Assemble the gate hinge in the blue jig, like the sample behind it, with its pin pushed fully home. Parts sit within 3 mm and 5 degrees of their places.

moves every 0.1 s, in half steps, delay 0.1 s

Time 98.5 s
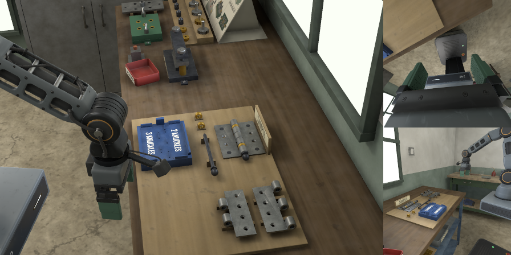C538 R463686433500600500487500401094e388598442

hold
B504500506
B515500519
B530501538
R505502502 B541502553
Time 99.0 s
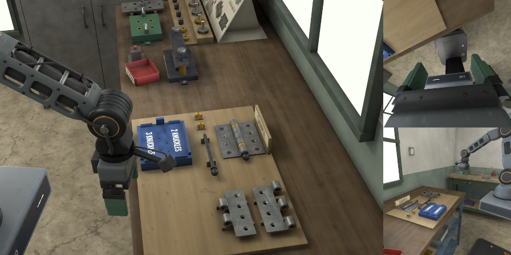C538 R467686436501600500490500400094e391598442

B547503561
B548503560
B543502553
B533501540
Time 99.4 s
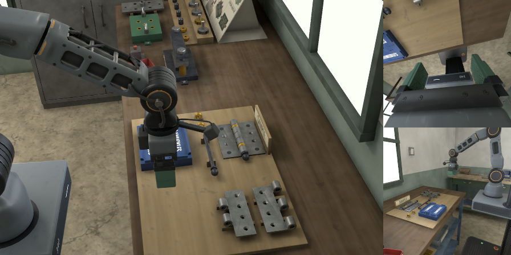C538 R488686456500600500508500400094e411598448

B520501524
hold
R498500496
hold
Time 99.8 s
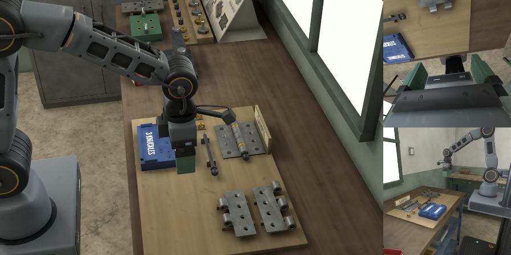C538 R494686463500600500514500401094e420598451

R500500500
hold
hold
hold
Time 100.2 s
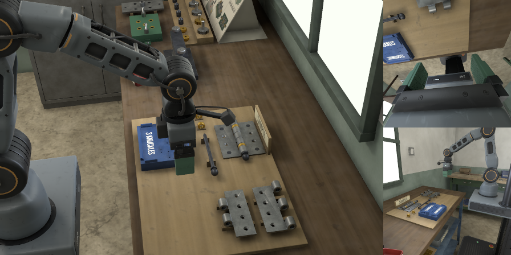C538 R494686463500600500514500401094e420598451

hold
R507504501500494500500
R517510503500488500495
R527518505500480500500
R537522507500474500490
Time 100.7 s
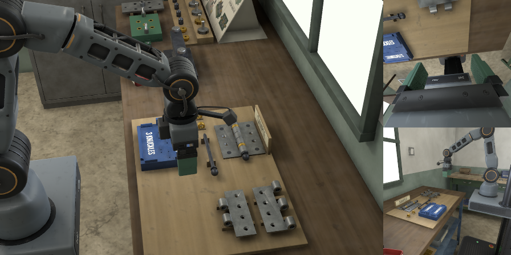C538 R495687463500600500519500402094e422598452

R541526507500468500500
R546530509500464500489
R548530508500464500500
R548530508500464500495
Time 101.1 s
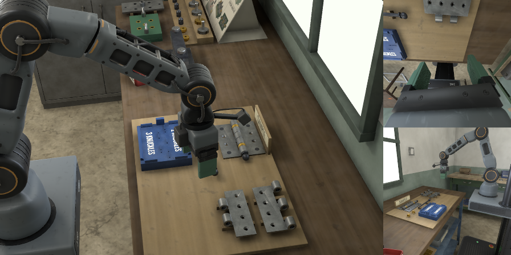C538 R504693464500600500541500409080e432602453

R548530508502464499500
R548530508501464497495
R548532508499464498500
R546532509500464500496
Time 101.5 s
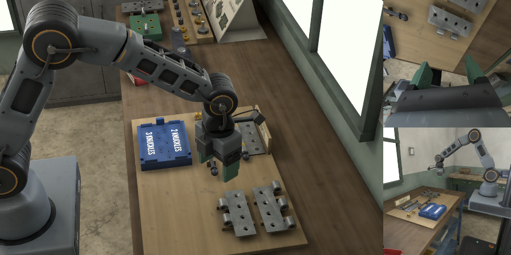C538 R515699466500600500564500423070e443607455

R548530508500464500500
R548530508500464500495
R548530508500464500500
R548530508502464499496
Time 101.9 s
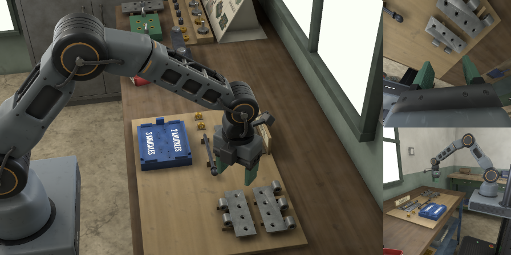C538 R525706468499600500583500444061e453615457

R546530509501464497500
R546530509499464498495
R548530508500464500500
R548530508500464500495
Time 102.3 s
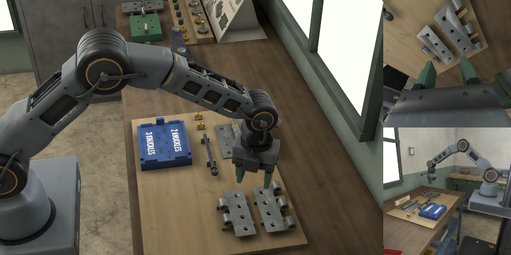C538 R536712470500600500595500469052e462624458

R548530508500464500500
R546530509501464497496
R542528509501466497500
R536524505500468500500
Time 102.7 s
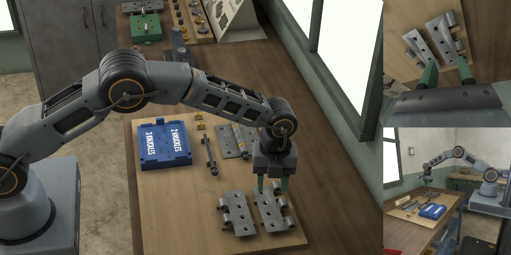C538 R547719472500600500600500496043e470636460

R527526505500478500500
R520530504500490500500
R510530502
R504528500
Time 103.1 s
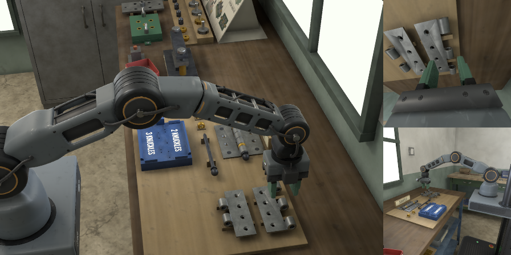C538 R553725473499600500599501513043e475646460

R502516499
R500506500
hold
hold
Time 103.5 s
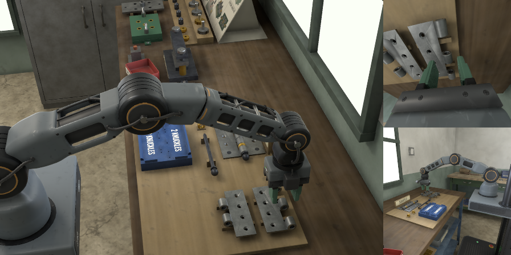C538 R553729473499600500599501513043e476649461

hold
R501518502501500497500
R502534504
R500538504
R499530503
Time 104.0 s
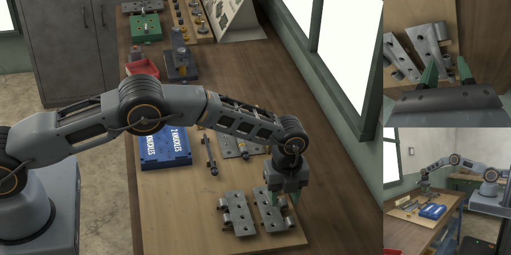C538 R554732473501600500599499513043e476650461

R500516500
hold
hold
R500500500500500500460
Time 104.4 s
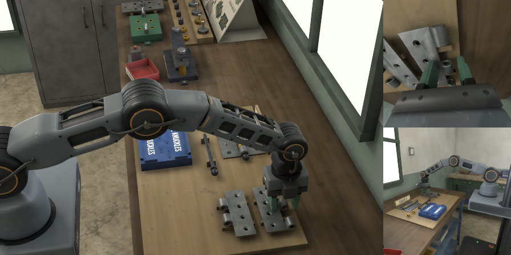C538 R554736474501600500599499513043e477653461

R500500500500500500460
R500500500500500500460
hold
R500500500500500500463
hold
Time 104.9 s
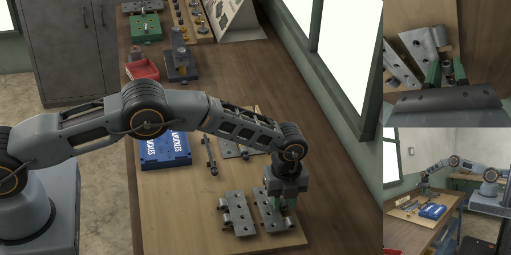C538 R554736474501600500599499513023e477653461

hold
hold
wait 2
R500476500
R496450502
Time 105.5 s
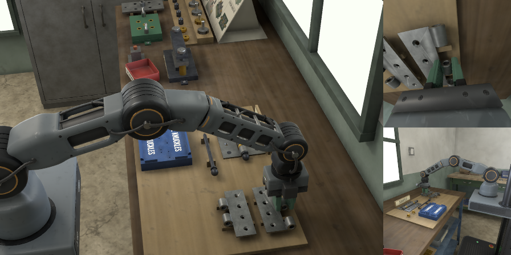C538 R553736474501600500599499513022e477653461

R483428515
R463428530
R443450549
R426478559
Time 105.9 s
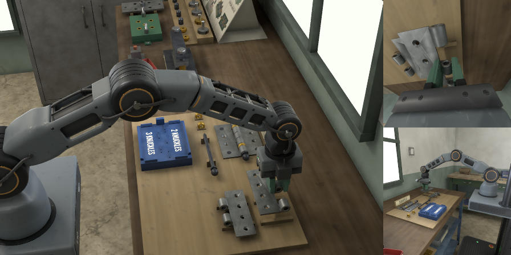C538 R548723478501600500599499513022e473642462

R418492565
R419492567
R419492567
R416494566
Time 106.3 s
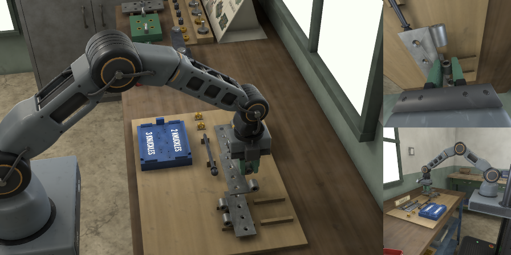C538 R531722493501600500599499513022e464629469

R416494566
R419492567
R421492566500498500500
R418494565
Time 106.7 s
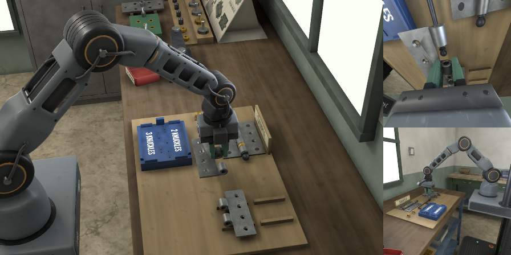C538 R513721507501600500599499513022e454621475

R418494565
R419494567
R419494567
R420494564
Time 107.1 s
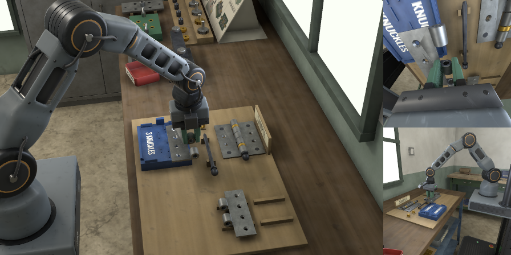C538 R495720522502600500599498514022e445617481

R426494559
R434498553
R453508537
R473520522
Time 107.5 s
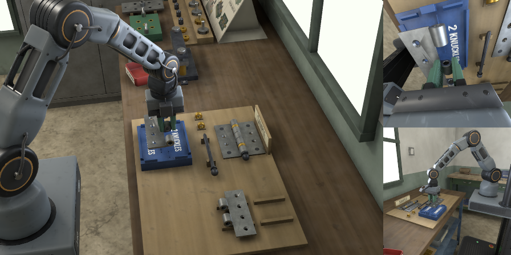C538 R480720535502600500599498514022e437615487

R489524510
R498518501
R500506500
hold
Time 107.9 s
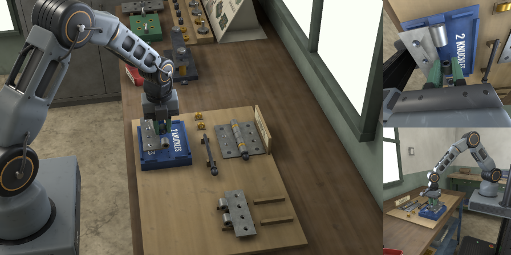C538 R478725537501600500599498514022e437617490

R500498500
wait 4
R499500498
R499504498
R498508496499500503500
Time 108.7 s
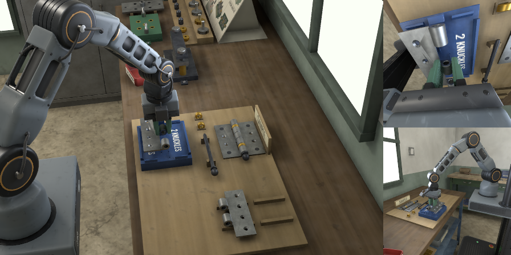C538 R478726537502600500599498514022e438618490

R498508496
R499506498
R499506498
R499508498
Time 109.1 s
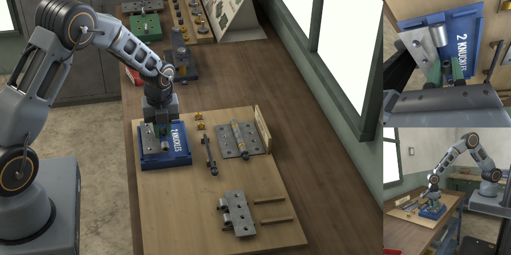C538 R478728536501600500599499514022e438619491

R498508496
R497506499
R497506499
R500506500
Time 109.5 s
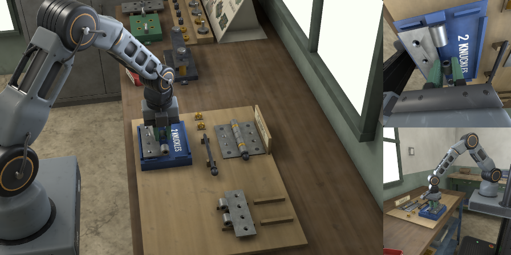C538 R477730536501600500599499514022e439620492

R500508500
R500506500
R499506498
R499504498
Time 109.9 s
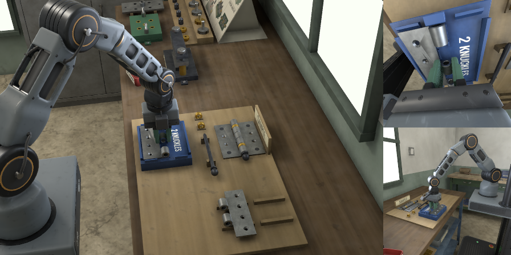C538 R477732536501600500599499514022e440621492

R499502498500500500512
hold
hold
hold
hold
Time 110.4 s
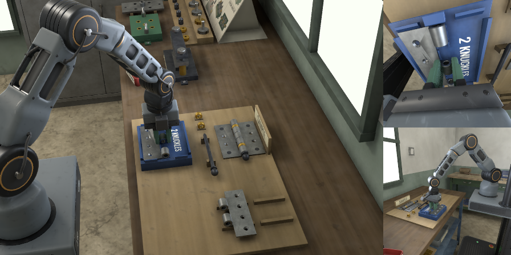C538 R477733536501600500599499514023e440621493

hold
R500500500
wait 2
R500474500
R504450494
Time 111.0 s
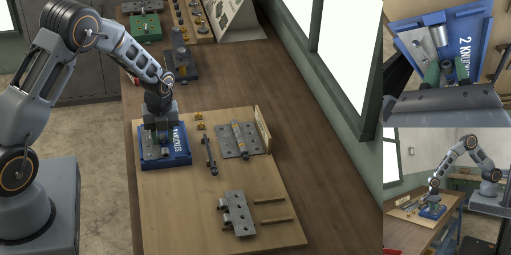C538 R477733536501600500599499514034e440621493

R520446466
R536460436498500501503
R547480416
R551494407500500500500
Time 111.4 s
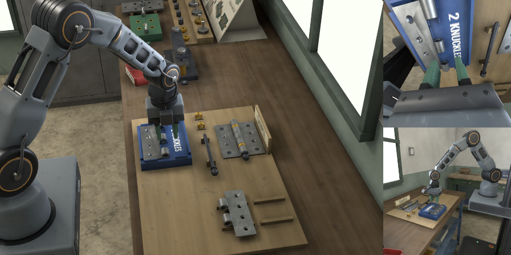C538 R483723526500600500599500514034e438615485

R552502405
R552502405
R553502406
R554502404500500500503
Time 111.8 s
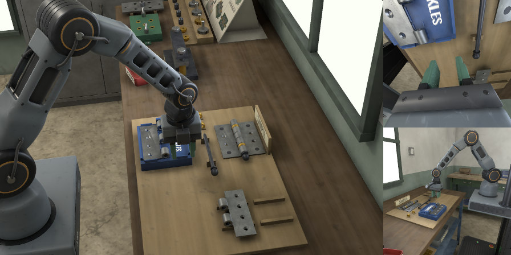C538 R494723505500600500599499514037e443613476

R554502404
R552502405
R552502405
R552502405
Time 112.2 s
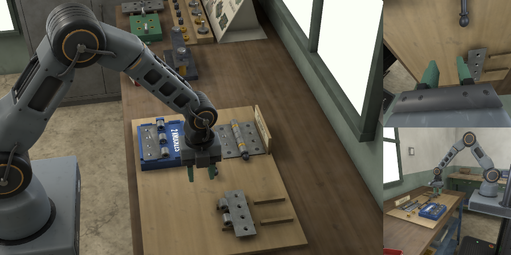C538 R505723484500600501599500514040e448613466

R553502406
R549504413498502501503
R540512430
R528520451499500498500
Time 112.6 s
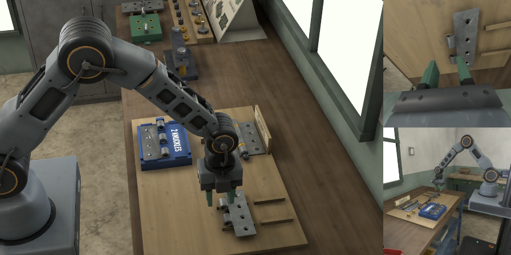C538 R516724465500600500599500513040e454616457

R515526475
R504526494
R500516500
hold
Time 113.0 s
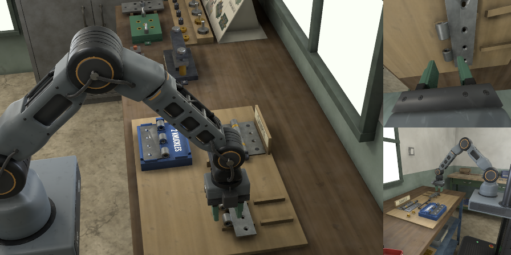C538 R518729460500600500599500514043e459620454

hold
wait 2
R504516503
R504532505
R504536503
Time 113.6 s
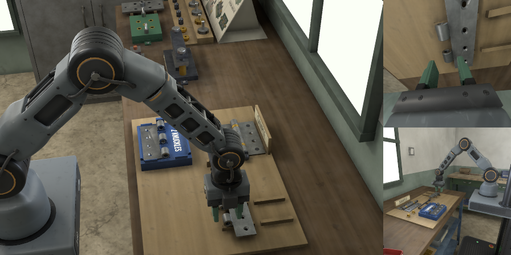C538 R518730460501600500599499513043e460621454

R500528500
R500516500
hold
hold
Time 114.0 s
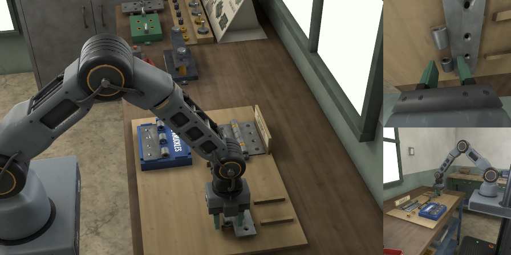C538 R519736460501600500599499513043e463624455

R498500501500500500460
R498500501501500502460
R500500500500500500460
hold
R500500500500500500463
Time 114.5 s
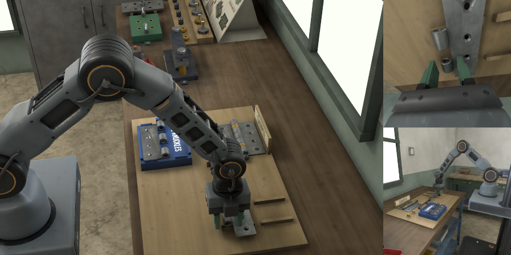C538 R519737461500600500599500513037e463624455

hold
hold
hold
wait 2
R500474500
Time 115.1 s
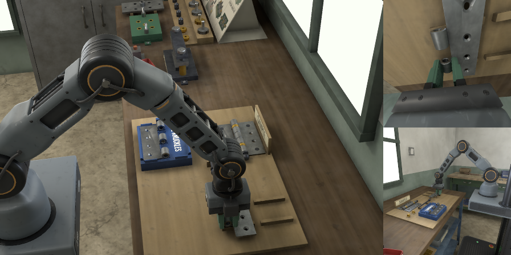C538 R519736461500600500599500513022e463624455

R499448503
R488432521
R473432546
R458454571
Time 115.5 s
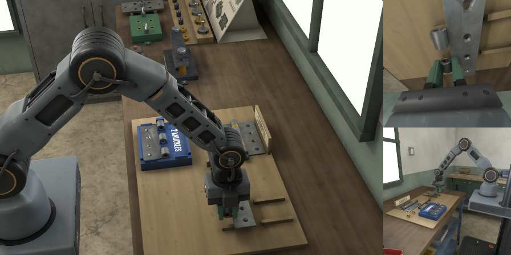C538 R518728462500600500599500513022e458619455

R450480586
R446494592
R444494593
R441494592
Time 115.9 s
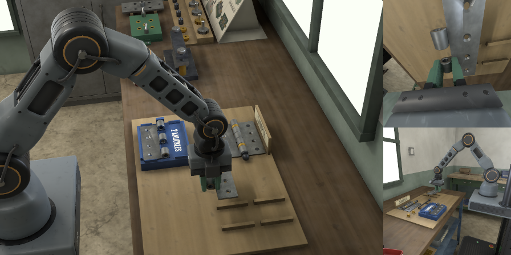C538 R508722480500600499599500513022e450613463

R444494593
R444494593
R444494593
R444494593
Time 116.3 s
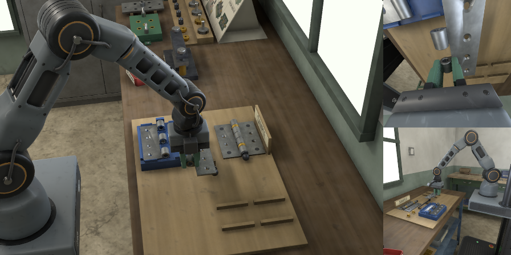C538 R497721497500600499599500513022e444612472

R446494592
R449494588
R453498579
R466510556
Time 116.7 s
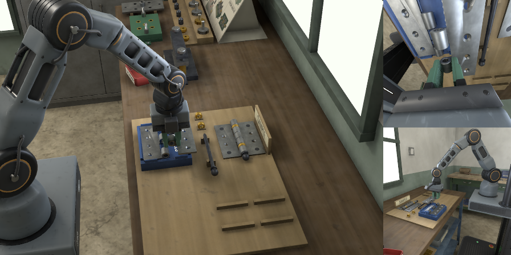C538 R484720520500600499599500513022e438612480

R482520533
R493522514
R498518505
hold
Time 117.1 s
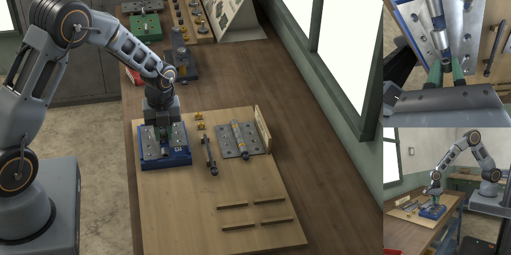C538 R479724528500600500599500513022e438615486

R500500500
hold
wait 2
R500500500
R502504499501498497500
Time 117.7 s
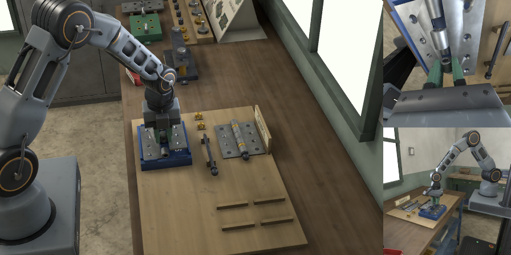C538 R479726528500600500599500513022e438615486

R502508499
R499508498502500499500
R500508500
R500508500
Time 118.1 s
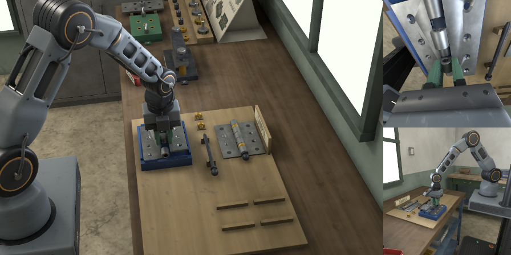C538 R479728528501600500599499514022e439616487

R500508500
R500508500
R500508500
R500508500
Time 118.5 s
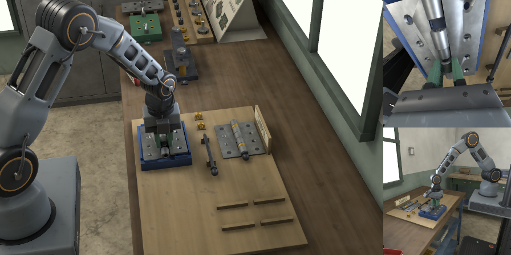C538 R479730528501600500599499514022e440617488

R500508500
R500510500
R500512500
R501498502500500500500
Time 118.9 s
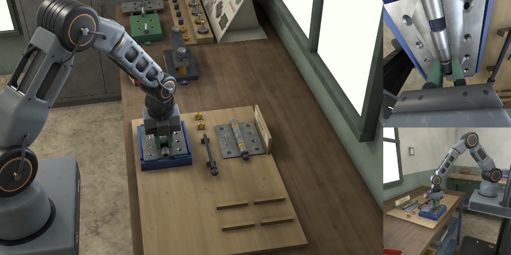C538 R479731528501600501599499514022e440618488

hold
hold
hold
hold
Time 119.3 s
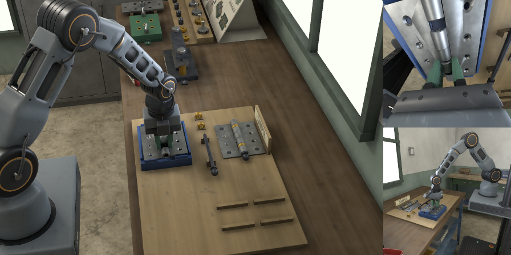C538 R479731528500600501599499514022e440618488

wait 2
R499500498
R498500496
R498502496
R498506496
R498510496
R498512496
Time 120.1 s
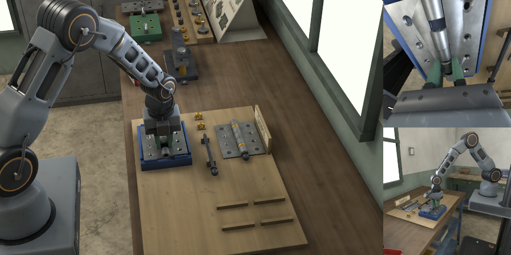C538 R479731528501600502599499514022e440618488

hold
R498516496498500501512
hold
R500500500500500500500
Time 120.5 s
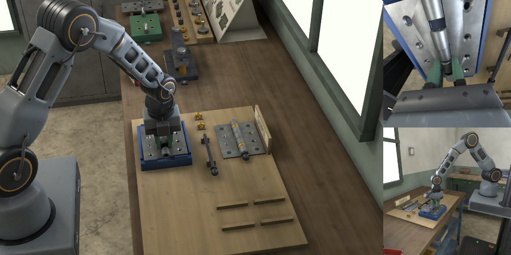C538 R479731528501600503599499514022e440618488

hold
hold
hold
hold
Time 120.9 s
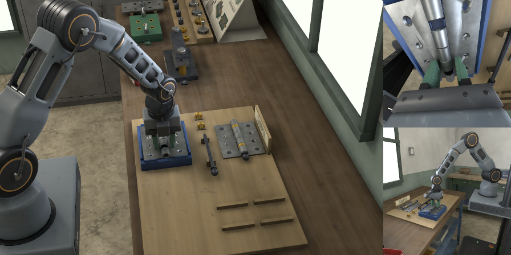C538 R479731528501600503599499514034e440618488

hold
R501474502
R507450510
R523454540
R540476572498500501503
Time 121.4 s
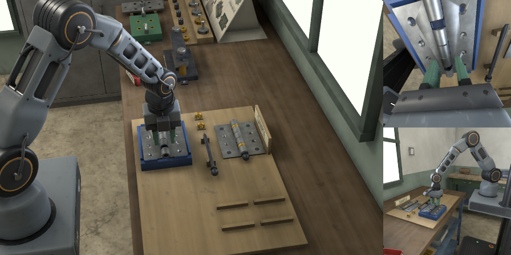C538 R479726529501600503599499514034e439616486

R549494590
R551502593498500501500
R553504594
R554506596499500498500
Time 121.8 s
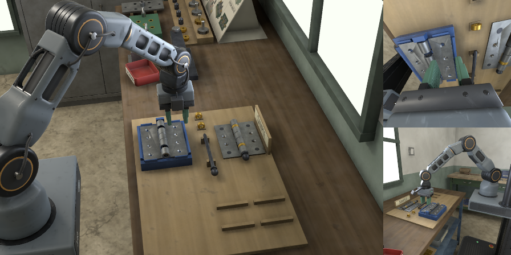C538 R489723547500600501599500514037e443625495

R551506589499500498500
R543508577
R531520556500500500500
R519534535
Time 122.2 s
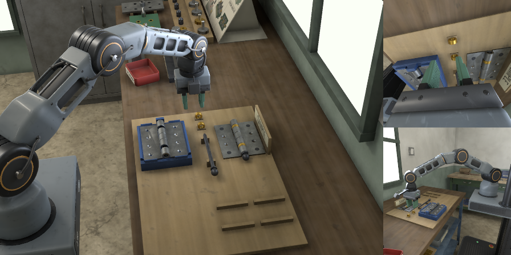C538 R500724566500600500599500514037e449646505

R510536517
R504530505
R500518500
hold
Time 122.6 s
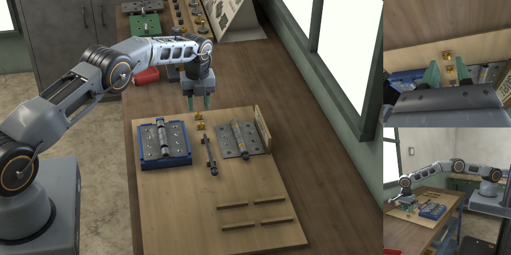C538 R503730571500600500599500514037e451658508

hold
hold
hold
R501514502
R501530502
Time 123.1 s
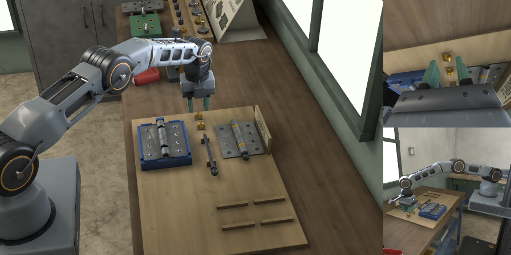C538 R503731571500600500599500514037e451658508

R501534502
R500526500
R500514500
hold
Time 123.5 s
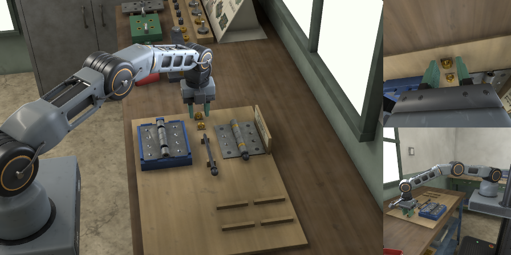C538 R503737571500600500599500514037e452663509

R500500500
R500500500500500500463
R500500500
hold
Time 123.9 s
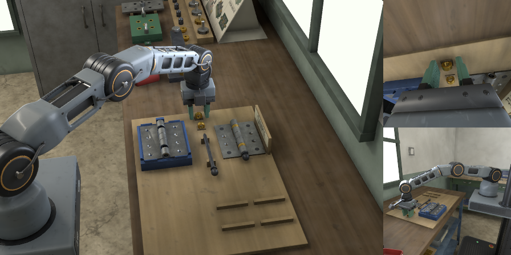C538 R503738571500600500599500514037e452664509

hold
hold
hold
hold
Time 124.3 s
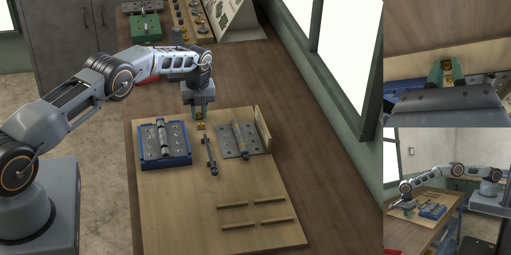C538 R503738571500600500599500514021e452664509

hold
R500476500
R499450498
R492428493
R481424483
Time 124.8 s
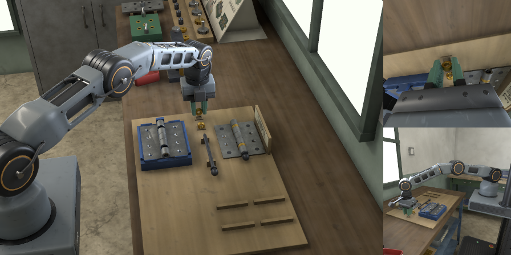C538 R503733571500600500599500514021e451660508

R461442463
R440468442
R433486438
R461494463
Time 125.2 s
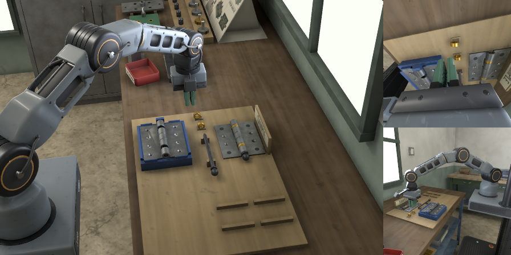C538 R495721563501600500599499514001e446638503

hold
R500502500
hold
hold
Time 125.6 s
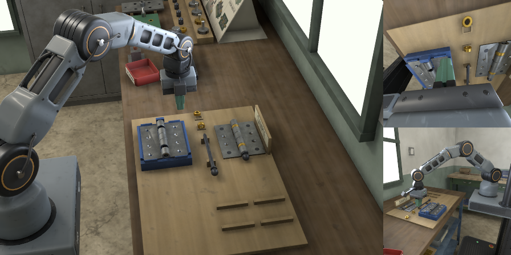C538 R490721559500600500599500514000e443632500

hold
R510504517504500500510
R522508536507500501523
R533514555510500502500
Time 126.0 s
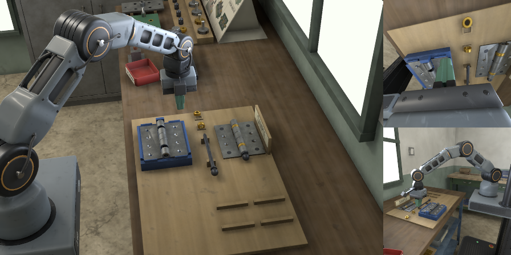C538 R490721560500600501599499514000e444633501

R540516567514500502536
R537516564516502501500
R532520554514502502500
R522528536509500500500
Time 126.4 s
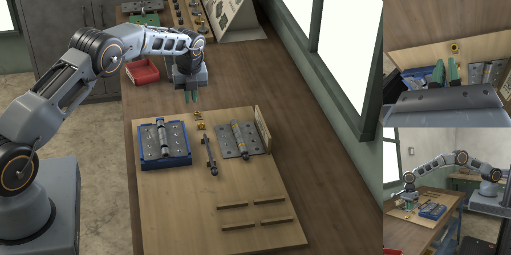C538 R498724573499599510599500514015e448647506

R514536520
R507532510
R502526504
R500514500
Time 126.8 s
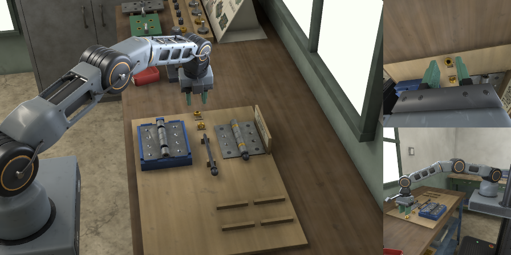C538 R501730579498599514599500514036e451659509

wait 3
R500500500
hold
hold
R500514500
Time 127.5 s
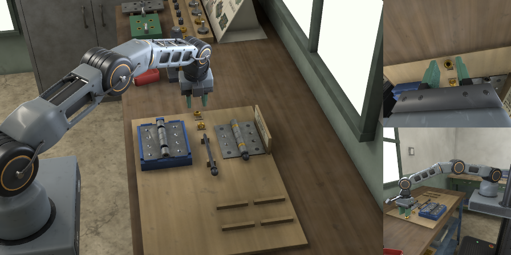C538 R501732579499599514599499514036e451660509

R499528503
R499530503
R498522501
R499518498
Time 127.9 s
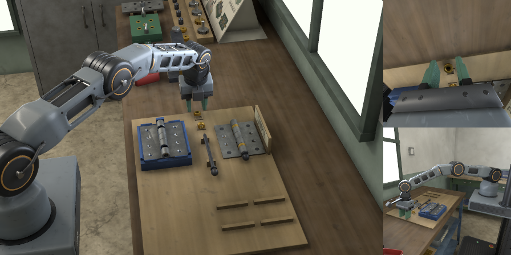C538 R501737579499599514599499514036e451663509

R500516500
hold
R500504500
hold
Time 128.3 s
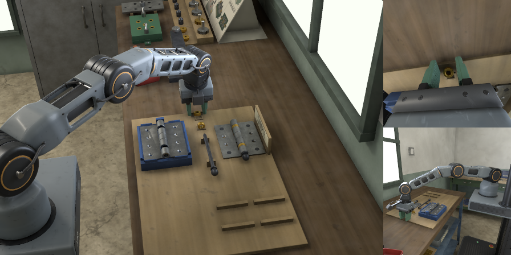C538 R501740579499599514599499514036e451665509

R500500500500500500497
hold
hold
R500500500500500500496
R500500500500500500497
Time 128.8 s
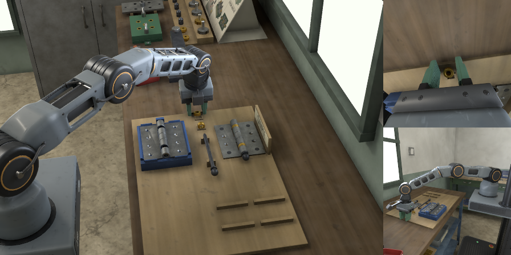C538 R501740579499599514599499514033e451665510

hold
R499500498500500500497
hold
R500500500500500500497
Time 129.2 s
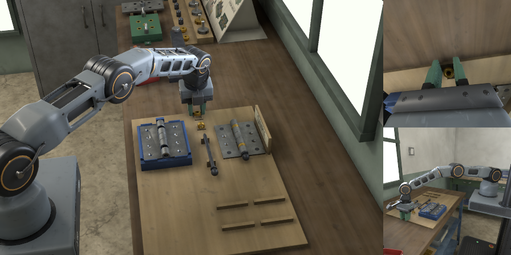C538 R501740579499599514599499514027e451665510

hold
R500500500500500500497
hold
R500498500500500500497
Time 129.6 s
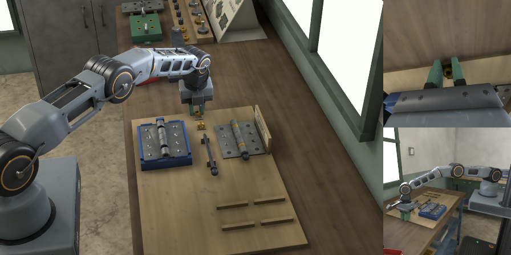C538 R501740579499599514599499514022e451665510

hold
hold
R502500499500500500496
R502500499500500500508
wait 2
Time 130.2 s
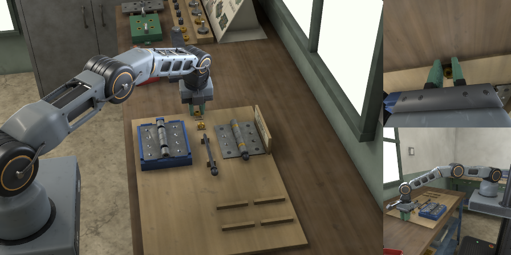C538 R501740579499599514599499514022e451665509

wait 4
R500476500
R497448499
R488424493
R475420485498500501500
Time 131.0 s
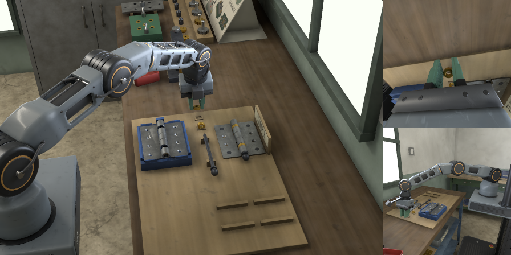C538 R501733579499599514599499514022e451661509

R448440469493500499500
R422470453487500500500
R410486445484500499500
R414494448486500498500
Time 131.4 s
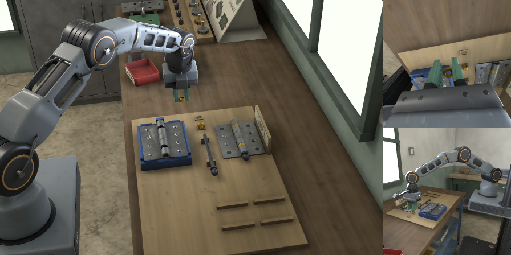C538 R488722571500600508599499513022e444640506

R430502455488500499500
R450512468492500502500
R473522484
R491524495498500501500
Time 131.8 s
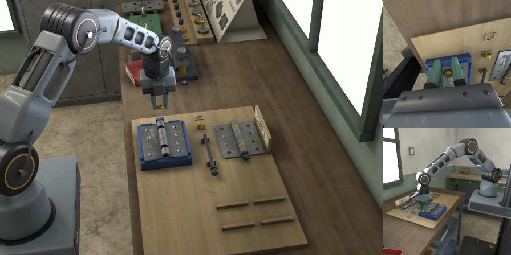C538 R474723563500600501599500514022e437629503

R499516498
hold
R500500500
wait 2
R500506500499500498500
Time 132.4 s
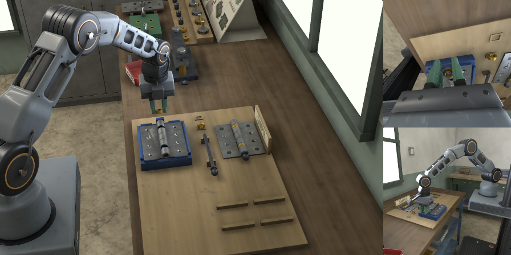C538 R474726563500600501599500514022e437630503

R500514500
R498516501
R500512500
R499508498
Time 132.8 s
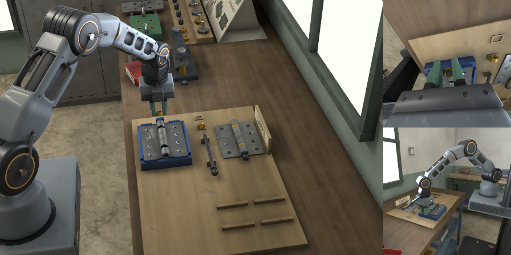C538 R474729563501600500599499513022e437631504

R500508500
R500508500
R500512500
R499514498
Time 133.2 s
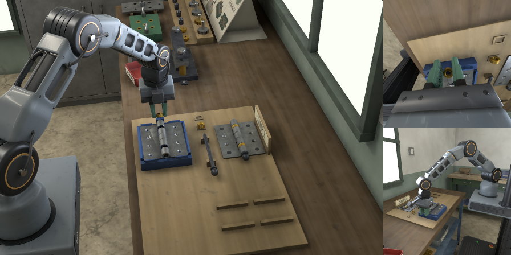C538 R474730563501600500599499513022e437632505

R499512498
R499512498
R501510497
R501508497
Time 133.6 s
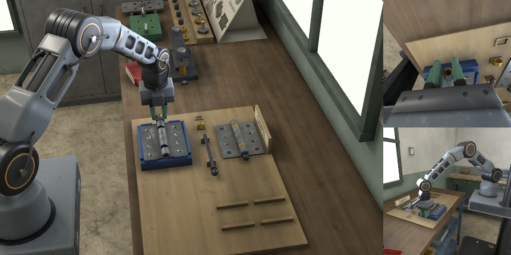C538 R474732563501600500599499514022e437633505

R500504496
R501502493
R501500493
R501500493
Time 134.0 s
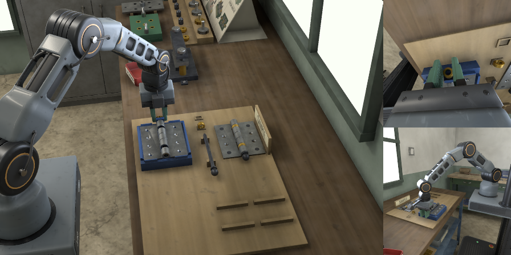C538 R474734563501600500599499514022e438633505

R500498496
R500498504
R498498514
R497498521
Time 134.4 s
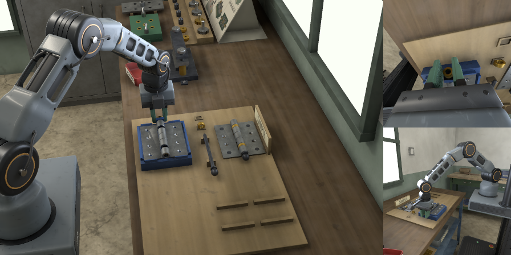C538 R474734563501600500599499514022e438633506

R496498520
R499500512
hold
hold
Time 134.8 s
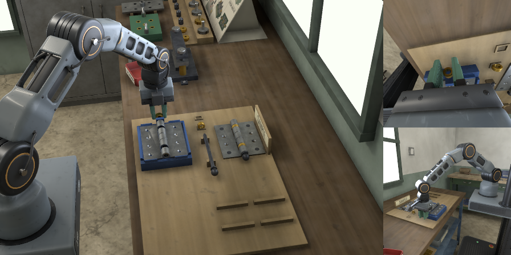C538 R473734566501600500599499514022e437636507

R499498498
hold
hold
hold
R500506509493500499500
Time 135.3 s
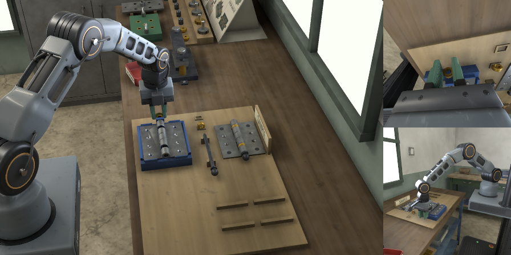C538 R473734566501600500599499514022e437635507

R500512518483500497500
R498516523479500497500
R497516521479500497500
R496514515485500496500
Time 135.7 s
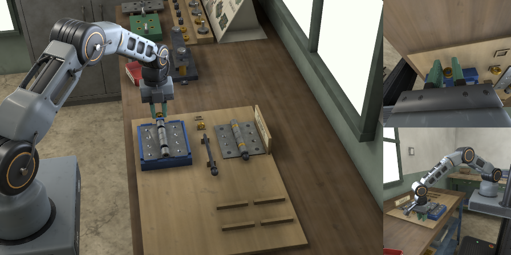C538 R473736570502599490599500514022e437643512

R498514510490500498500
R500514504
R501516502
R500510500
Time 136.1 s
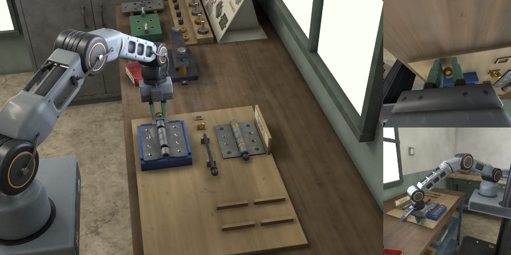C538 R473739572503598481599499514022e437651515

hold
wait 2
R500500500
R500502500
R500504500
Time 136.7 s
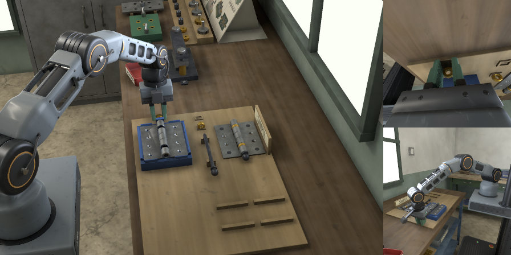C538 R473740572503598482599499514022e437651515

R500504500
R500500500
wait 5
R500500500500500500515
hold
hold
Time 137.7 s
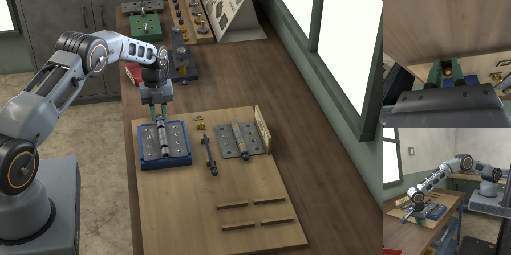C538 R473740572503598482599499514022e437652515

hold
hold
hold
hold
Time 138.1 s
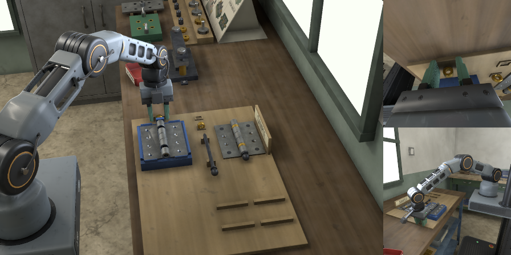C538 R473740572503598482599499514037e437652515

hold
R500478500
R500456500
R500432500
R500424500
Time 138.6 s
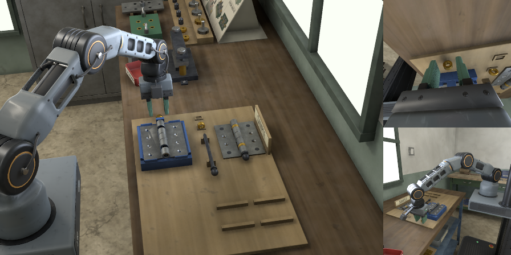C538 R473734572503598482599499514037e436649515

R501438493510500502500
R500466487520500504500
R502488486524500504500
R502506490523500502500
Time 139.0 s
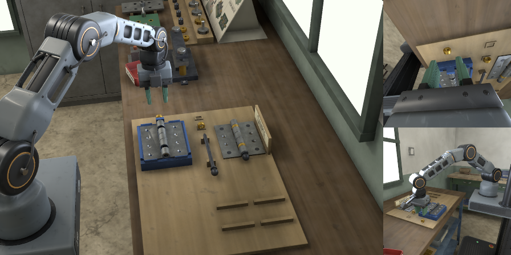C538 R472723570502600491599500514037e435637510

R501524493514500502500
R499536494
R501536497
R500526500
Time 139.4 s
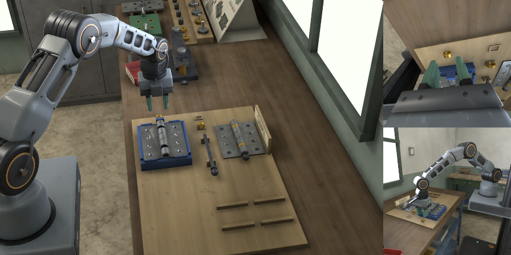C538 R473728569501600500599499514037e436634507

R500514500
hold
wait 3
R500502500
R500508500
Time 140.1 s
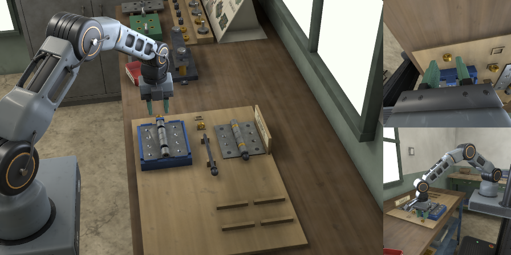C538 R473731569501600500599499514037e437636508

R500512500
R500512500
R500510500502502499500
R500510500
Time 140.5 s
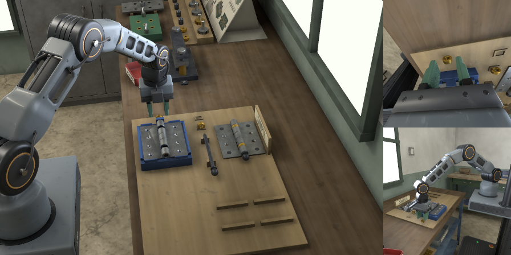C538 R473734569501600500599499513037e437637509

R501512502
R501512502
R500510500
R499510498
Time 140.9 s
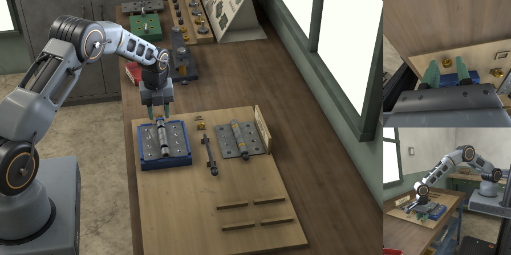C538 R473736569501600501599499513037e437639509

R500512500
R500512500
R500508500
hold
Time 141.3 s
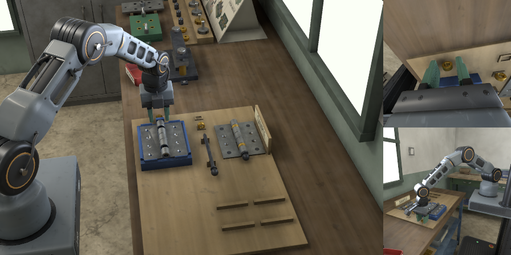C538 R473739569501600501599499513037e438640510

hold
R500498500500500500464
hold
hold
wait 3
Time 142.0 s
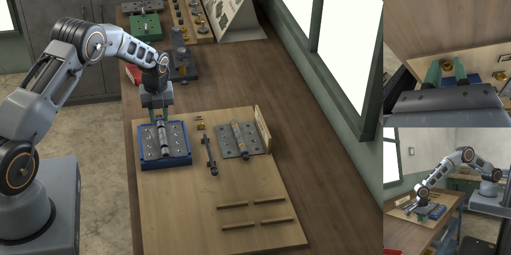C538 R473739569501600501599499513025e438640510

hold
hold
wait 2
R500478500
R502454499
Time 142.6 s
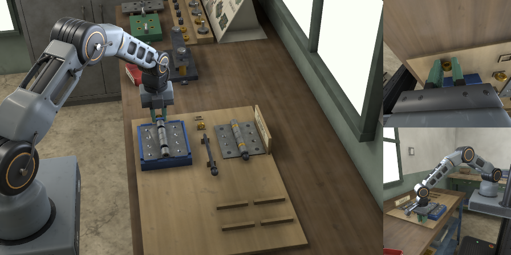C538 R473739569501600501599499513021e438640510

R503430492
R504422480
R507438450
R510462422
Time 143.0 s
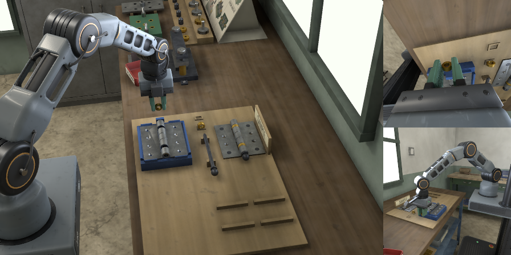C538 R473725567501600501599499513021e436632505

R511480415498500501500
R511490424
R508508446
R503522470
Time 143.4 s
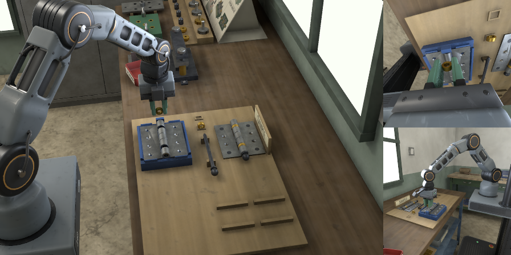C538 R475720551501600501599499513021e435620495

R503524488
R500520496
hold
hold
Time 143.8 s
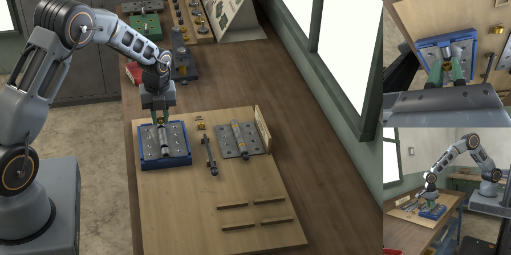C538 R476724546501600500599499513021e437621495

R500500500
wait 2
R501502502500500500509
R501506502
R500510500
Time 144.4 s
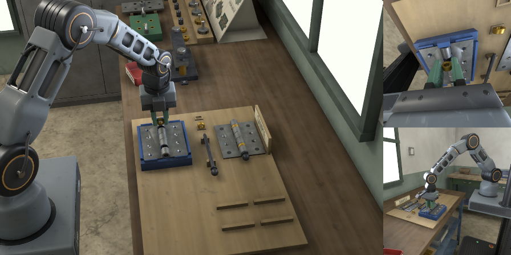C538 R476725547501600500599499513021e437621495

R502512499502500499500
R502510499
R500510500
R500510500
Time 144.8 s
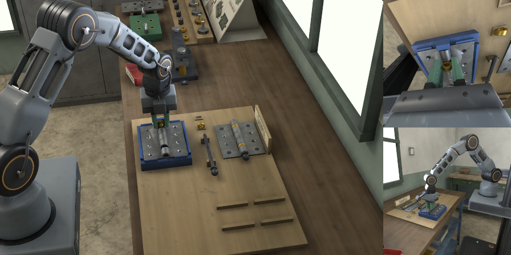C538 R476727547501600501599499513021e438622496

R500510500
R500510500
R499512498
R500512500
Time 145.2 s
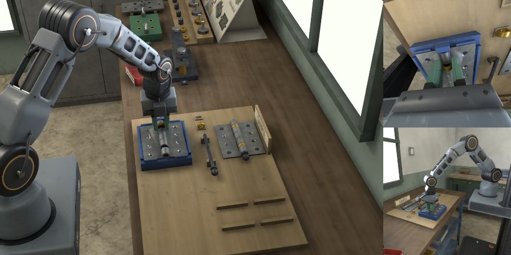C538 R476730547501600501599499513022e438623497

R500510500
R500508500
hold
R500508500500500500512
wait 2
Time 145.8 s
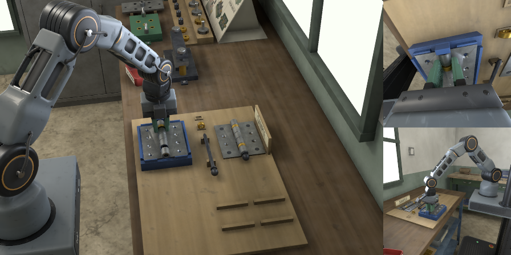C538 R476731547501600501599499513022e438624497

hold
hold
hold
hold
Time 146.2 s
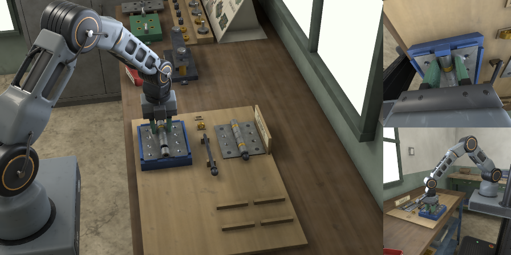C538 R476732547501600501599499513034e439625497

hold
R500476500
R508454503
R534454515
R563468526498500501503
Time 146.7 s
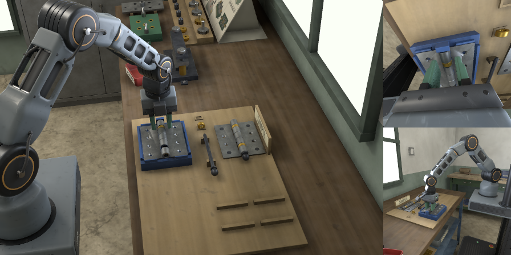C538 R477727547501600501599498513034e438622496

R585488535
R590500537501500502504
R582508532
R568512528500498500500
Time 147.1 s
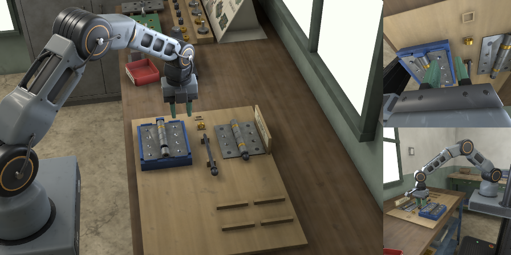C538 R493723554500600500599500513034e445631498

R547524520
R528536513
R513536505
R504528500
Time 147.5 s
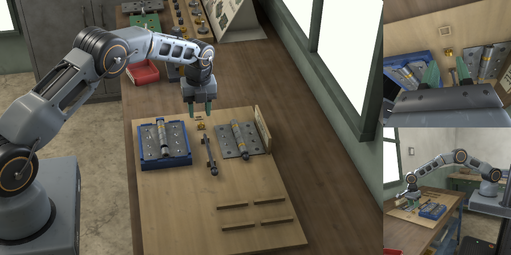C538 R504728558500600500599500514038e452644502

R500514500
hold
hold
hold
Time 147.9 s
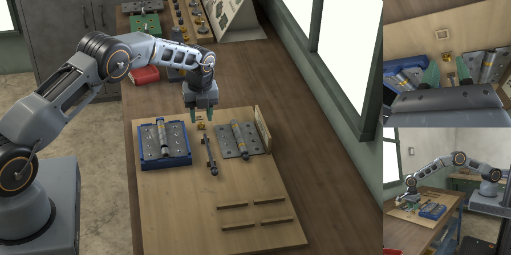C538 R505732558500600500599500514038e452646502

hold
R498516501
R499532503
R501536502
R500528500502502499500
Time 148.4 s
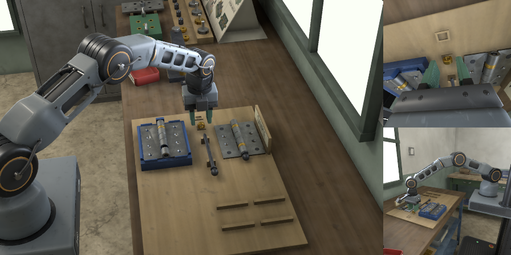C538 R505735559500600500599500514038e453648503

R500514500
R500504500500500500500
hold
R499500498500500500462
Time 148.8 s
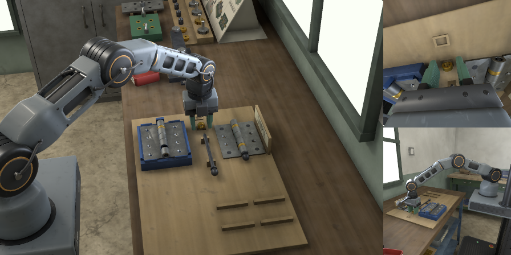C538 R505739559501600501599499513038e453651504

hold
R500500500
hold
hold
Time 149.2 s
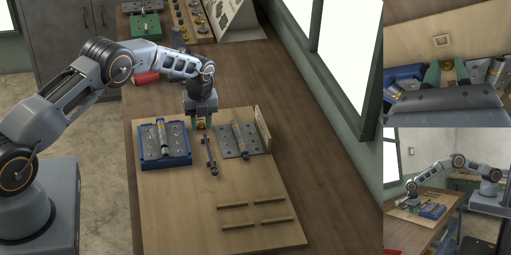C538 R505739559501600501599499513028e453650504

hold
hold
hold
R500474500
R499446498
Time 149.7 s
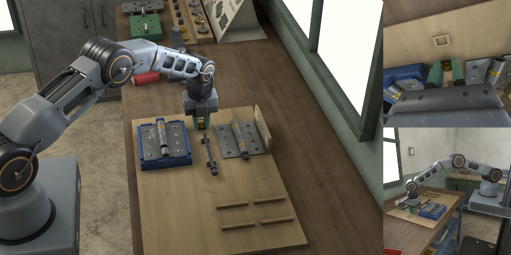C538 R505739559501600501599499513021e453651504

R490424487
R477420469
R460442444
R443472421
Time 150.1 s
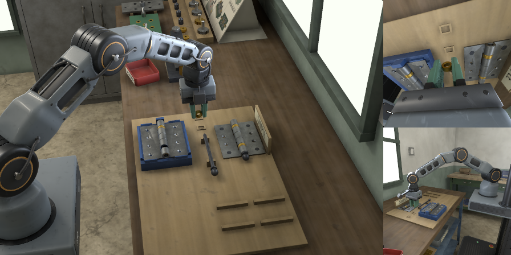C538 R502725556501600501599499513021e450638500

R436490411
R434492412
R438492416
R444496423
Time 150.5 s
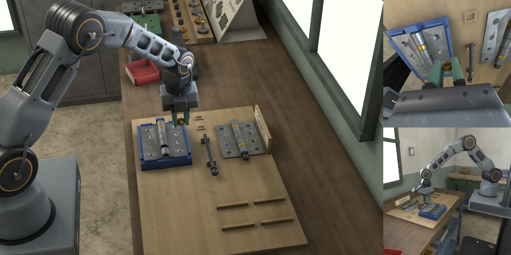C538 R489721538501600501599499513021e442620489

R458508443
R474520464
R488524484
R497520495
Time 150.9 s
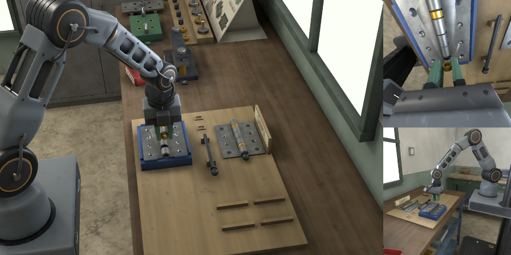C538 R479722525501600501599499513021e437613483

R500512500
hold
hold
hold
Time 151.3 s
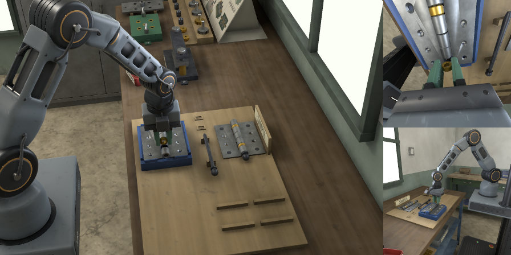C538 R479725525501600501599499513021e438614484

hold
R500502500502500499509
R502506499
R502510499500502500500
R501512502
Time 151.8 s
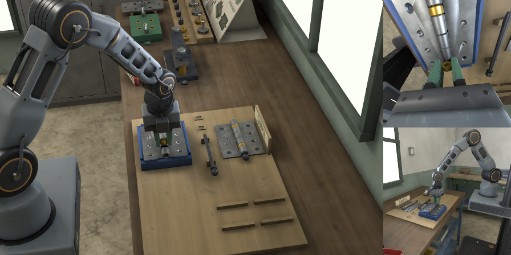C538 R479726525501600501599499513021e438614484

R501510502
R500510500
R499510498
R500510500
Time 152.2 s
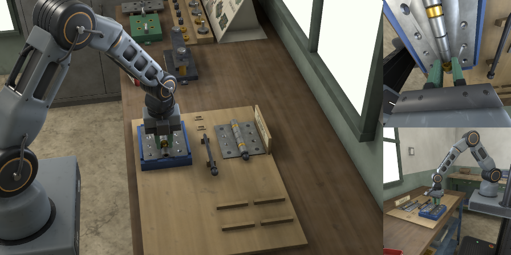C538 R479729525501600501599499512022e439615485

R500510500
R500510500
R499510498
R500510500
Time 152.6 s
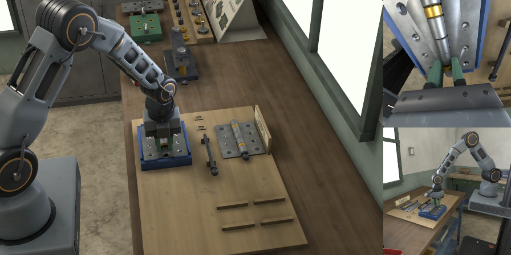C538 R479731525501600501599499512022e440617486

R500510500
R500510500500500500509
R500510500500500500512
hold
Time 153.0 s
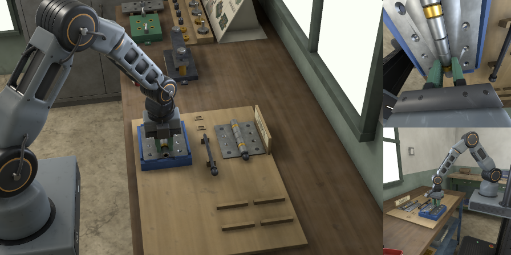C538 R479731525501600501599499512022e440617487

hold
hold
hold
hold
R500476500
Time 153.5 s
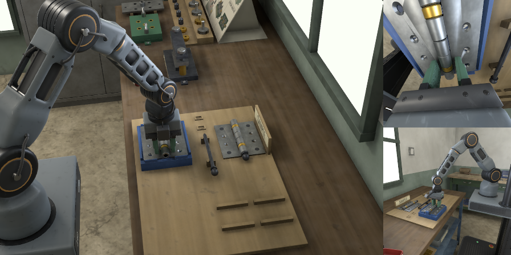C538 R479732525501600501599499512034e441618487

R506454499
R532452498
R563466497500500500497
R585484498
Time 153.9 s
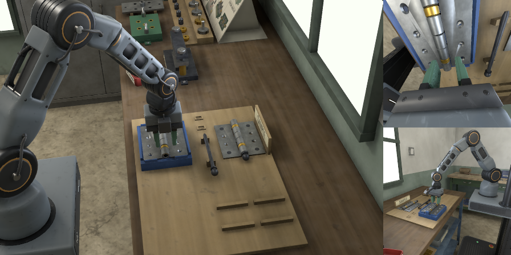C538 R482725525501600501599499512034e439615484

R593498496500498500500
R590504495
R580508496
R556518498
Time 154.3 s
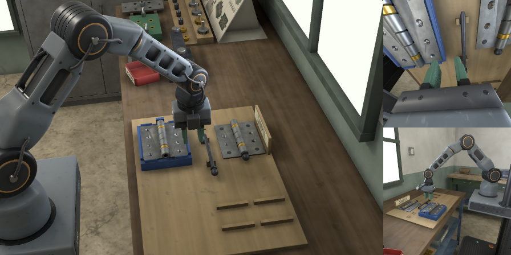C538 R501723523500600501599499513031e448621483

R535528499
R517530499
R504526498
R500516500
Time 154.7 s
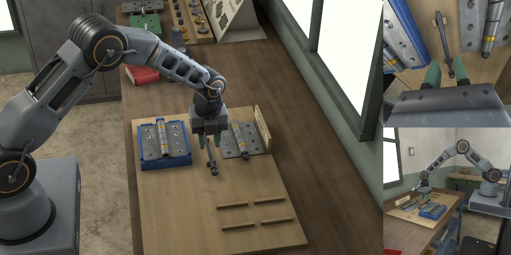C538 R510728523501600501599499513031e454628485

hold
R500500500
R499500498498500501500
hold
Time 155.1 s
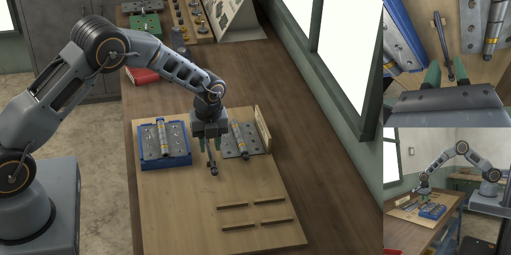C538 R510730523501600501599499513031e455629485

R500500500500500500500
hold
hold
R499516503
R499532503
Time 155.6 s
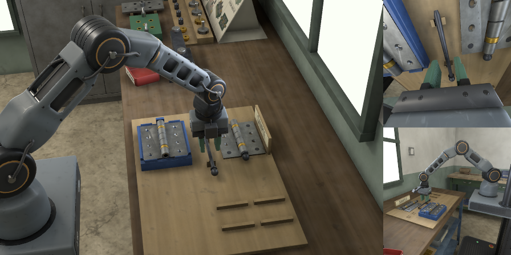C538 R510730523501600501599499513031e455629485

R501536502
R501528502
R500514500
hold
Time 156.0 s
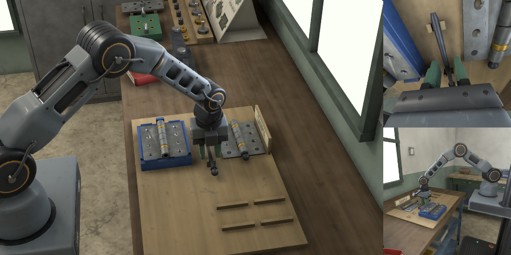C538 R510737523501600500599499513031e457633487

R500500500
R500500500500500500469
hold
hold
hold
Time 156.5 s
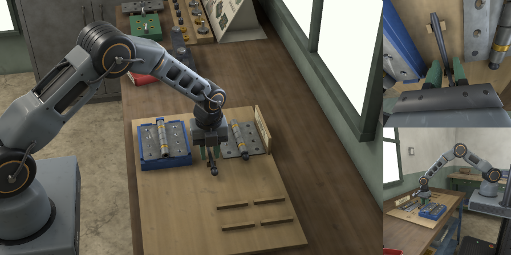C538 R510737523501600500599499513022e457633487

hold
hold
hold
hold
R500476500
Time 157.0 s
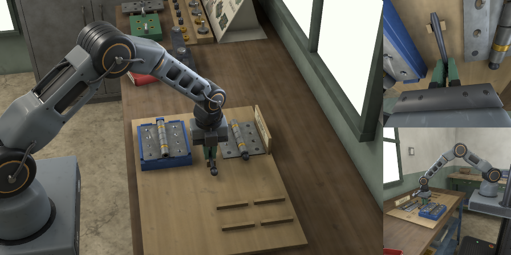C538 R510737523501600500599499513009e457633487

R498452496
R484436481
R469438462
R450456442
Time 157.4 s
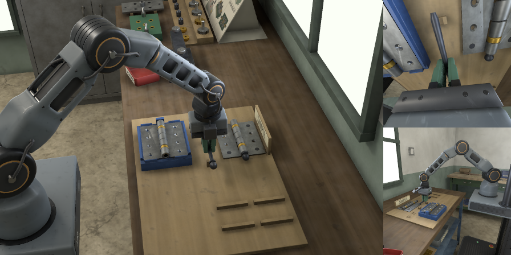C538 R509729522501600501599499513009e454627484

R439480427
R434490421
R435492422
R438492430
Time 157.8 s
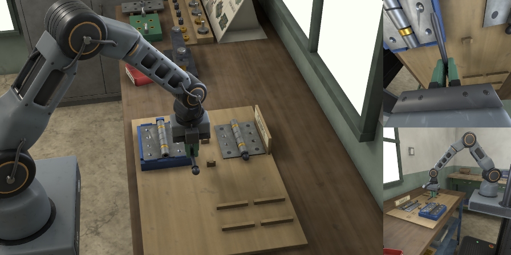C538 R498723509501600501599499513009e445614475

R447496439
R463510455
R478522473
R490524489
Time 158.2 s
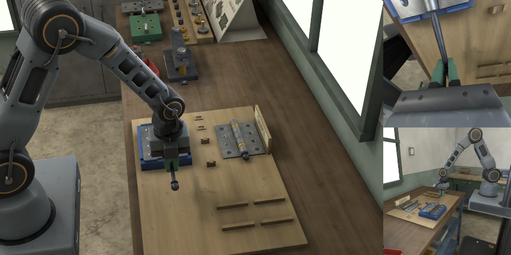C538 R485723494501600501599499513009e439608469

R496518497
R500510500
R500504500
hold
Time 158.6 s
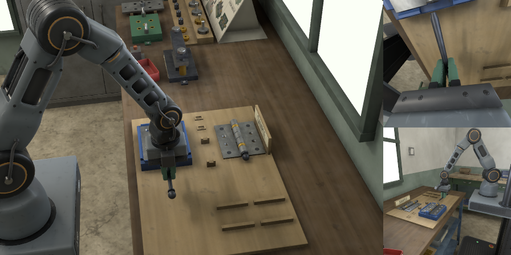C538 R483727493501600500599499513009e440609470

hold
hold
R500514500500500500506
R501528502
R502528504
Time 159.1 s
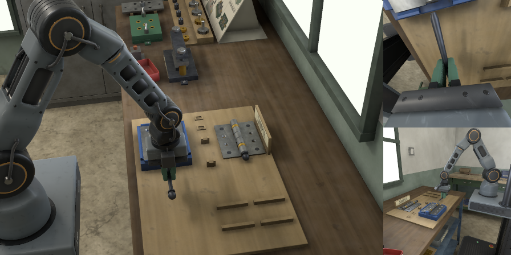C538 R483729493501600500599499513009e441610470

R502518508
R499508512
R497502517
R497500521500498500500
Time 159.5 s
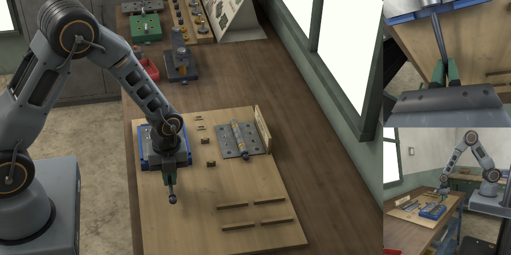C538 R484733495501600500599499513009e444612472

R496500524
R496500529
R496498533
R494498534
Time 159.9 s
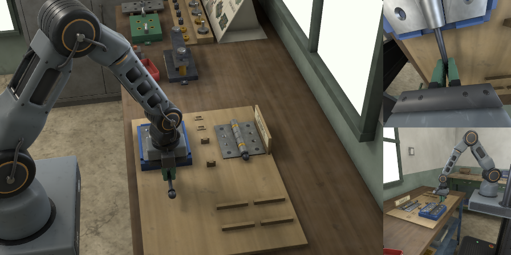C538 R483733500501600500599499514009e444613475

R494500534
R496500533
R497500530
R498498519
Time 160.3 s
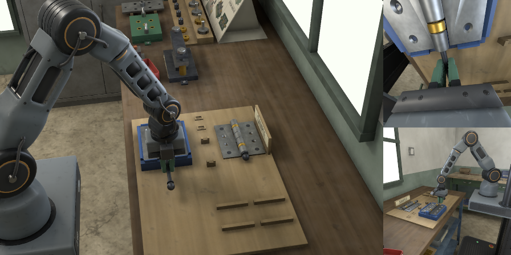C538 R482733508501600500599499514009e443614479

hold
hold
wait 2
R500500500500500500521
hold
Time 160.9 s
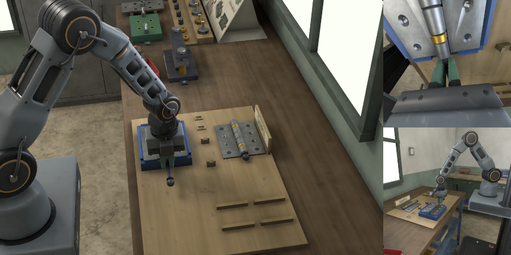C538 R481733510501600501599499514009e443615480

hold
hold
hold
hold
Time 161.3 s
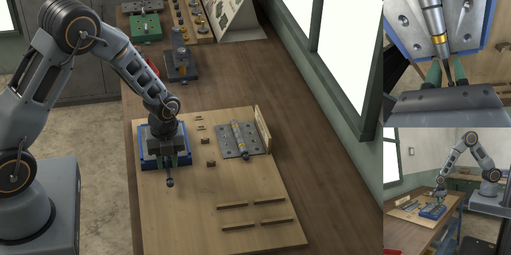C538 R481733510501600501599499514031e443615480

R500500496
R503500479
R506500457
R510500436
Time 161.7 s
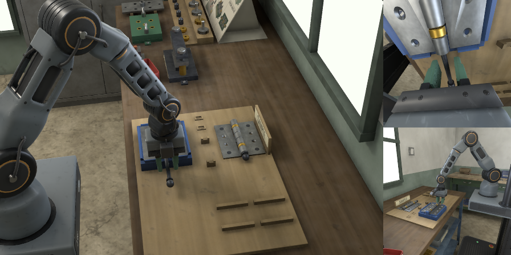C538 R482733507501600501599499514030e443614479

R511500420
R512502417500502500500
R512504422
R509504438
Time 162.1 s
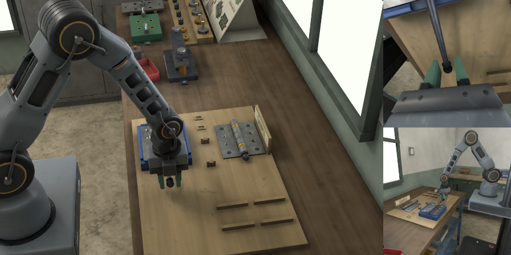C538 R484734490501600501599499513030e445612471

R506502457
R502500477
hold
R500500500
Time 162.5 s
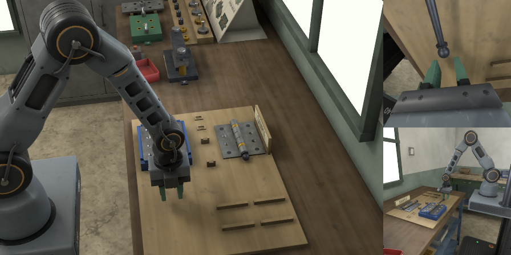C538 R485734482501600501599499513030e446611466

R501500502500500500477
hold
hold
hold
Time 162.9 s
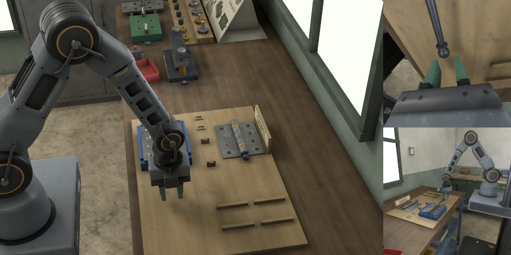C538 R485734482501600501599499513030e446611466

hold
hold
hold
hold
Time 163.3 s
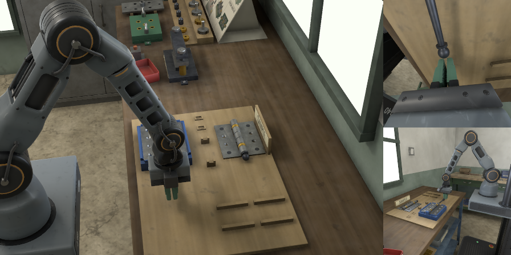C538 R485734482501600501599499513005e446611466

hold
R499500512
R495500527
R494502543
R493500552
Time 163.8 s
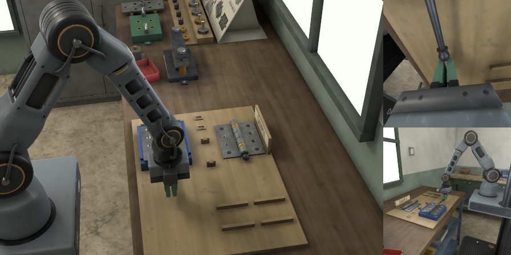C538 R484734486501600501599499513005e446612468

R492500559
R491500560
R491500555
R492500548
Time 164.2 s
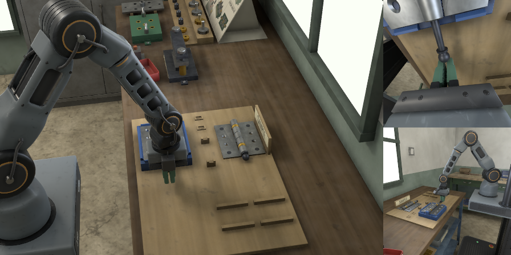C538 R483734499501600501599499513005e445613474

R496500535
R497500521
R499500516
R498500514
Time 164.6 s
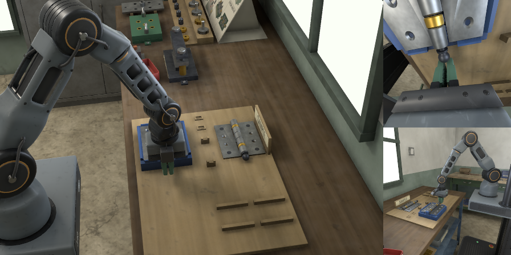C538 R482734505501600501599499513005e444614478

R498500510
hold
hold
R503486488500500500504
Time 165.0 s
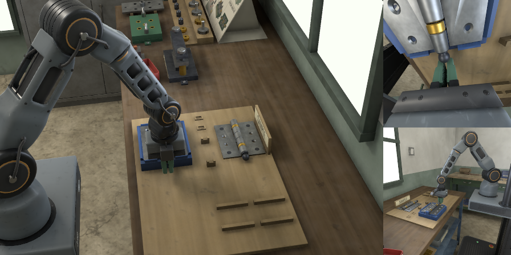C538 R482734507501600501599499513005e444615479

R505466473500500500540
R503438474500500500540
R501418488500500500540
R501414497500500500540
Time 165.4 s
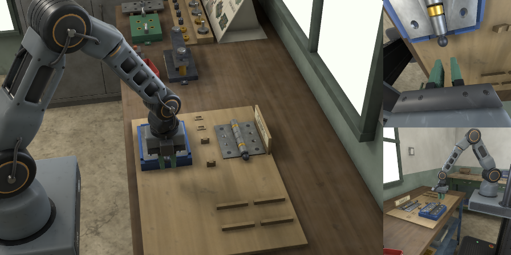C538 R482724503501600501599499513022e440610474

R501422497500500500540
R501440497500500500540
R502458499500500500540
R502480499500500500540
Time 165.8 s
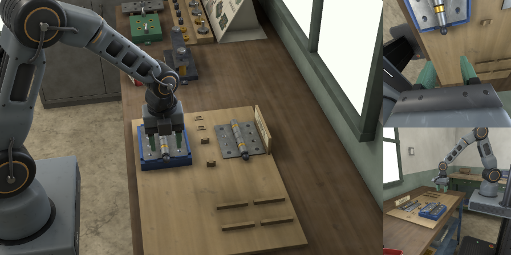C538 R482709502501600501599499513058e430603467

R502494499498500501532
R500500500
hold
hold
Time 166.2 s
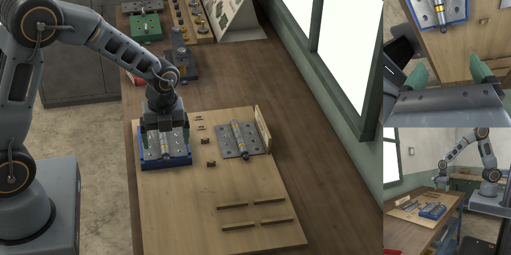C538 R482708502501600500599499513093e429603467

hold
hold
hold
hold
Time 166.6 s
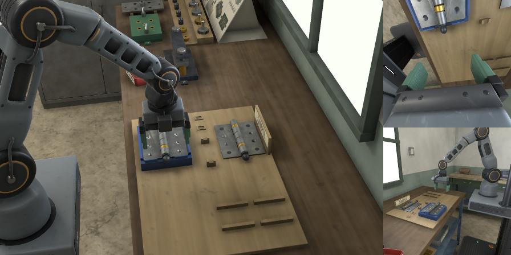C538 R482708502501600500599499513094e429603467

hold
hold
hold
hold
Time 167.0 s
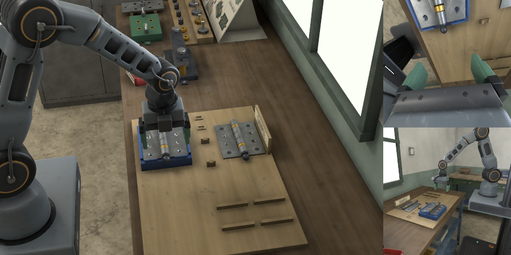C538 R482708502501600500599499513094e429603467

done
